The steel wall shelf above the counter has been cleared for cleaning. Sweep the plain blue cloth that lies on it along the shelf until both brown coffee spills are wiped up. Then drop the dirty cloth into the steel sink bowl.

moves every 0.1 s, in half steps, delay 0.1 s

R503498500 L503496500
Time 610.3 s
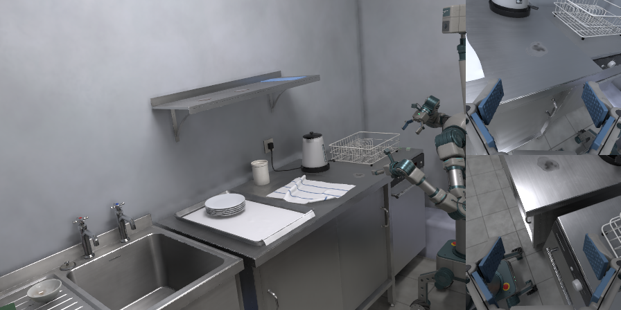C514 R737653862428566477461489591096e807657936 L669679784479527594595483527096e738717719

R503494500 L503494500
R504486499e499494499 L503486500e499490499
R504478499e502486496 L504476499e500480497
R504468499e503478495 L504468499e500470497
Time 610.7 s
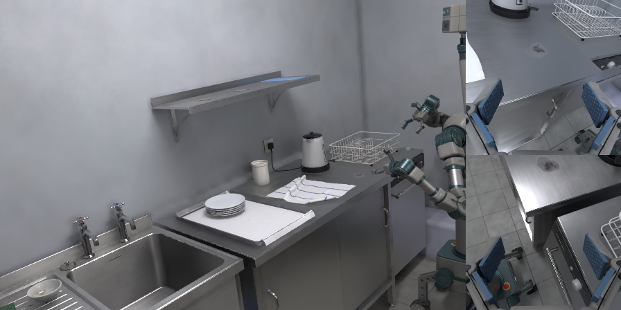C514 R737650862428566477461489591096e807655935 L669676784479527594595483527096e738715719

R504462499e506470495 L504462499e500464497
R503454500501500501500e506462495 L503454500e499458496
R503448500e503456495 L503446500e495454494
R503444500e500454494 L503442500e492452494
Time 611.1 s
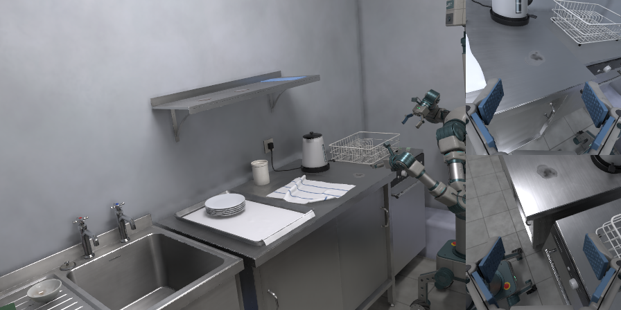C514 R737641862428566478461488591096e808646934 L669667784479527594595483527096e738706718

R503446500e502456496 L503446500501500501500e495454494
R503456500e504462496 L503456500e500460497
R503460500e504466496 L503460500e499462499
R503460500e503466497 L503460500e499462499
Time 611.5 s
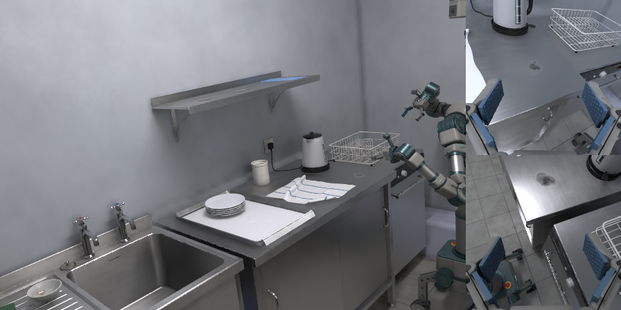C514 R737631862428566478461488591096e809637933 L669657784479526594595483526096e737697717

R503460500e503466497 L503460500e499462499
R503460500e503466497 L503460500e499462499
R503460500e503466497 L503460500e497462500
R504460499e503466497 L503460500e499460499
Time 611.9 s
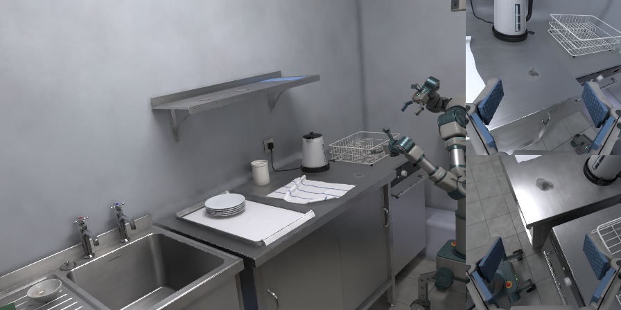C514 R737623862428566478461488591096e809629933 L669649784479526594595483526096e737688716

R506462500e503466497 L503460500e500460500
R504460502e503466497 L503460500e500460500
R503456500e500462497 L504456499e499458499
R503458500e500462497 L504456499e499458499
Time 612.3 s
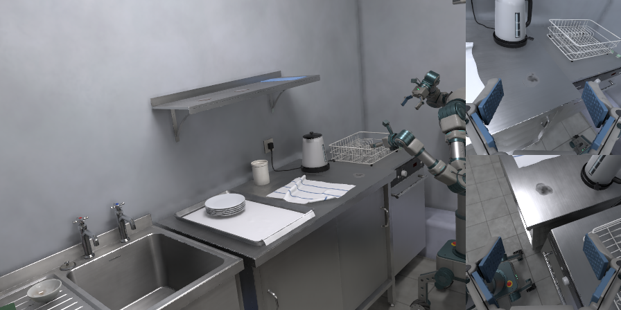C514 R737614862428566478461488591096e810621932 L669640784479526594595483526096e737680716

R503460500e501464499 L503460500e500460500
R503460500499500499500e501464499 L503458500e497460500
R503460500e501464499 L503458500e499460499
R503460500e499466499 L503458500e499460499
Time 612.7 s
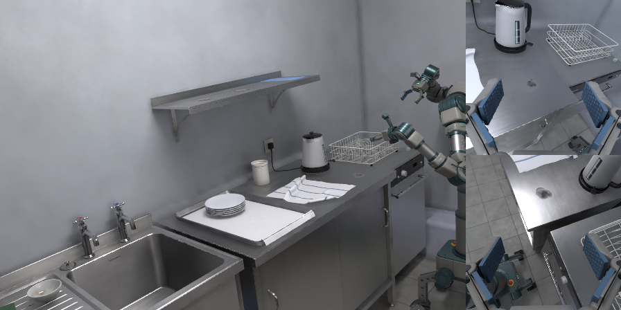C514 R737606862428566477461489591096e810613932 L669632784479526594595483526096e737671716

R503458500e499466499 L503458500499500499500e499460499
R504456499e499462499 L504456502e499458499
R506456500e501462499 L504456502e500458500
R504456502e500460500 L504454499e500456497
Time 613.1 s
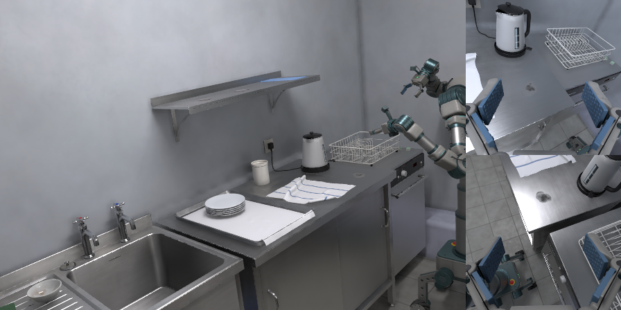C514 R737597862428566477461489591096e810605932 L669623784479527594595482527096e737662716

R503456500e499460499 L504454499e500456497
R503458500e499462499 L503456500e501458499
R504464499e501468499 L503464500e506460500
R506472500e503476500 L503472500e507466502
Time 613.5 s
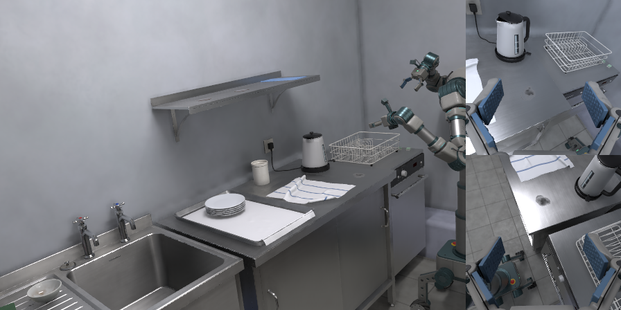C514 R737589862428566477461489591096e810596932 L669615784479527594595482526096e738652715

R506480500e501486499 L503480500e504478502
R503490500 Le501492499
hold
R503496500
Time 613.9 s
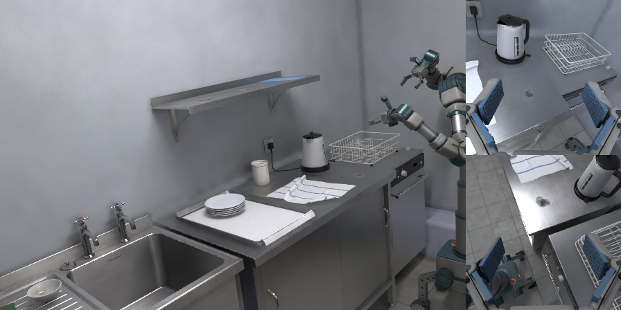C514 R737587862429566477461489591096e810595931 L669613784479527594595482527096e739650715

hold
L506494500
hold
B501505502
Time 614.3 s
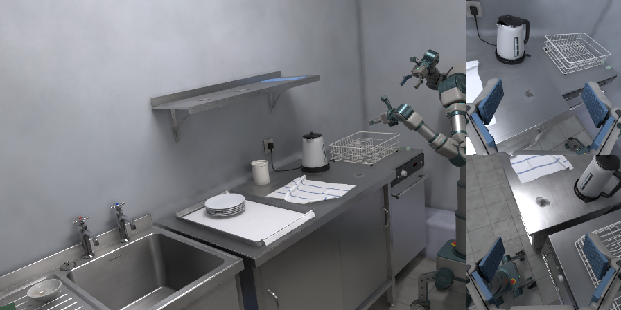C514 R737587862428566477461489591096e810595931 L669613784479527594595482527096e739650715

B502513506
B504524511
B505535515
B506544519
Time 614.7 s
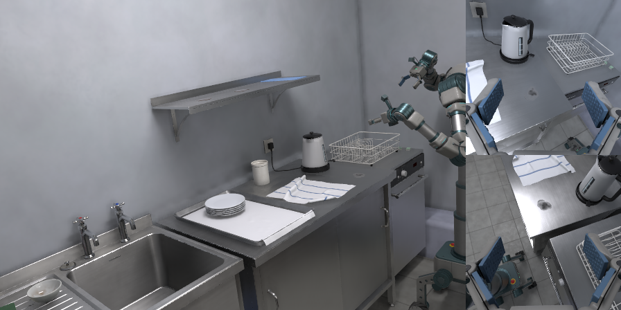C514 R730587857429565475458489590096e798594926 L665612777476528593594483530096e734650708

B507552522
B508558525
B509562527
B509564529
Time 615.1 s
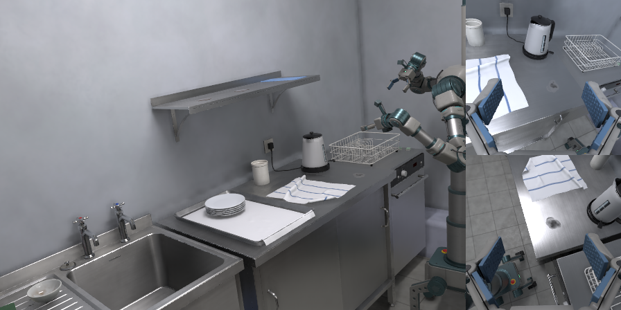C514 R705587833431566470451489587096e768594909 L645613749469527591592482536096e722650688

B509565530
B508566530
B508564529
B508561527
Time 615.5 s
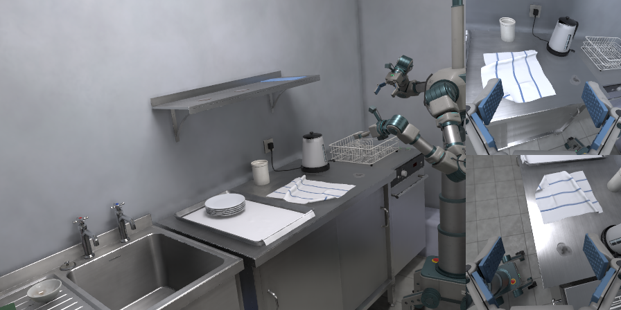C514 R680587807434566464444489582096e739594889 L629613717461527588588482544096e710650663

B508556525
B507550522
B506542519
R511496509499500501500 B505533515
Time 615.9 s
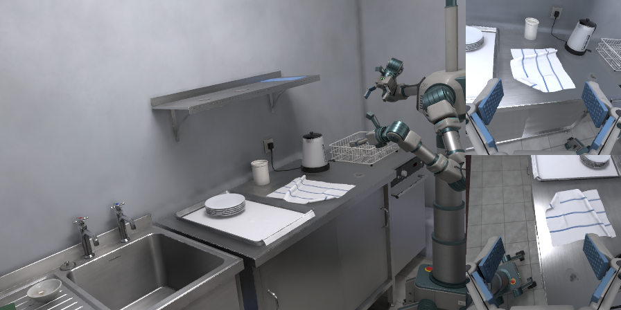C514 R662587784437566460438489578096e717595872 L617613691455527585585482550096e703650644

B504523510
B502513506
B501505503
B503505503
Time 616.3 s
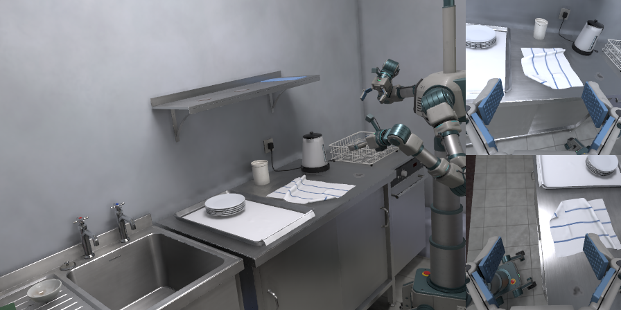C514 R658587777438566458437489577096e711595867 L614613683453527584584482552096e701650638

B507512505
B511520509
B514528512
B518534515
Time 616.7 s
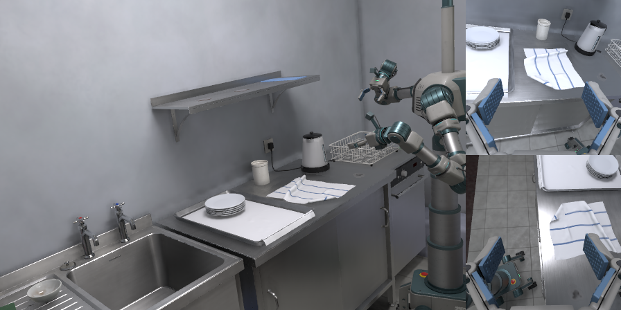C514 R652587775438565456435489575096e698595860 L611611680451528583582483554096e696650632

B521540518
B524544521
B526548524
B528552526
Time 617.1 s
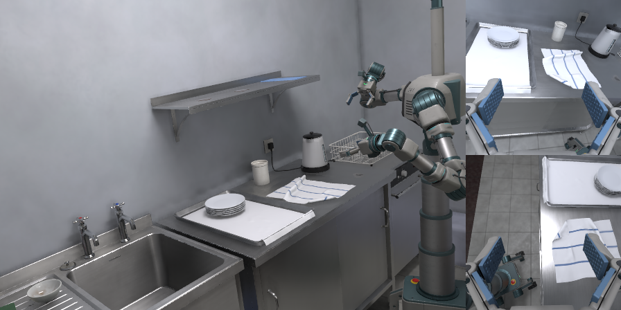C514 R630587754441566453430489571096e672594844 L595613656446527580579482559096e685650618

B530555527
B531558528
B532561529
B533563530
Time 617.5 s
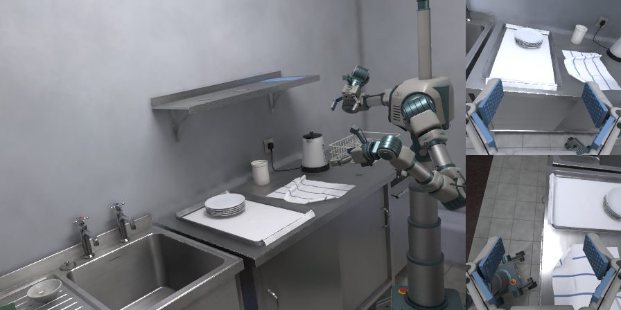C514 R606587730446566448425489565096e641594823 L580612630440527575573483566096e672650598

B534564530
B533563530
B532562530
B532560529
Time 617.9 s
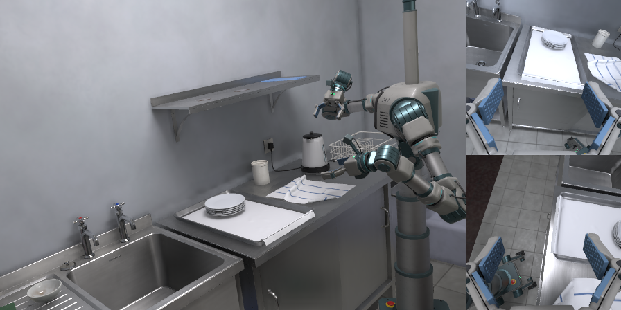C514 R582587700451566443419489558096e609594797 L565613598433527569567482572096e660650575

B531557527
B528553525
L504494507499500501500 B526549524
L507494507 B524545522
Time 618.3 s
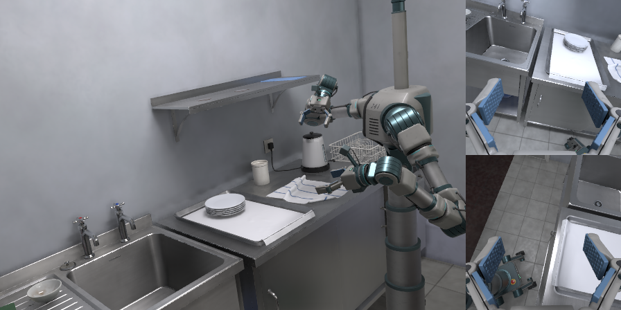C514 R564587672455566440415489551096e583595772 L554613569428527564561483577096e651650555

B521540519
B518534516
B515527513
B512520510
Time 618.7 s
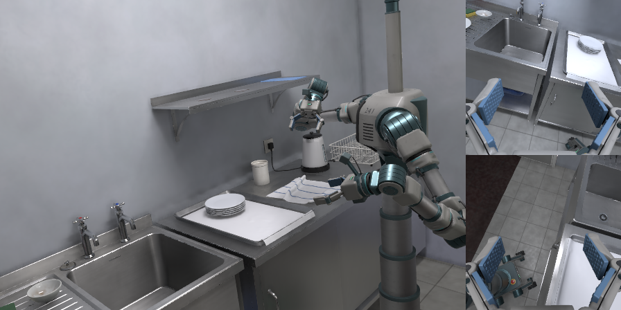C514 R553587654458566438412489547096e568595756 L549613550425527560557483580096e647650542

B508514507
B504507503
hold
hold
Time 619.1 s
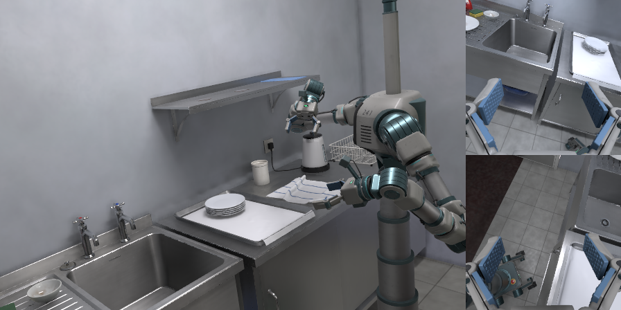C514 R551587650459566437412489546096e564595752 L548613546424527559556483581096e645650538

hold
hold
hold
hold
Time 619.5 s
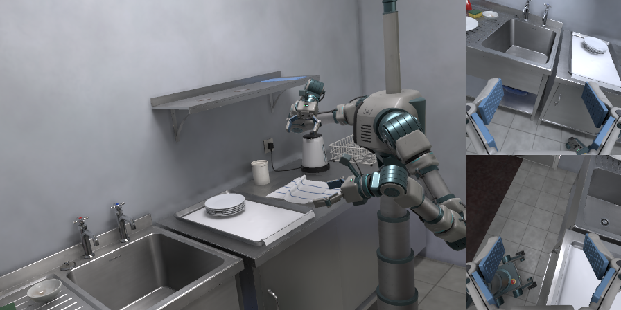C514 R551587651459566437412489546096e564595751 L548612548424527559556483581096e645650538

hold
hold
hold
R502494509
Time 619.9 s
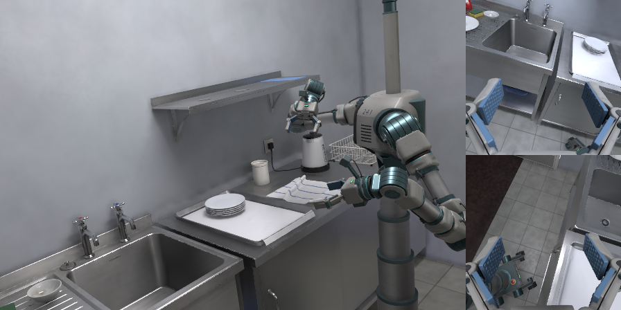C514 R551587650459566437412489546096e563595750 L548613546424527559556483581096e645650538

R497482527499508501500
R490466549499518501500
R487450570499526501500
R485442583498530504496
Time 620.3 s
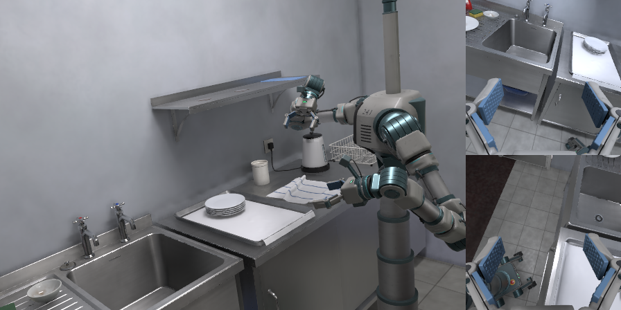C514 R549580659451565442418489556096e567590756 L548613547424527559556483581096e645650538

R483440590498530504500
R482440591498532504494
R484438591498532504500
R486438593498532504500
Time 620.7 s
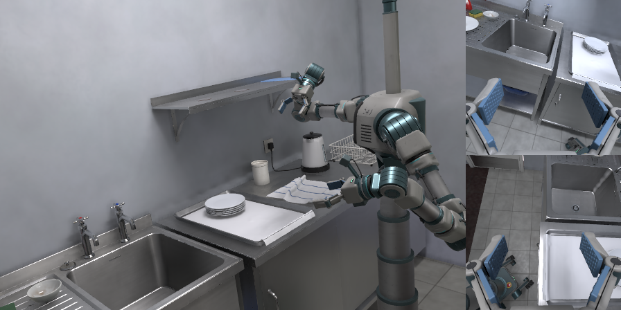C514 R544567678437562453433487573090e575583766 L548613547424527559556483581096e645650538

R487440594497532503500
R489440593499530501496
R491442593500530503500
R493442594498530504500e559464536
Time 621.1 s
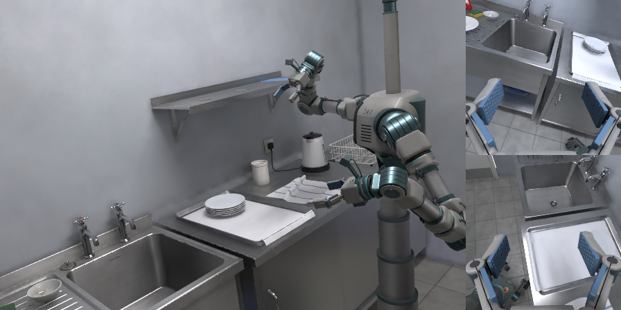C514 R542555698427561468452488587086e585577773 L548613547424527559556483581096e645650538

R495444597498532504500e563468538
R497444599498530504496e555474529
R498446598498530504500e548476521
R500448599500530503500e553472520
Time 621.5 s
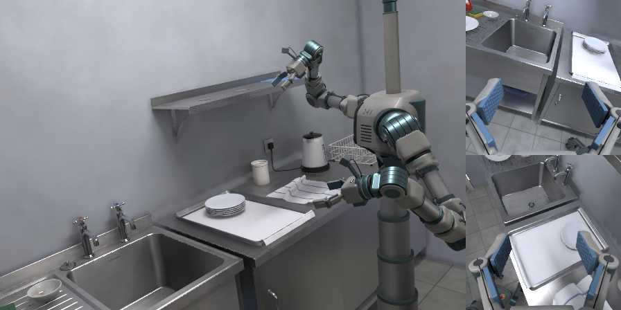C514 R540543720420558484472488595082e597570780 L548612547424527559556483581096e645650538

R502450599500530503500e547478517
R507450598498528504495
R510454598498528504500e536488511
R509456601498528504500e539486511
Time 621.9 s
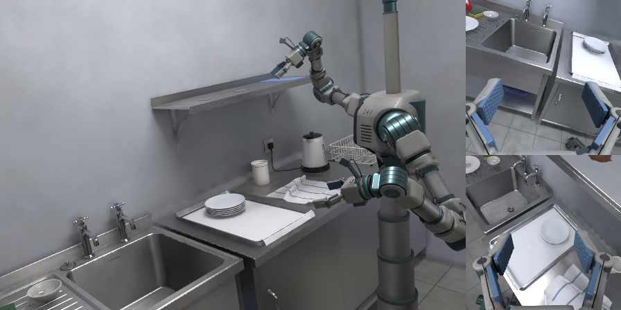C514 R541533741418557501493489599077e607566783 L548613547424527559556483581096e645650538

R512458601498528504500e532492509
R515460602500528503500e521494506
R516464603500528503500
R518466602498528504500 L501498499
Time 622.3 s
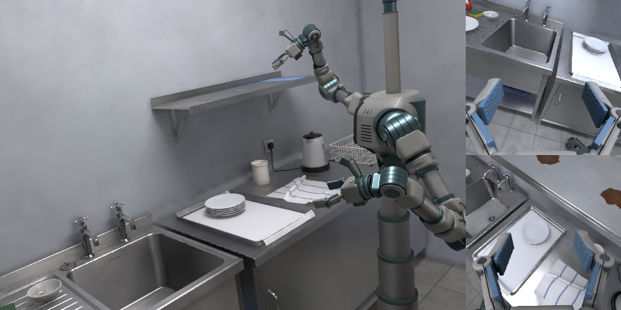C514 R544525764418555516514491599077e612565785 L548612547424527559556483581096e645650538

R522470603498526504500
R525472604501526504500
R528476604501526504500
R529480602500526503500
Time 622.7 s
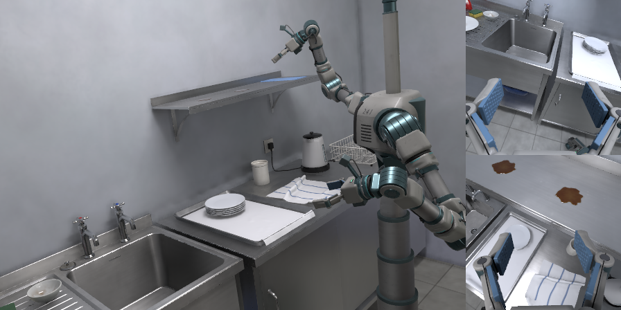C514 R548520787422554531532493594077e616564786 L548613547424527559556483581096e645650538

R529484602500526503500
R532486603500526503500
R535490603500526503500
R536494601500526503500
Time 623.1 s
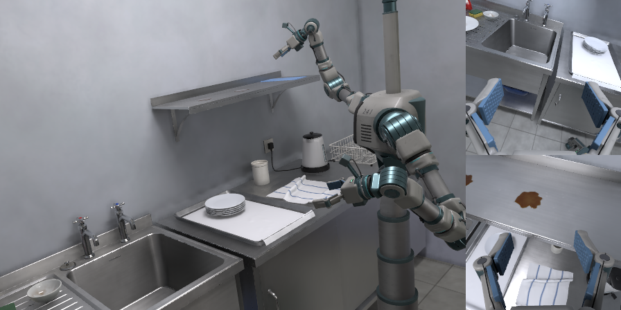C514 R555518810428553544549495587077e619564786 L548613547424527559556483581096e645650538

R538498600501526504500
R539502599501524504500
R541506597500524503500
R541510597500524503500
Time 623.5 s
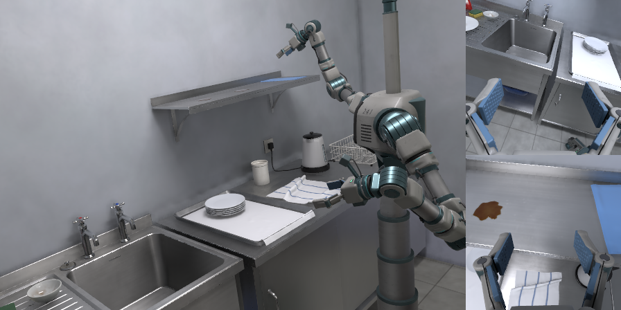C514 R564519832436553555564497577077e622565787 L548612547424527559556483581096e645650538

R542514596500524503500
R542516596501524501500
R544518595503522503500
R544522592503522503500
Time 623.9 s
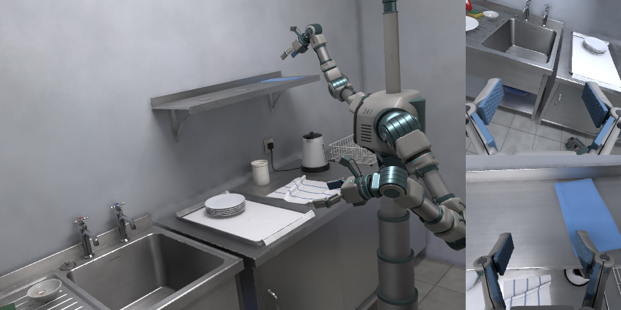C514 R573524854445552565576498565077e624565787 L548612547424527559556483581096e645650538

R544524589500522503500
R540526585500520503500
R534522572501518501500
R528516556503516500500
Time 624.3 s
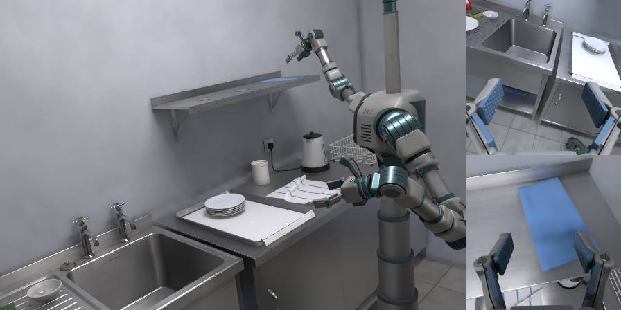C514 R582531873454553571584500554077e624564787 L548612547424527559556483581096e645650538

R515506529
hold
hold
hold
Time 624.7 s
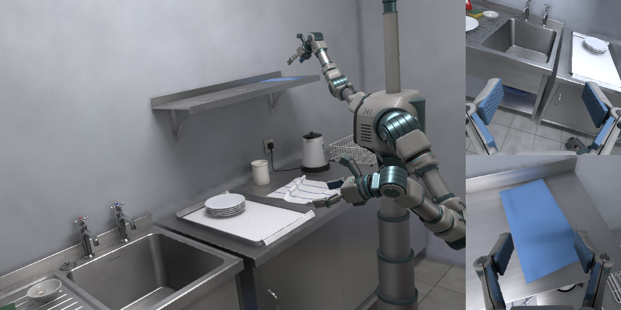C514 R584532877457552574586500551077e624564787 L548612547424527559556483581096e645650538

R502494496501500501500
hold
R498504504
R490518516
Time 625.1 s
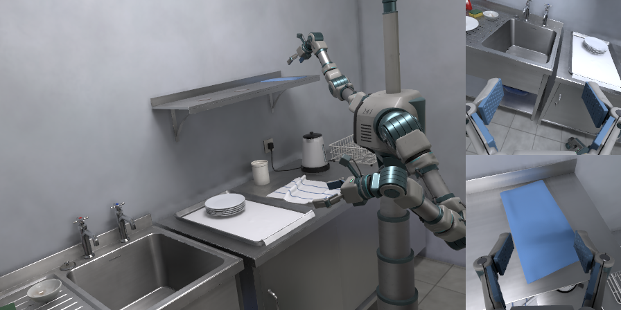C514 R583533877457552574586500551077e624564787 L548612547424527559556483581096e645650538

R481532527
R476540537
R475546541
R475550541
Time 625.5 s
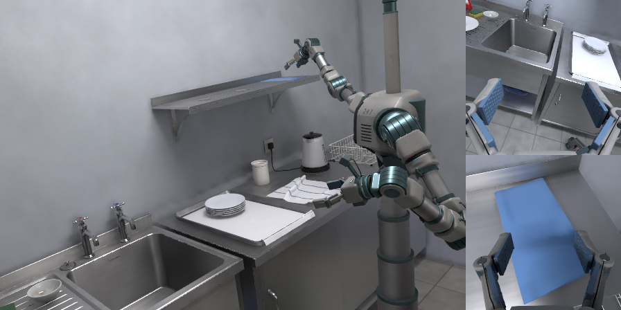C514 R578542886457552574586500551077e622564787 L548612547424527559556483581096e645650538

R479548534
R487542522
R495534510
R501526501
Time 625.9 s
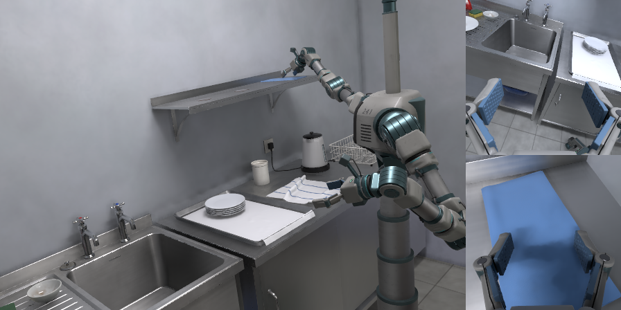C514 R575553892457552574586500551077e621566787 L548612547424527559556483581096e645650538

R503512497
hold
R503508500
hold
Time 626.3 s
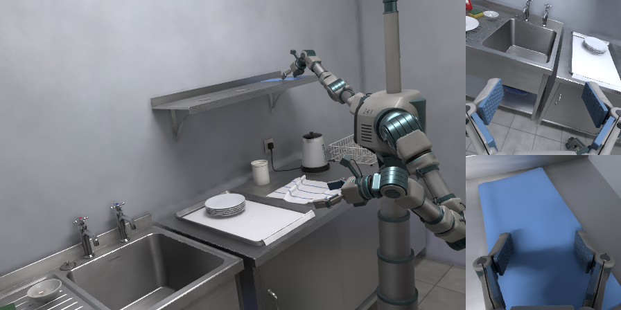C514 R575553891456550575586499551077e622568787 L548613547424527559556483581096e645650538

hold
R488508487
R472508471496498501500
R453508453497496500500
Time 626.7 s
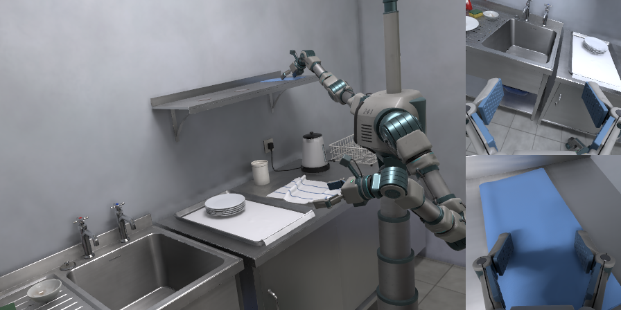C514 R572553888456550574586499551078e624571788 L548613547424527559556483581096e645650538

R436508439497492500500
R428508430496492501500
R426508429494492500500
R424508429496490498500
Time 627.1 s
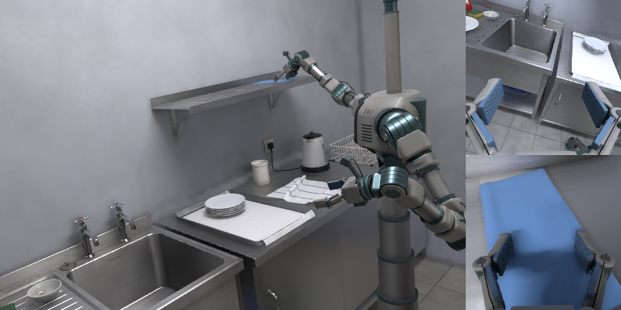C514 R558553874453550572583499555078e627575789 L548613547424527559556483581096e645650538

R421508429497490500500
R424508429496490501500e486498499
R424508429494490500500e483498496
R422508427496492498500e475494496
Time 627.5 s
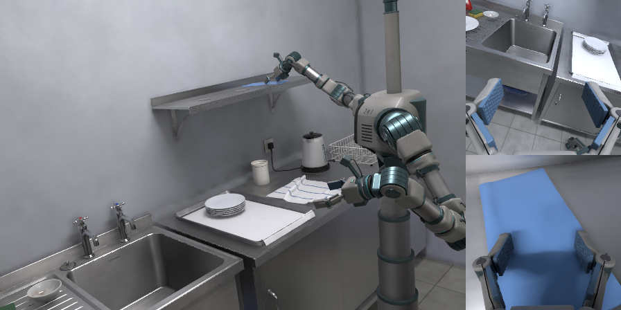C514 R543553859448550569580499561078e624575789 L548613547424527559556483581096e645650538

R422508427496492498500e471500494
R421508429497490500500
R422510430497490500500
R425510430496492498500
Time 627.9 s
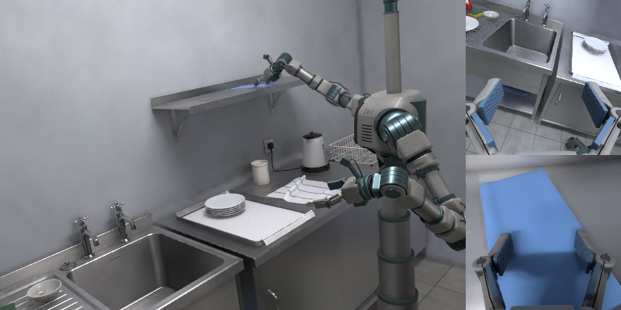C514 R527553843444550566576499565078e617575787 L548613547424527559556483581096e645650538

R426510432496492498500
R427510436497492500500
R430510439497492500500
R430510439497492500500
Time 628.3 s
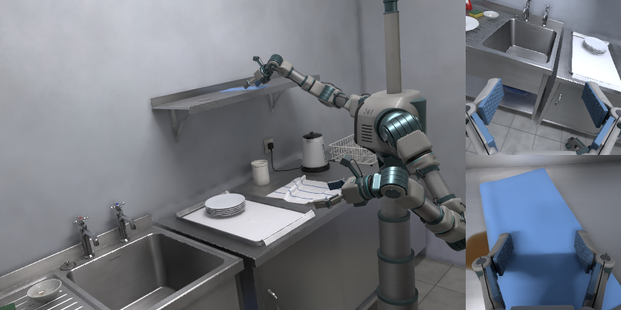C514 R512553829440550563572499569078e607574785 L548613547424527559556483581096e645650538

R430510439496492498500
R432510438496492498500
R433510436497492500500
R439510431497492500500
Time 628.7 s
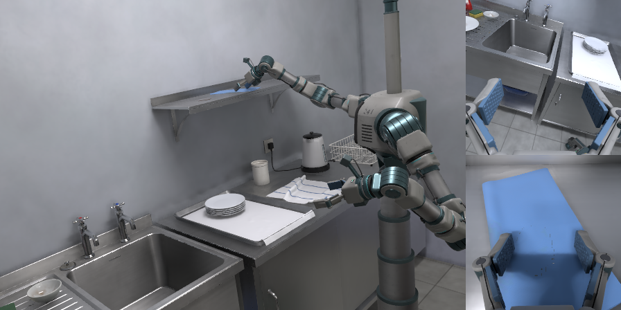C514 R499553816437550559568499573078e597573780 L548613547424527559556483581096e645650538

R447510424497492500500
R453510419497492500500
R458510417496492498500
R459510414496492498500
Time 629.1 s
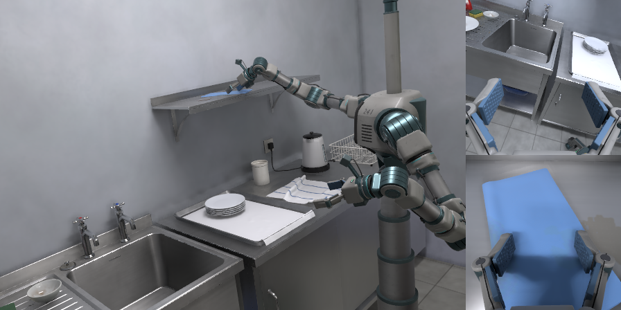C514 R489553799434550556564499577078e589572776 L548613547424527559556483581096e645650538

R457510412497492500500
R454510415497492500500
R453510419496492498500e464490471
R448510429494492500500e460492466
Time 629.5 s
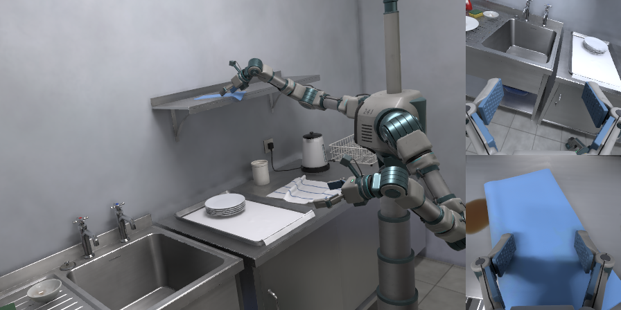C514 R481553782431550552560499580078e581571770 L548612547424527559556483581096e645650538

R443510438494492500500e458496462
R441510443497494500500e459494459
R440510444497494500500
R438510445497492500500
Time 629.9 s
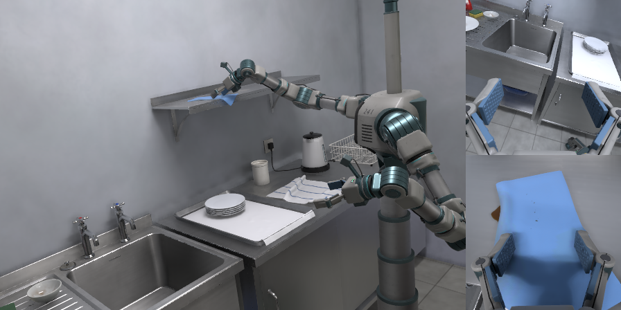C514 R469553770429550549557499582078e572568762 L549612547424527559556483581096e645650538

R438510445
R438510445496494501500
R438510448496494501500
R437510468497494500500
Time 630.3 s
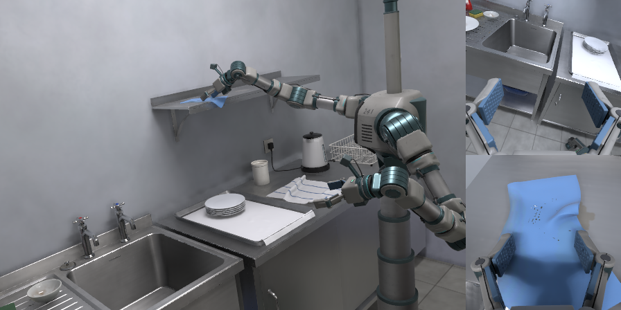C514 R457553759427550547553499585078e564565750 L549613547424527559556483581096e645650538

R440510492
R456510523496500501500
R477510547496502501500
R506510564497504500500
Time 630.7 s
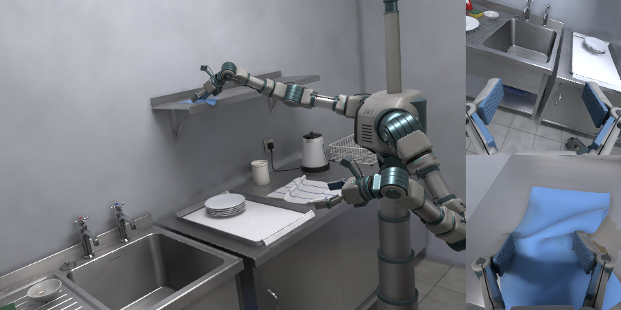C514 R449553760427551545553500585077e559562741 L548613546424527559556483581096e645650538

R531510571499506499500
R548510572500506500500
R557508570500506500500
R560508567500506497500
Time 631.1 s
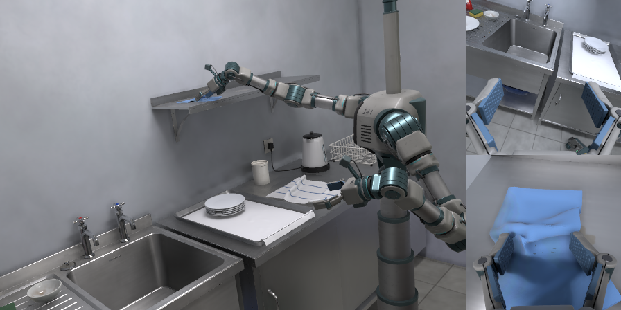C514 R456553772428550548555501583076e566565753 L548613546424527559556483581096e645650538

R558508563500506497500
R556508560500508497500
R554508559
R554508559499506496500
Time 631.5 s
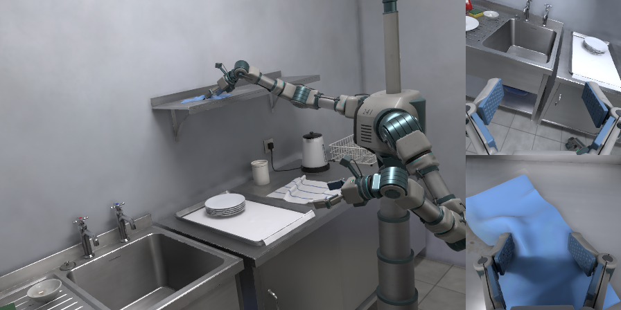C514 R468553783429550550558501581076e574568764 L548613546424527559556483581096e645650538

R554508559502506496500
R548508551502506496500
R538508543
R524508530499504496500
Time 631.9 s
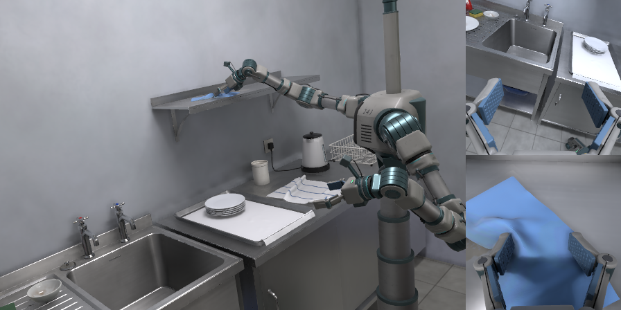C514 R477554792431550552561501580076e581570770 L548613546424527559556483581096e645650538

hold
hold
hold
R492508497
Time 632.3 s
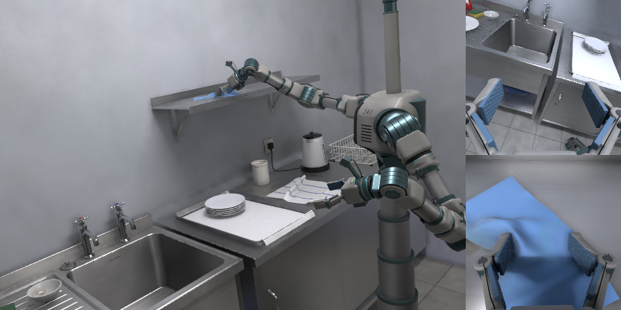C514 R478554793431551552561501579076e582570771 L548613546424527559556483581096e645650538

R477508483502498496500
R461508465
R452508455501496499500
R445508447500494500500
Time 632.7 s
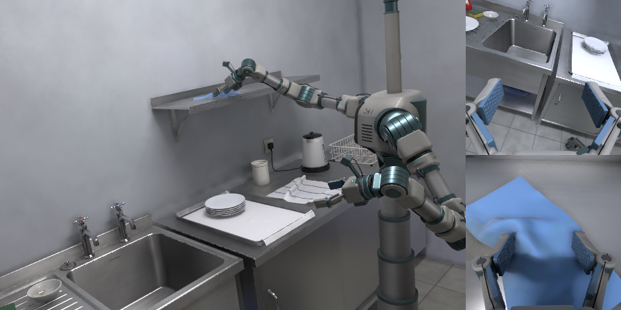C514 R472553787431551552560499580078e576569766 L549612547424527559556483581096e645650538

R444508446497494500500
R444508443497494500500
R444508443497494500500
R445508444497494500500
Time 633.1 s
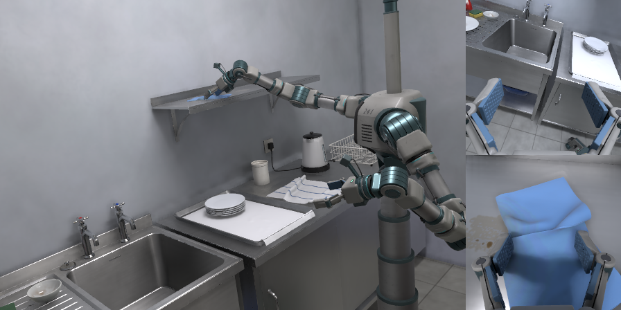C514 R461553776429551549557499582078e568566756 L548613547424527559556483581096e645650538

R447510446497494500500
R447510446497494500500
R449510449497494500500
R455510455
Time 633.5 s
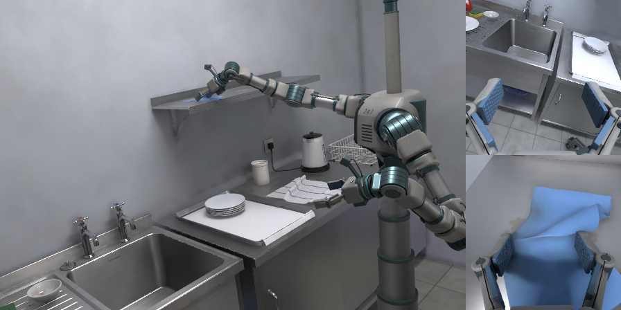C514 R451553765428551547554499584078e561562744 L548613547424527559556483581096e645650538

R463510464497496500500
R477510477
R491510492
hold
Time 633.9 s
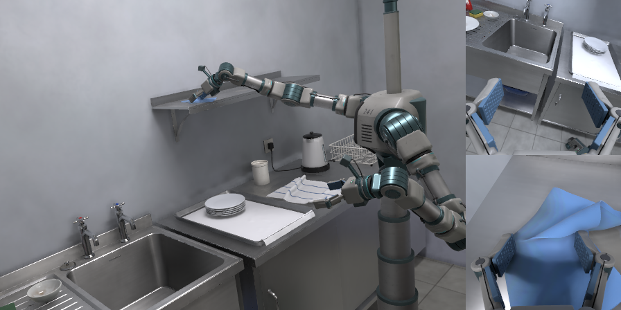C514 R447553760427550546552498585077e558560737 L548613546424527559556483581096e645650538

hold
R497508500496500501490
R497506500496500501490
R500504500496500498490
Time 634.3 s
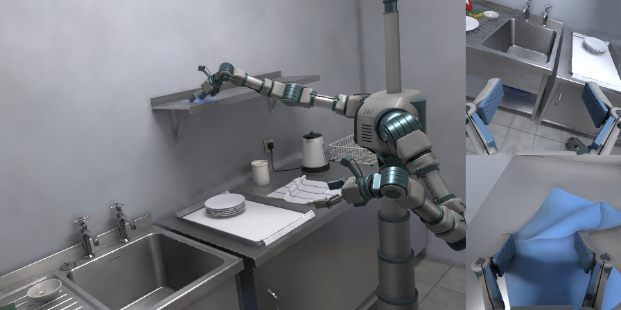C514 R447553759427550546552499585070e558560737 L548613547424527559556483581096e645650538

R501506499496500498490
R501504499497500500490
R503504500497500500490
R503502500497500500490
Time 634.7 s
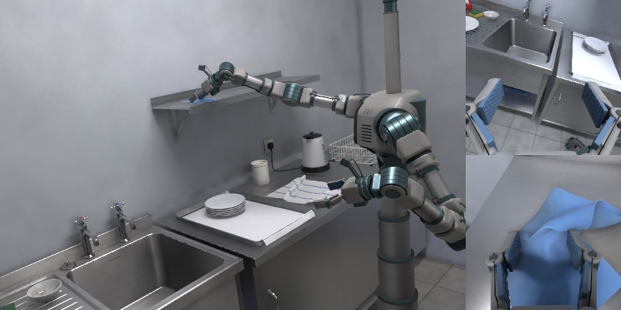C514 R447552759427550546552499585054e558560738 L548613546424527559556483581096e645650538

R503502500497500500490
R503502500497500500490
R501504501499500499490
R501504501499500499490
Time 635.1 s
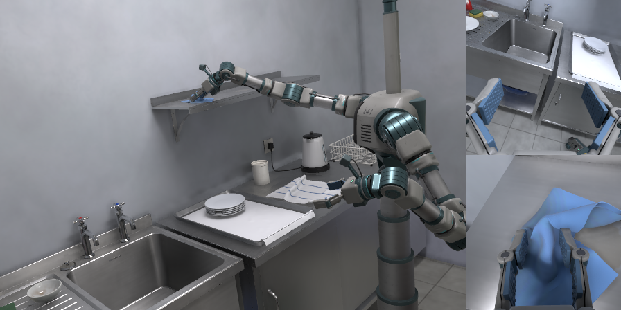C514 R448552759427550546552499585036e559560738 L548613547424527559556483581096e645650538

R500504500497500500490
R500504503497500500490
R500504503499500499490
R501504501499500499490
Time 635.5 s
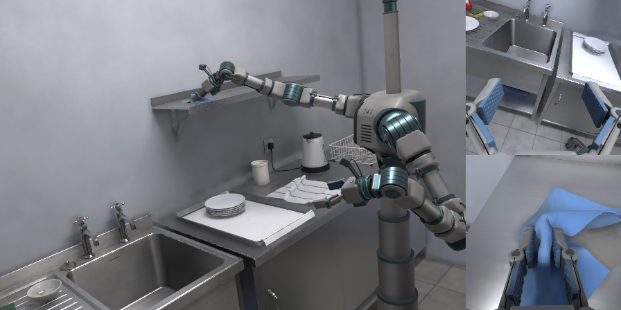C514 R448552759427551546553500585017e559560738 L548613547424527559556483581096e645650538

R500504500499498499491
R501504501499500499493
hold
hold
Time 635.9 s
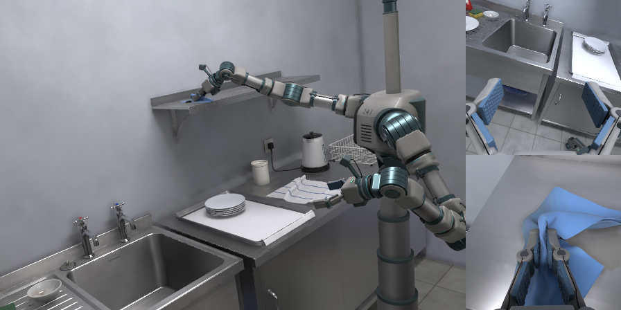C514 R448552759427551545552500585007e559560738 L548613547424527559556483581096e645650538

hold
hold
hold
hold
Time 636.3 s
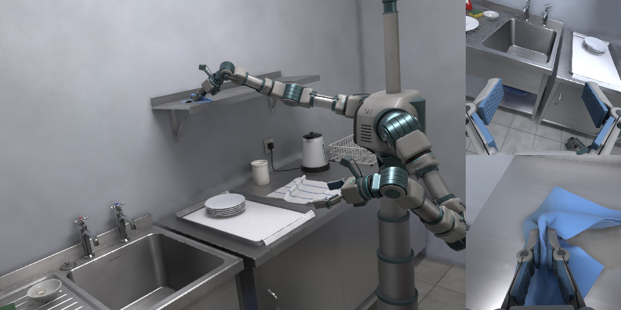C514 R448552759427551545552500585007e559560739 L548613547424527559556483581096e645650538

hold
hold
hold
hold
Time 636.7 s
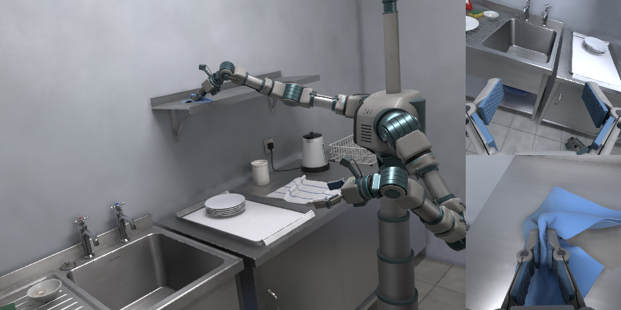C514 R448552759427551545552500585007e559560739 L548613547424527559556483581096e645650538

hold
hold
hold
hold
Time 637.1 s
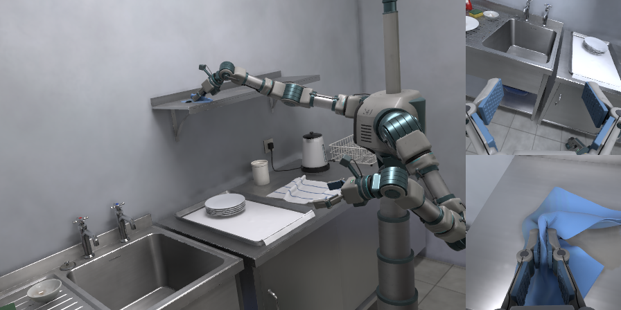C514 R448552759427551545552500585007e559560739 L548613547424527559556483581096e645650538

hold
hold
hold
hold
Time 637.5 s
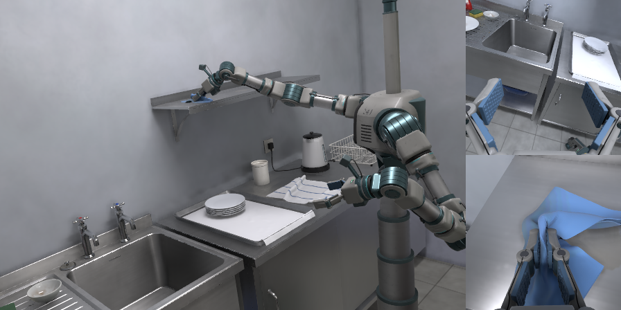C514 R448552759427551545552500585007e559560739 L548613547424527559556483581096e645650538

hold
hold
hold
hold
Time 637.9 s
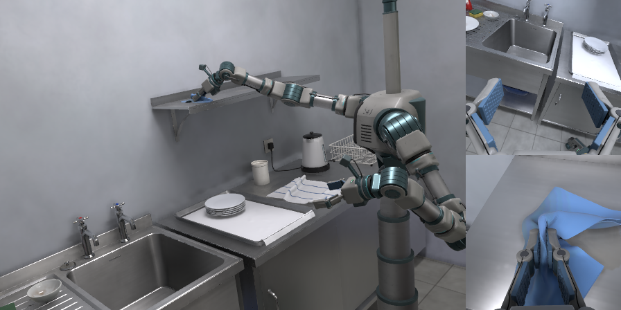C514 R448552759427551545552500585007e559560739 L548613547424527559556483581096e645650538

hold
hold
hold
hold
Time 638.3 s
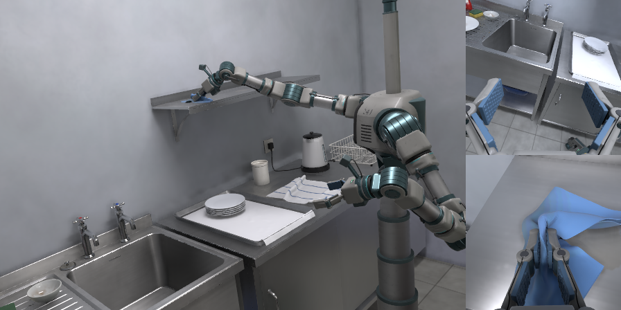C514 R448552759427551545552500585007e559560739 L548613547424527559556483581096e645650538

hold
hold
hold
hold
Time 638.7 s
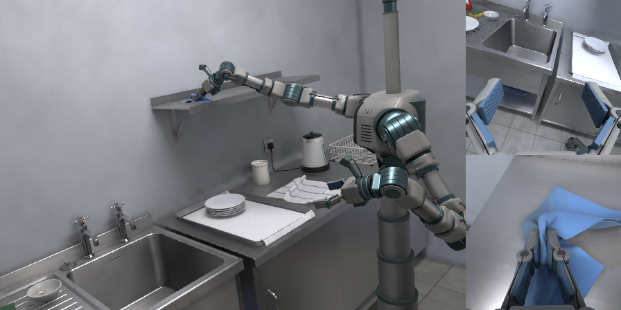C514 R448552759427551545552500585007e559560739 L548613547424527559556483581096e645650538

hold
hold
hold
hold
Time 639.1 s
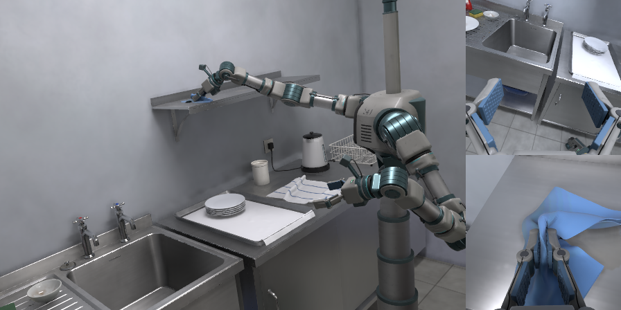C514 R448552759427551545552500585007e559560739 L548613547424527559556483581096e645650538

hold
hold
hold
hold
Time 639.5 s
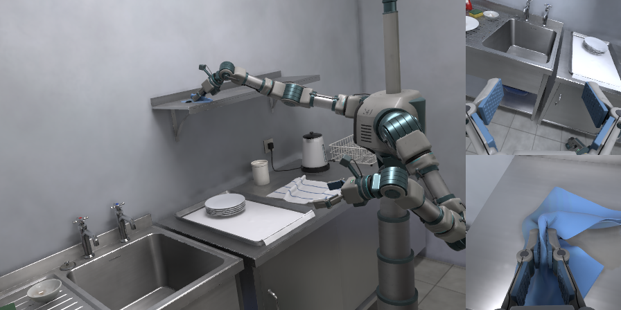C514 R448552759427551545552500585007e559560739 L548613547424527559556483581096e645650538

hold
hold
R501502501
R501488501
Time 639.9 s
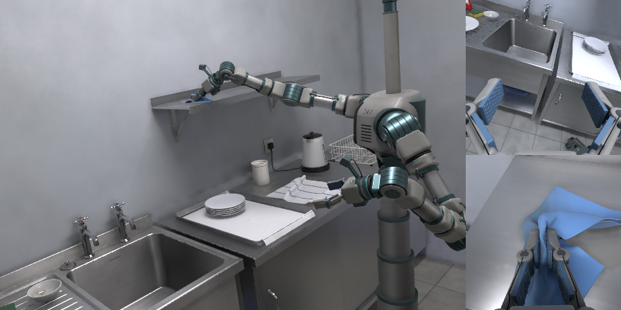C514 R448552759427551545552500585007e559560738 L548613547424527559556483581096e645650538

R503470500
R504450496500498500500
R510440494
R513436488
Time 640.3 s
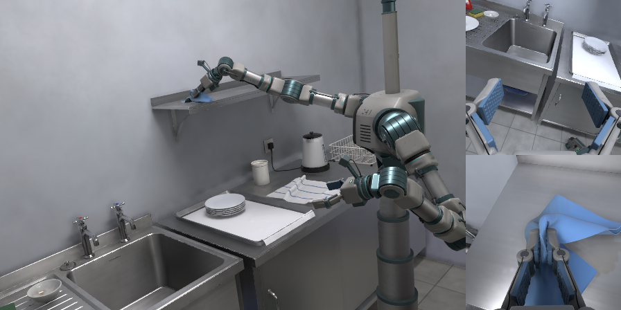C514 R447544758427551545552500586007e558553732 L548613547424527559556483581096e645650538

R515436481500498500500
R522442465500496500500
R530450447500494500500
R539466436500492500500
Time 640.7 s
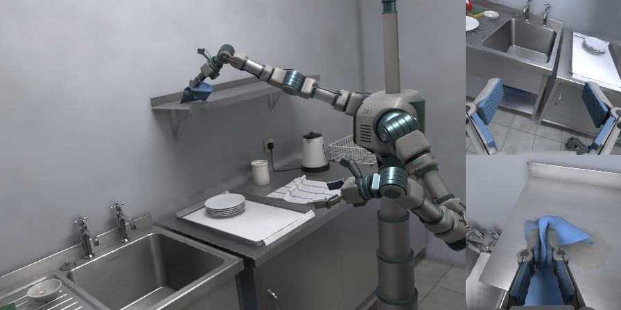C514 R451532750426552542549500587006e560546726 L548613546424527559556483581096e645650538

R544480429499492501500
R546488425500490500500
R543490422500490500500
R543490419500490500500
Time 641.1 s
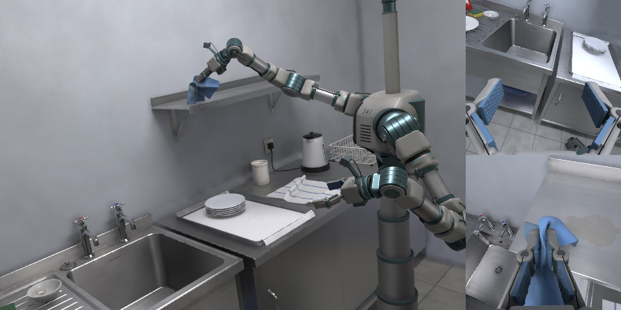C514 R459528733422551537543500590006e561549735 L548613547424527559556483581096e645650538

R542488418500490500500
R540488419499490499500
R540490425499490499500
R537490436500492500500
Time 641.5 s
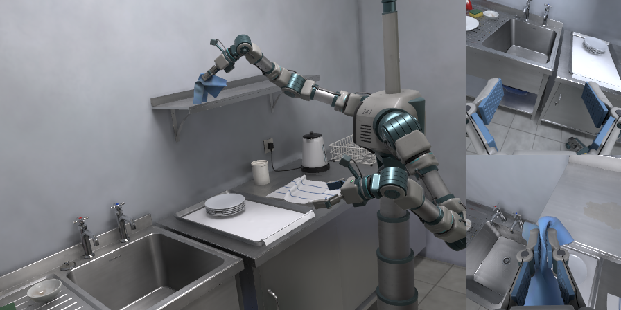C514 R467526715420551531536500593006e561549734 L548613547424527559556483581096e645650538

R529492451500494500500
R519496473499496499500
R507498493
hold
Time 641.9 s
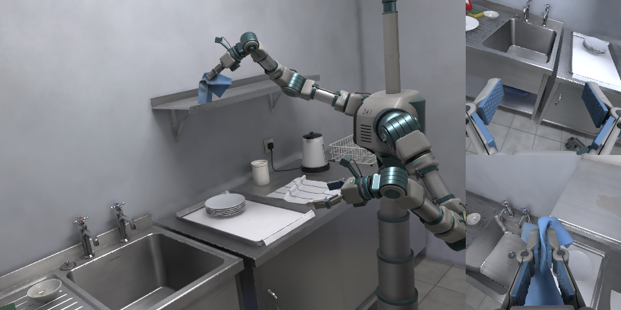C514 R470526708419551529533500594006e561549733 L548613546424527559556483581096e645650538

hold
hold
hold
R505496503
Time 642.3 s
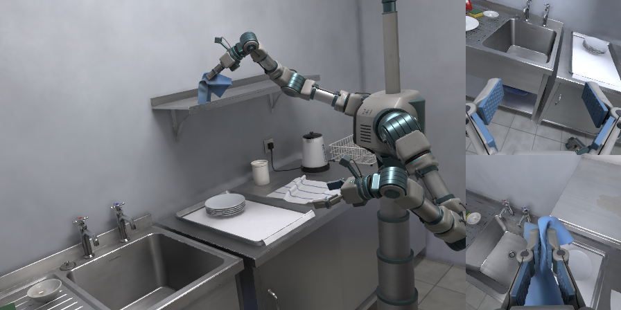C514 R470526708419551529533500594006e561549733 L548613547424527559556483581096e645650538

R507494505
hold
hold
R505498503
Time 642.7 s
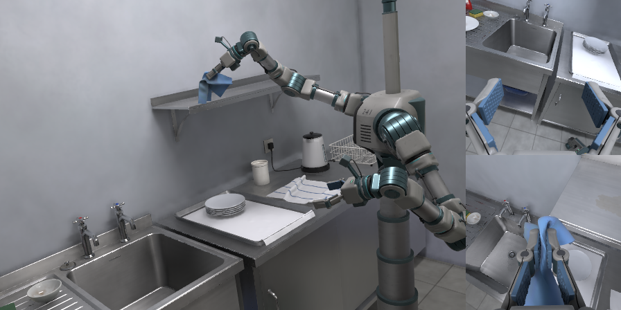C514 R471525708419551529533500594006e561548733 L548613547424527559556483581096e645650538

hold
hold
hold
hold
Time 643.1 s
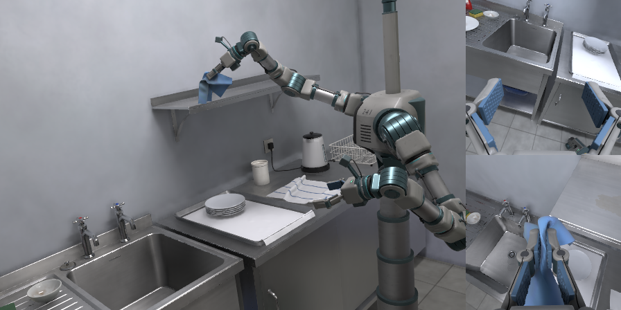C514 R471525708419551529533500594006e561548733 L548613547424527559556483581096e645650538

hold
hold
B501502500
B505507500
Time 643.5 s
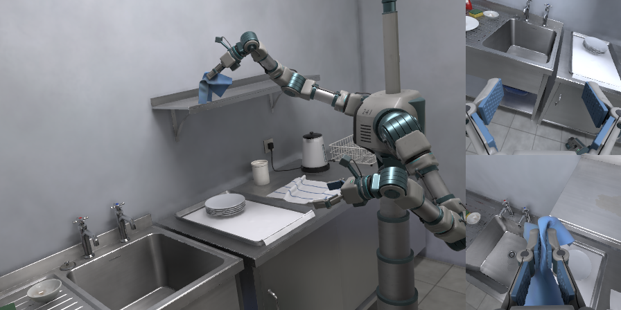C514 R471525708419551529533500594006e561548733 L548613547424527559556483581096e645650538

B510514500
B516521500
B520528500
B525533501
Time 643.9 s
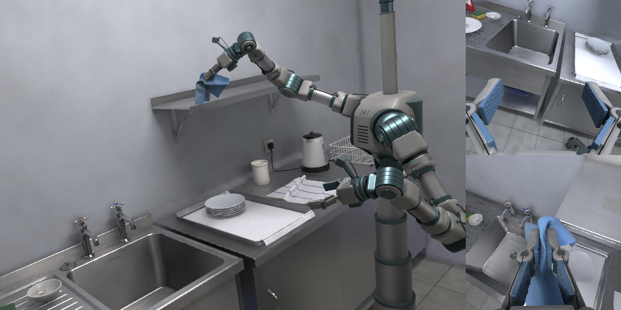C514 R464525703419551528533501594006e554548725 L541612541424527559556484581096e638650530

B529538501
B533543501
B536547500
B538550500
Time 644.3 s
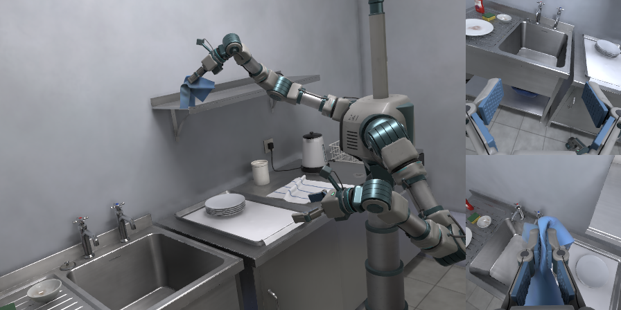C514 R449525683419551528533500594006e538548707 L526612522424527559556483581096e623650513

B540553501
B541555501
B542556501
B543556500
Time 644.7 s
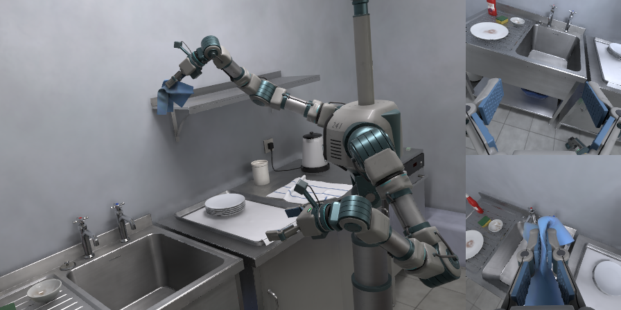C514 R428525661419551528533500594006e519548686 L506613499424527558556483581096e604650491

B543556500
B541554501
B539552501
B536548501
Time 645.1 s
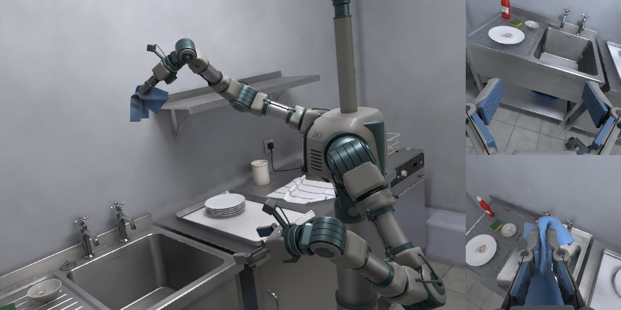C514 R408525637419552528533499594006e499548664 L486613476424527558556483581096e584650469

B533545500
B530540500
B527535501
B522529501
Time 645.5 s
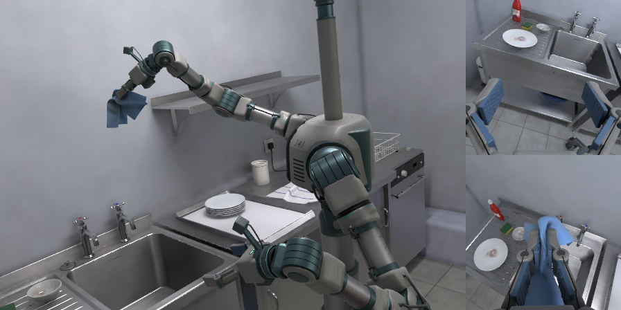C514 R393525620419551528533499595006e484549648 L472613459423527558556483581096e570650452

B517523500
B512516500
B507510500
hold
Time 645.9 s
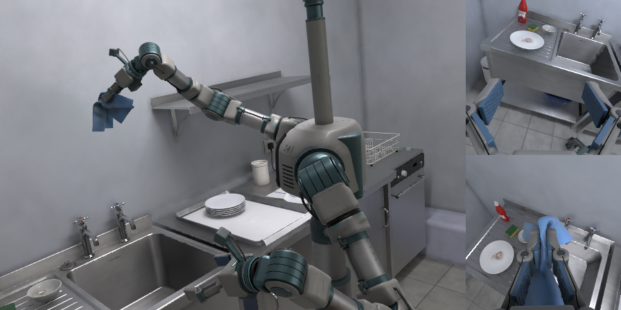C514 R387525613419551528533499595006e478549641 L465613452424527558556483581096e564650445

hold
hold
hold
hold
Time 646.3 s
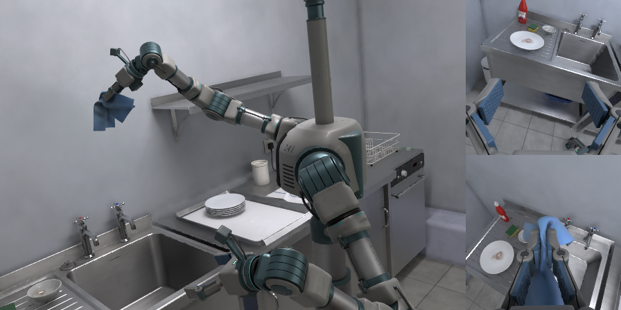C514 R388525615419551528533500595006e478549641 L466612454423527558556483581096e563650445

hold
R502496493
hold
hold
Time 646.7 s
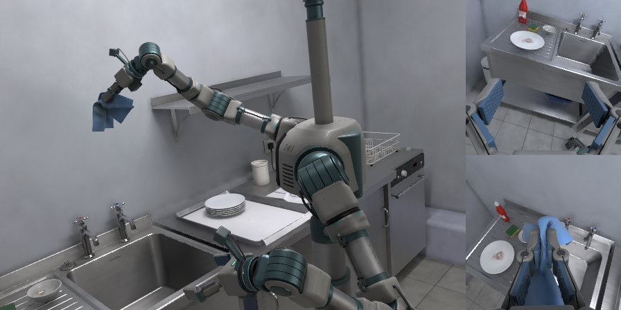C514 R387525613419551528533500595006e477548639 L466613452423527558556483581096e563650445

hold
hold
R502528509
R503560513499502499500
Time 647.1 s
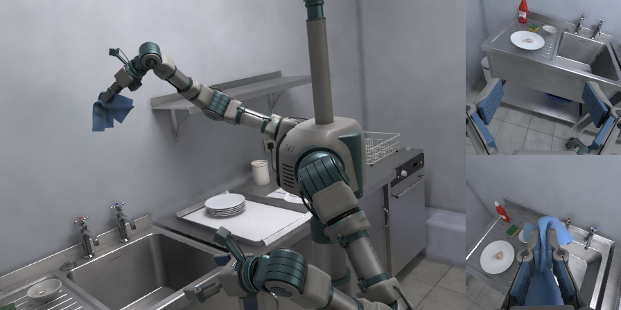C514 R387528613419551528532500595006e477550641 L466613452423527558556483581096e563650445

R500584518499504499500
R500596521499504499500
R502604520499504499500
R502606520497504497500
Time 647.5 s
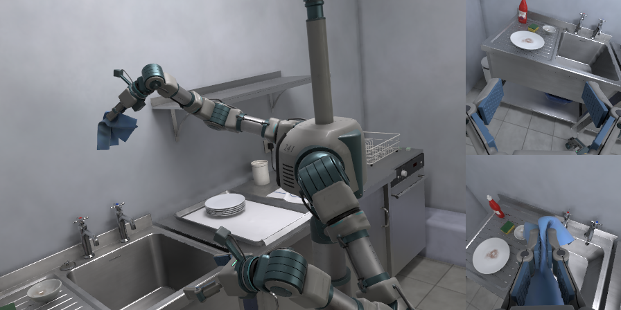C514 R387548617420552530535500594006e477563650 L466613453423527558556483581096e563650445

R502606517497504497500
R502606517500504497500
R500606518500504497500
R500606518497506497500
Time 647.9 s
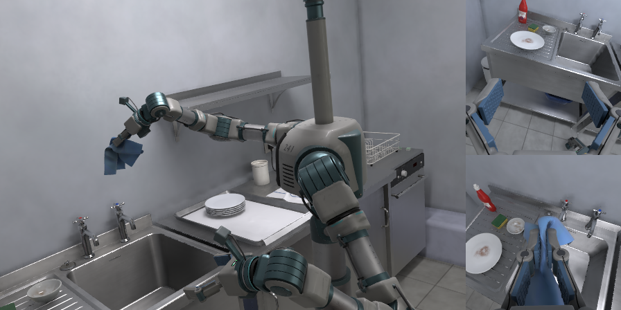C514 R387572620422554532538500593006e479576657 L466613453423527558556483581096e563650445

R500606518497504497500
R500606518499504499500
R500608518499504499500
R500606518497504497500
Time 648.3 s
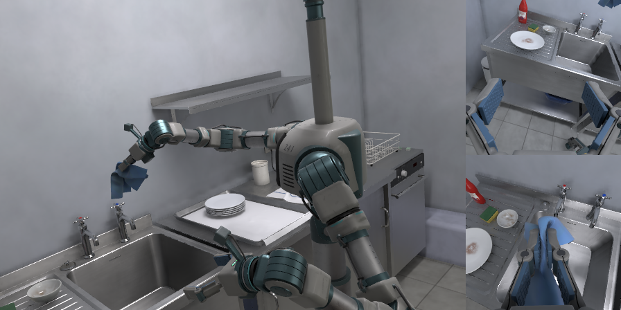C514 R386596624424555534541500591006e481588661 L466613453423527558556483581096e563650445

R500606518499504496500
R500608518500504497500
R500606518499504499500
R500606518499504499500e511542501
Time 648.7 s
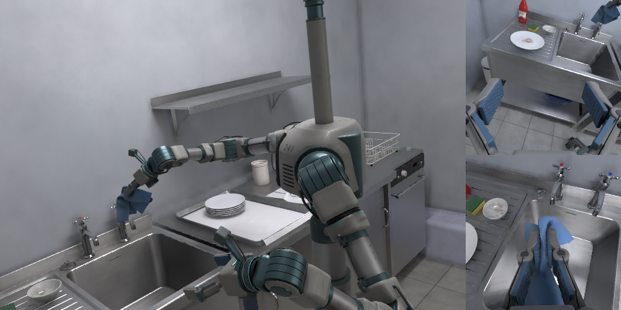C514 R385621627426557536544500590006e484599662 L466613453423527558556483581096e563650445

R500606518499504499500e511542498
R502606517499506499500e509544492
R502606517e508542491
R500606518499504499500
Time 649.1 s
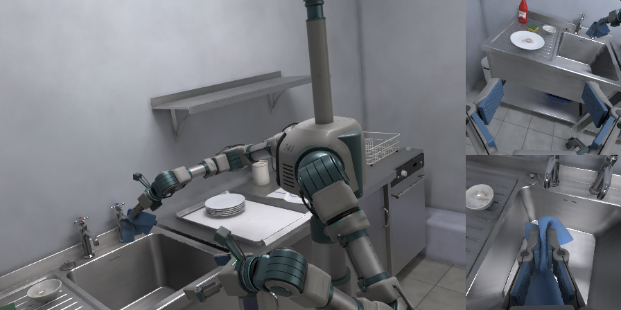C514 R385644631428558538547500589006e487608661 L466613453423527558556483581096e563650445

R500608518497504497500e504536483
R502608517497504497500e495520483
R500606516499504499500e489508478
R500606516499504499500e483508472
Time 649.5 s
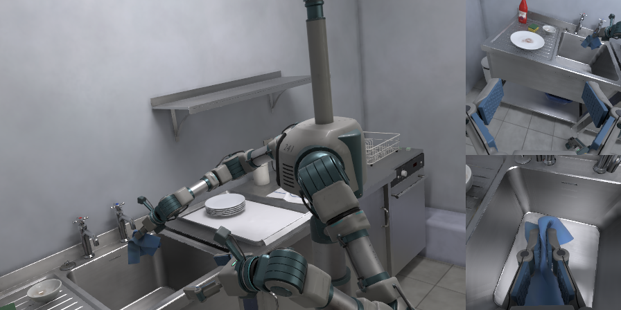C514 R385669635430560539549500587006e486614657 L466613453423527558556483581096e563650445

R500604516499504499500e482512465
R502602517499504499500e484520458
R502586514499504499500e487526455
R504568510e490524461
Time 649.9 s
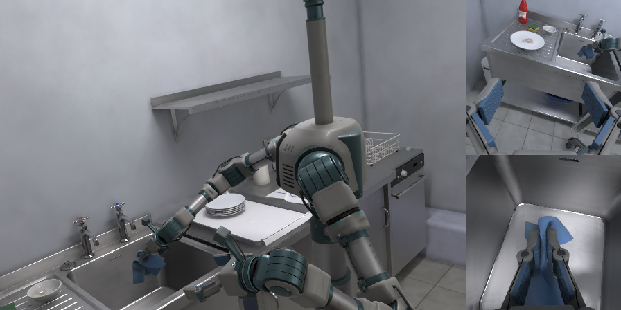C514 R384691638432561541552500585006e483618649 L466613453423527558556483581096e563650445

R502536506
R503508503499500499500
hold
hold
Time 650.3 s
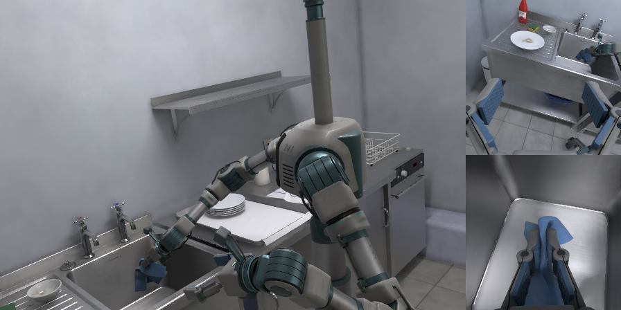C514 R384696639433562541552500585006e482620646 L466613453423527558556483581096e563650445

hold
hold
R501498501
hold
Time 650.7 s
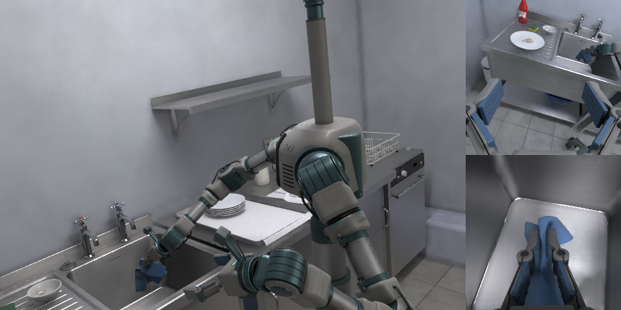C514 R384696639433562541552500585006e482620646 L466613453423527558556483581096e563650445

hold
R503496500
hold
hold
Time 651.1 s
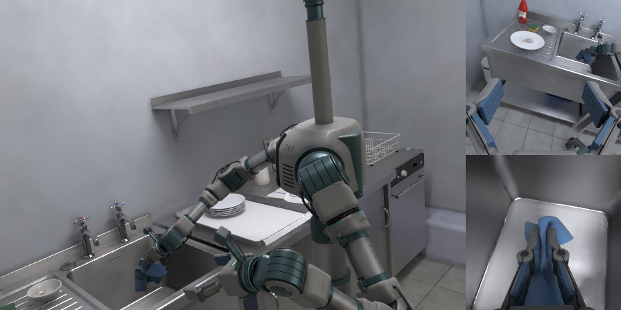C514 R384696638433562541552500585006e482620646 L466613453423527558556483581096e563650445

R501496501500500500522
R501494501500500500540e493492495
R501494501499500501540e490488495
R503492500499500501540e492488497
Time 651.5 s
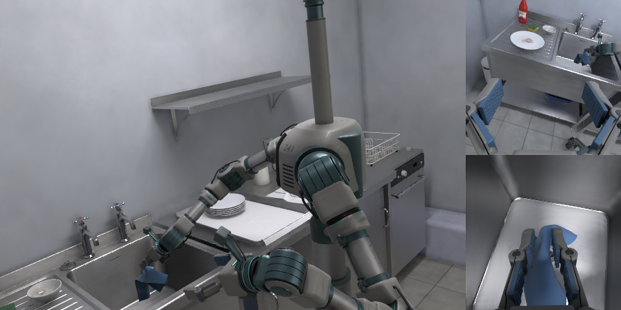C514 R384695638433562541552500585040e481618646 L466613453423527558556483581096e563650445

R504492502500500500537
R504488502
R514470495
R526448487
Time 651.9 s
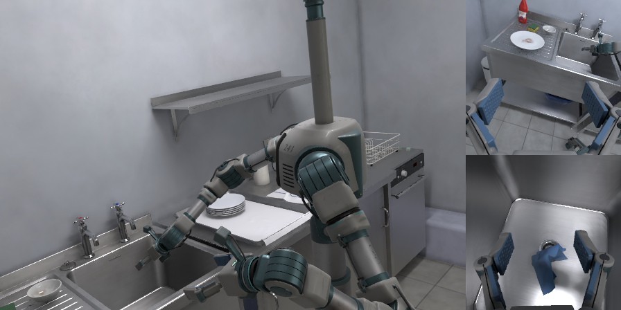C514 R385692638433562541552500585076e481616648 L466613453423527558556483581096e563650445

R535430482
R541418480
R544414477
R544416477e507456532
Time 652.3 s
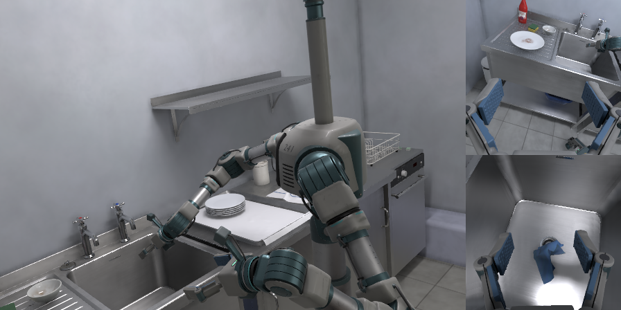C514 R393676633432562541552501585076e484607658 L466613453423527558556483581096e563650445

R538426480
R529440485
R517466493
hold
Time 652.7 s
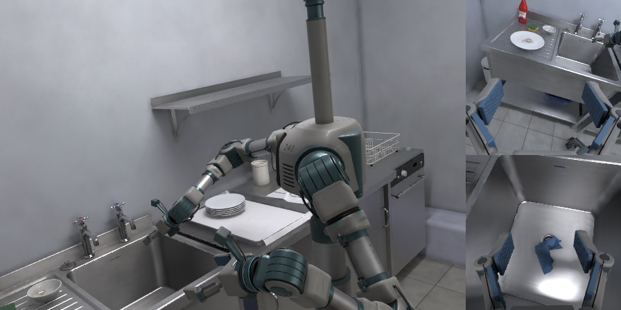C514 R399664629433562541552500585076e485601663 L466613453423527558556483581096e563650445

R501496501
hold
hold
hold
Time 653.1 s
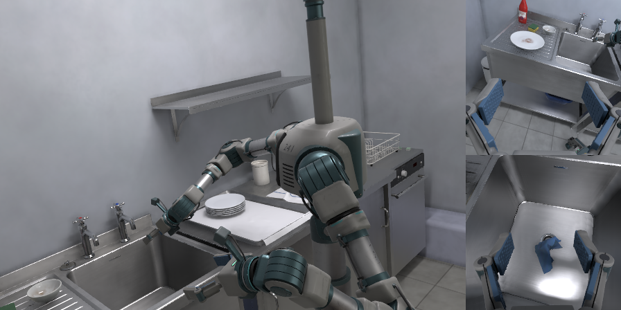C514 R399664629433562541552500585076e485601663 L466613453423527558556483581096e563650445

hold
hold
hold
hold
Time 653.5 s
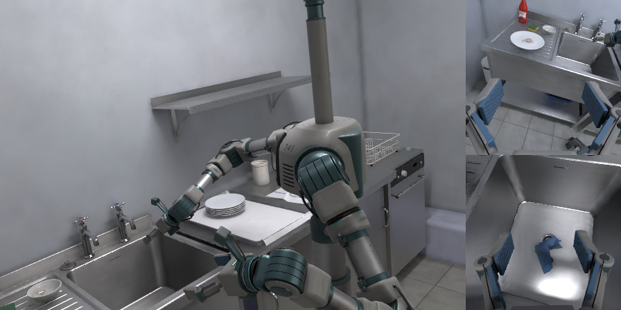C514 R399664629433562541552500585076e485601663 L466613453423527558556483581096e563650445

hold
hold
hold
hold
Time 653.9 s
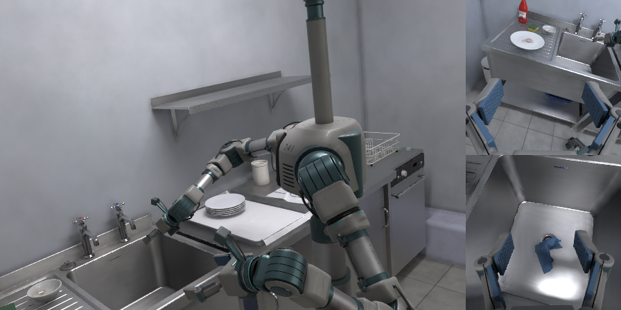C514 R399664629433562541552500585076e485601663 L466613453423527558556483581096e563650445

hold
hold
hold
hold
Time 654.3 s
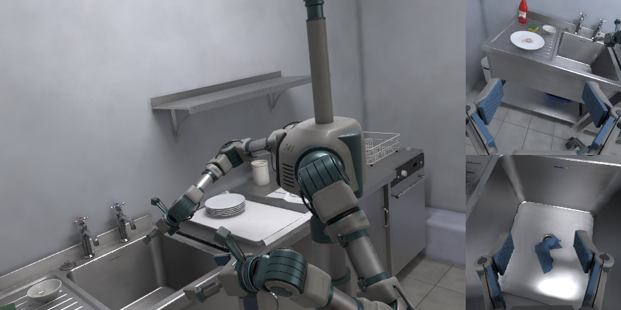C514 R399664629433562541552500585076e485601663 L466613453423527558556483581096e563650445

done
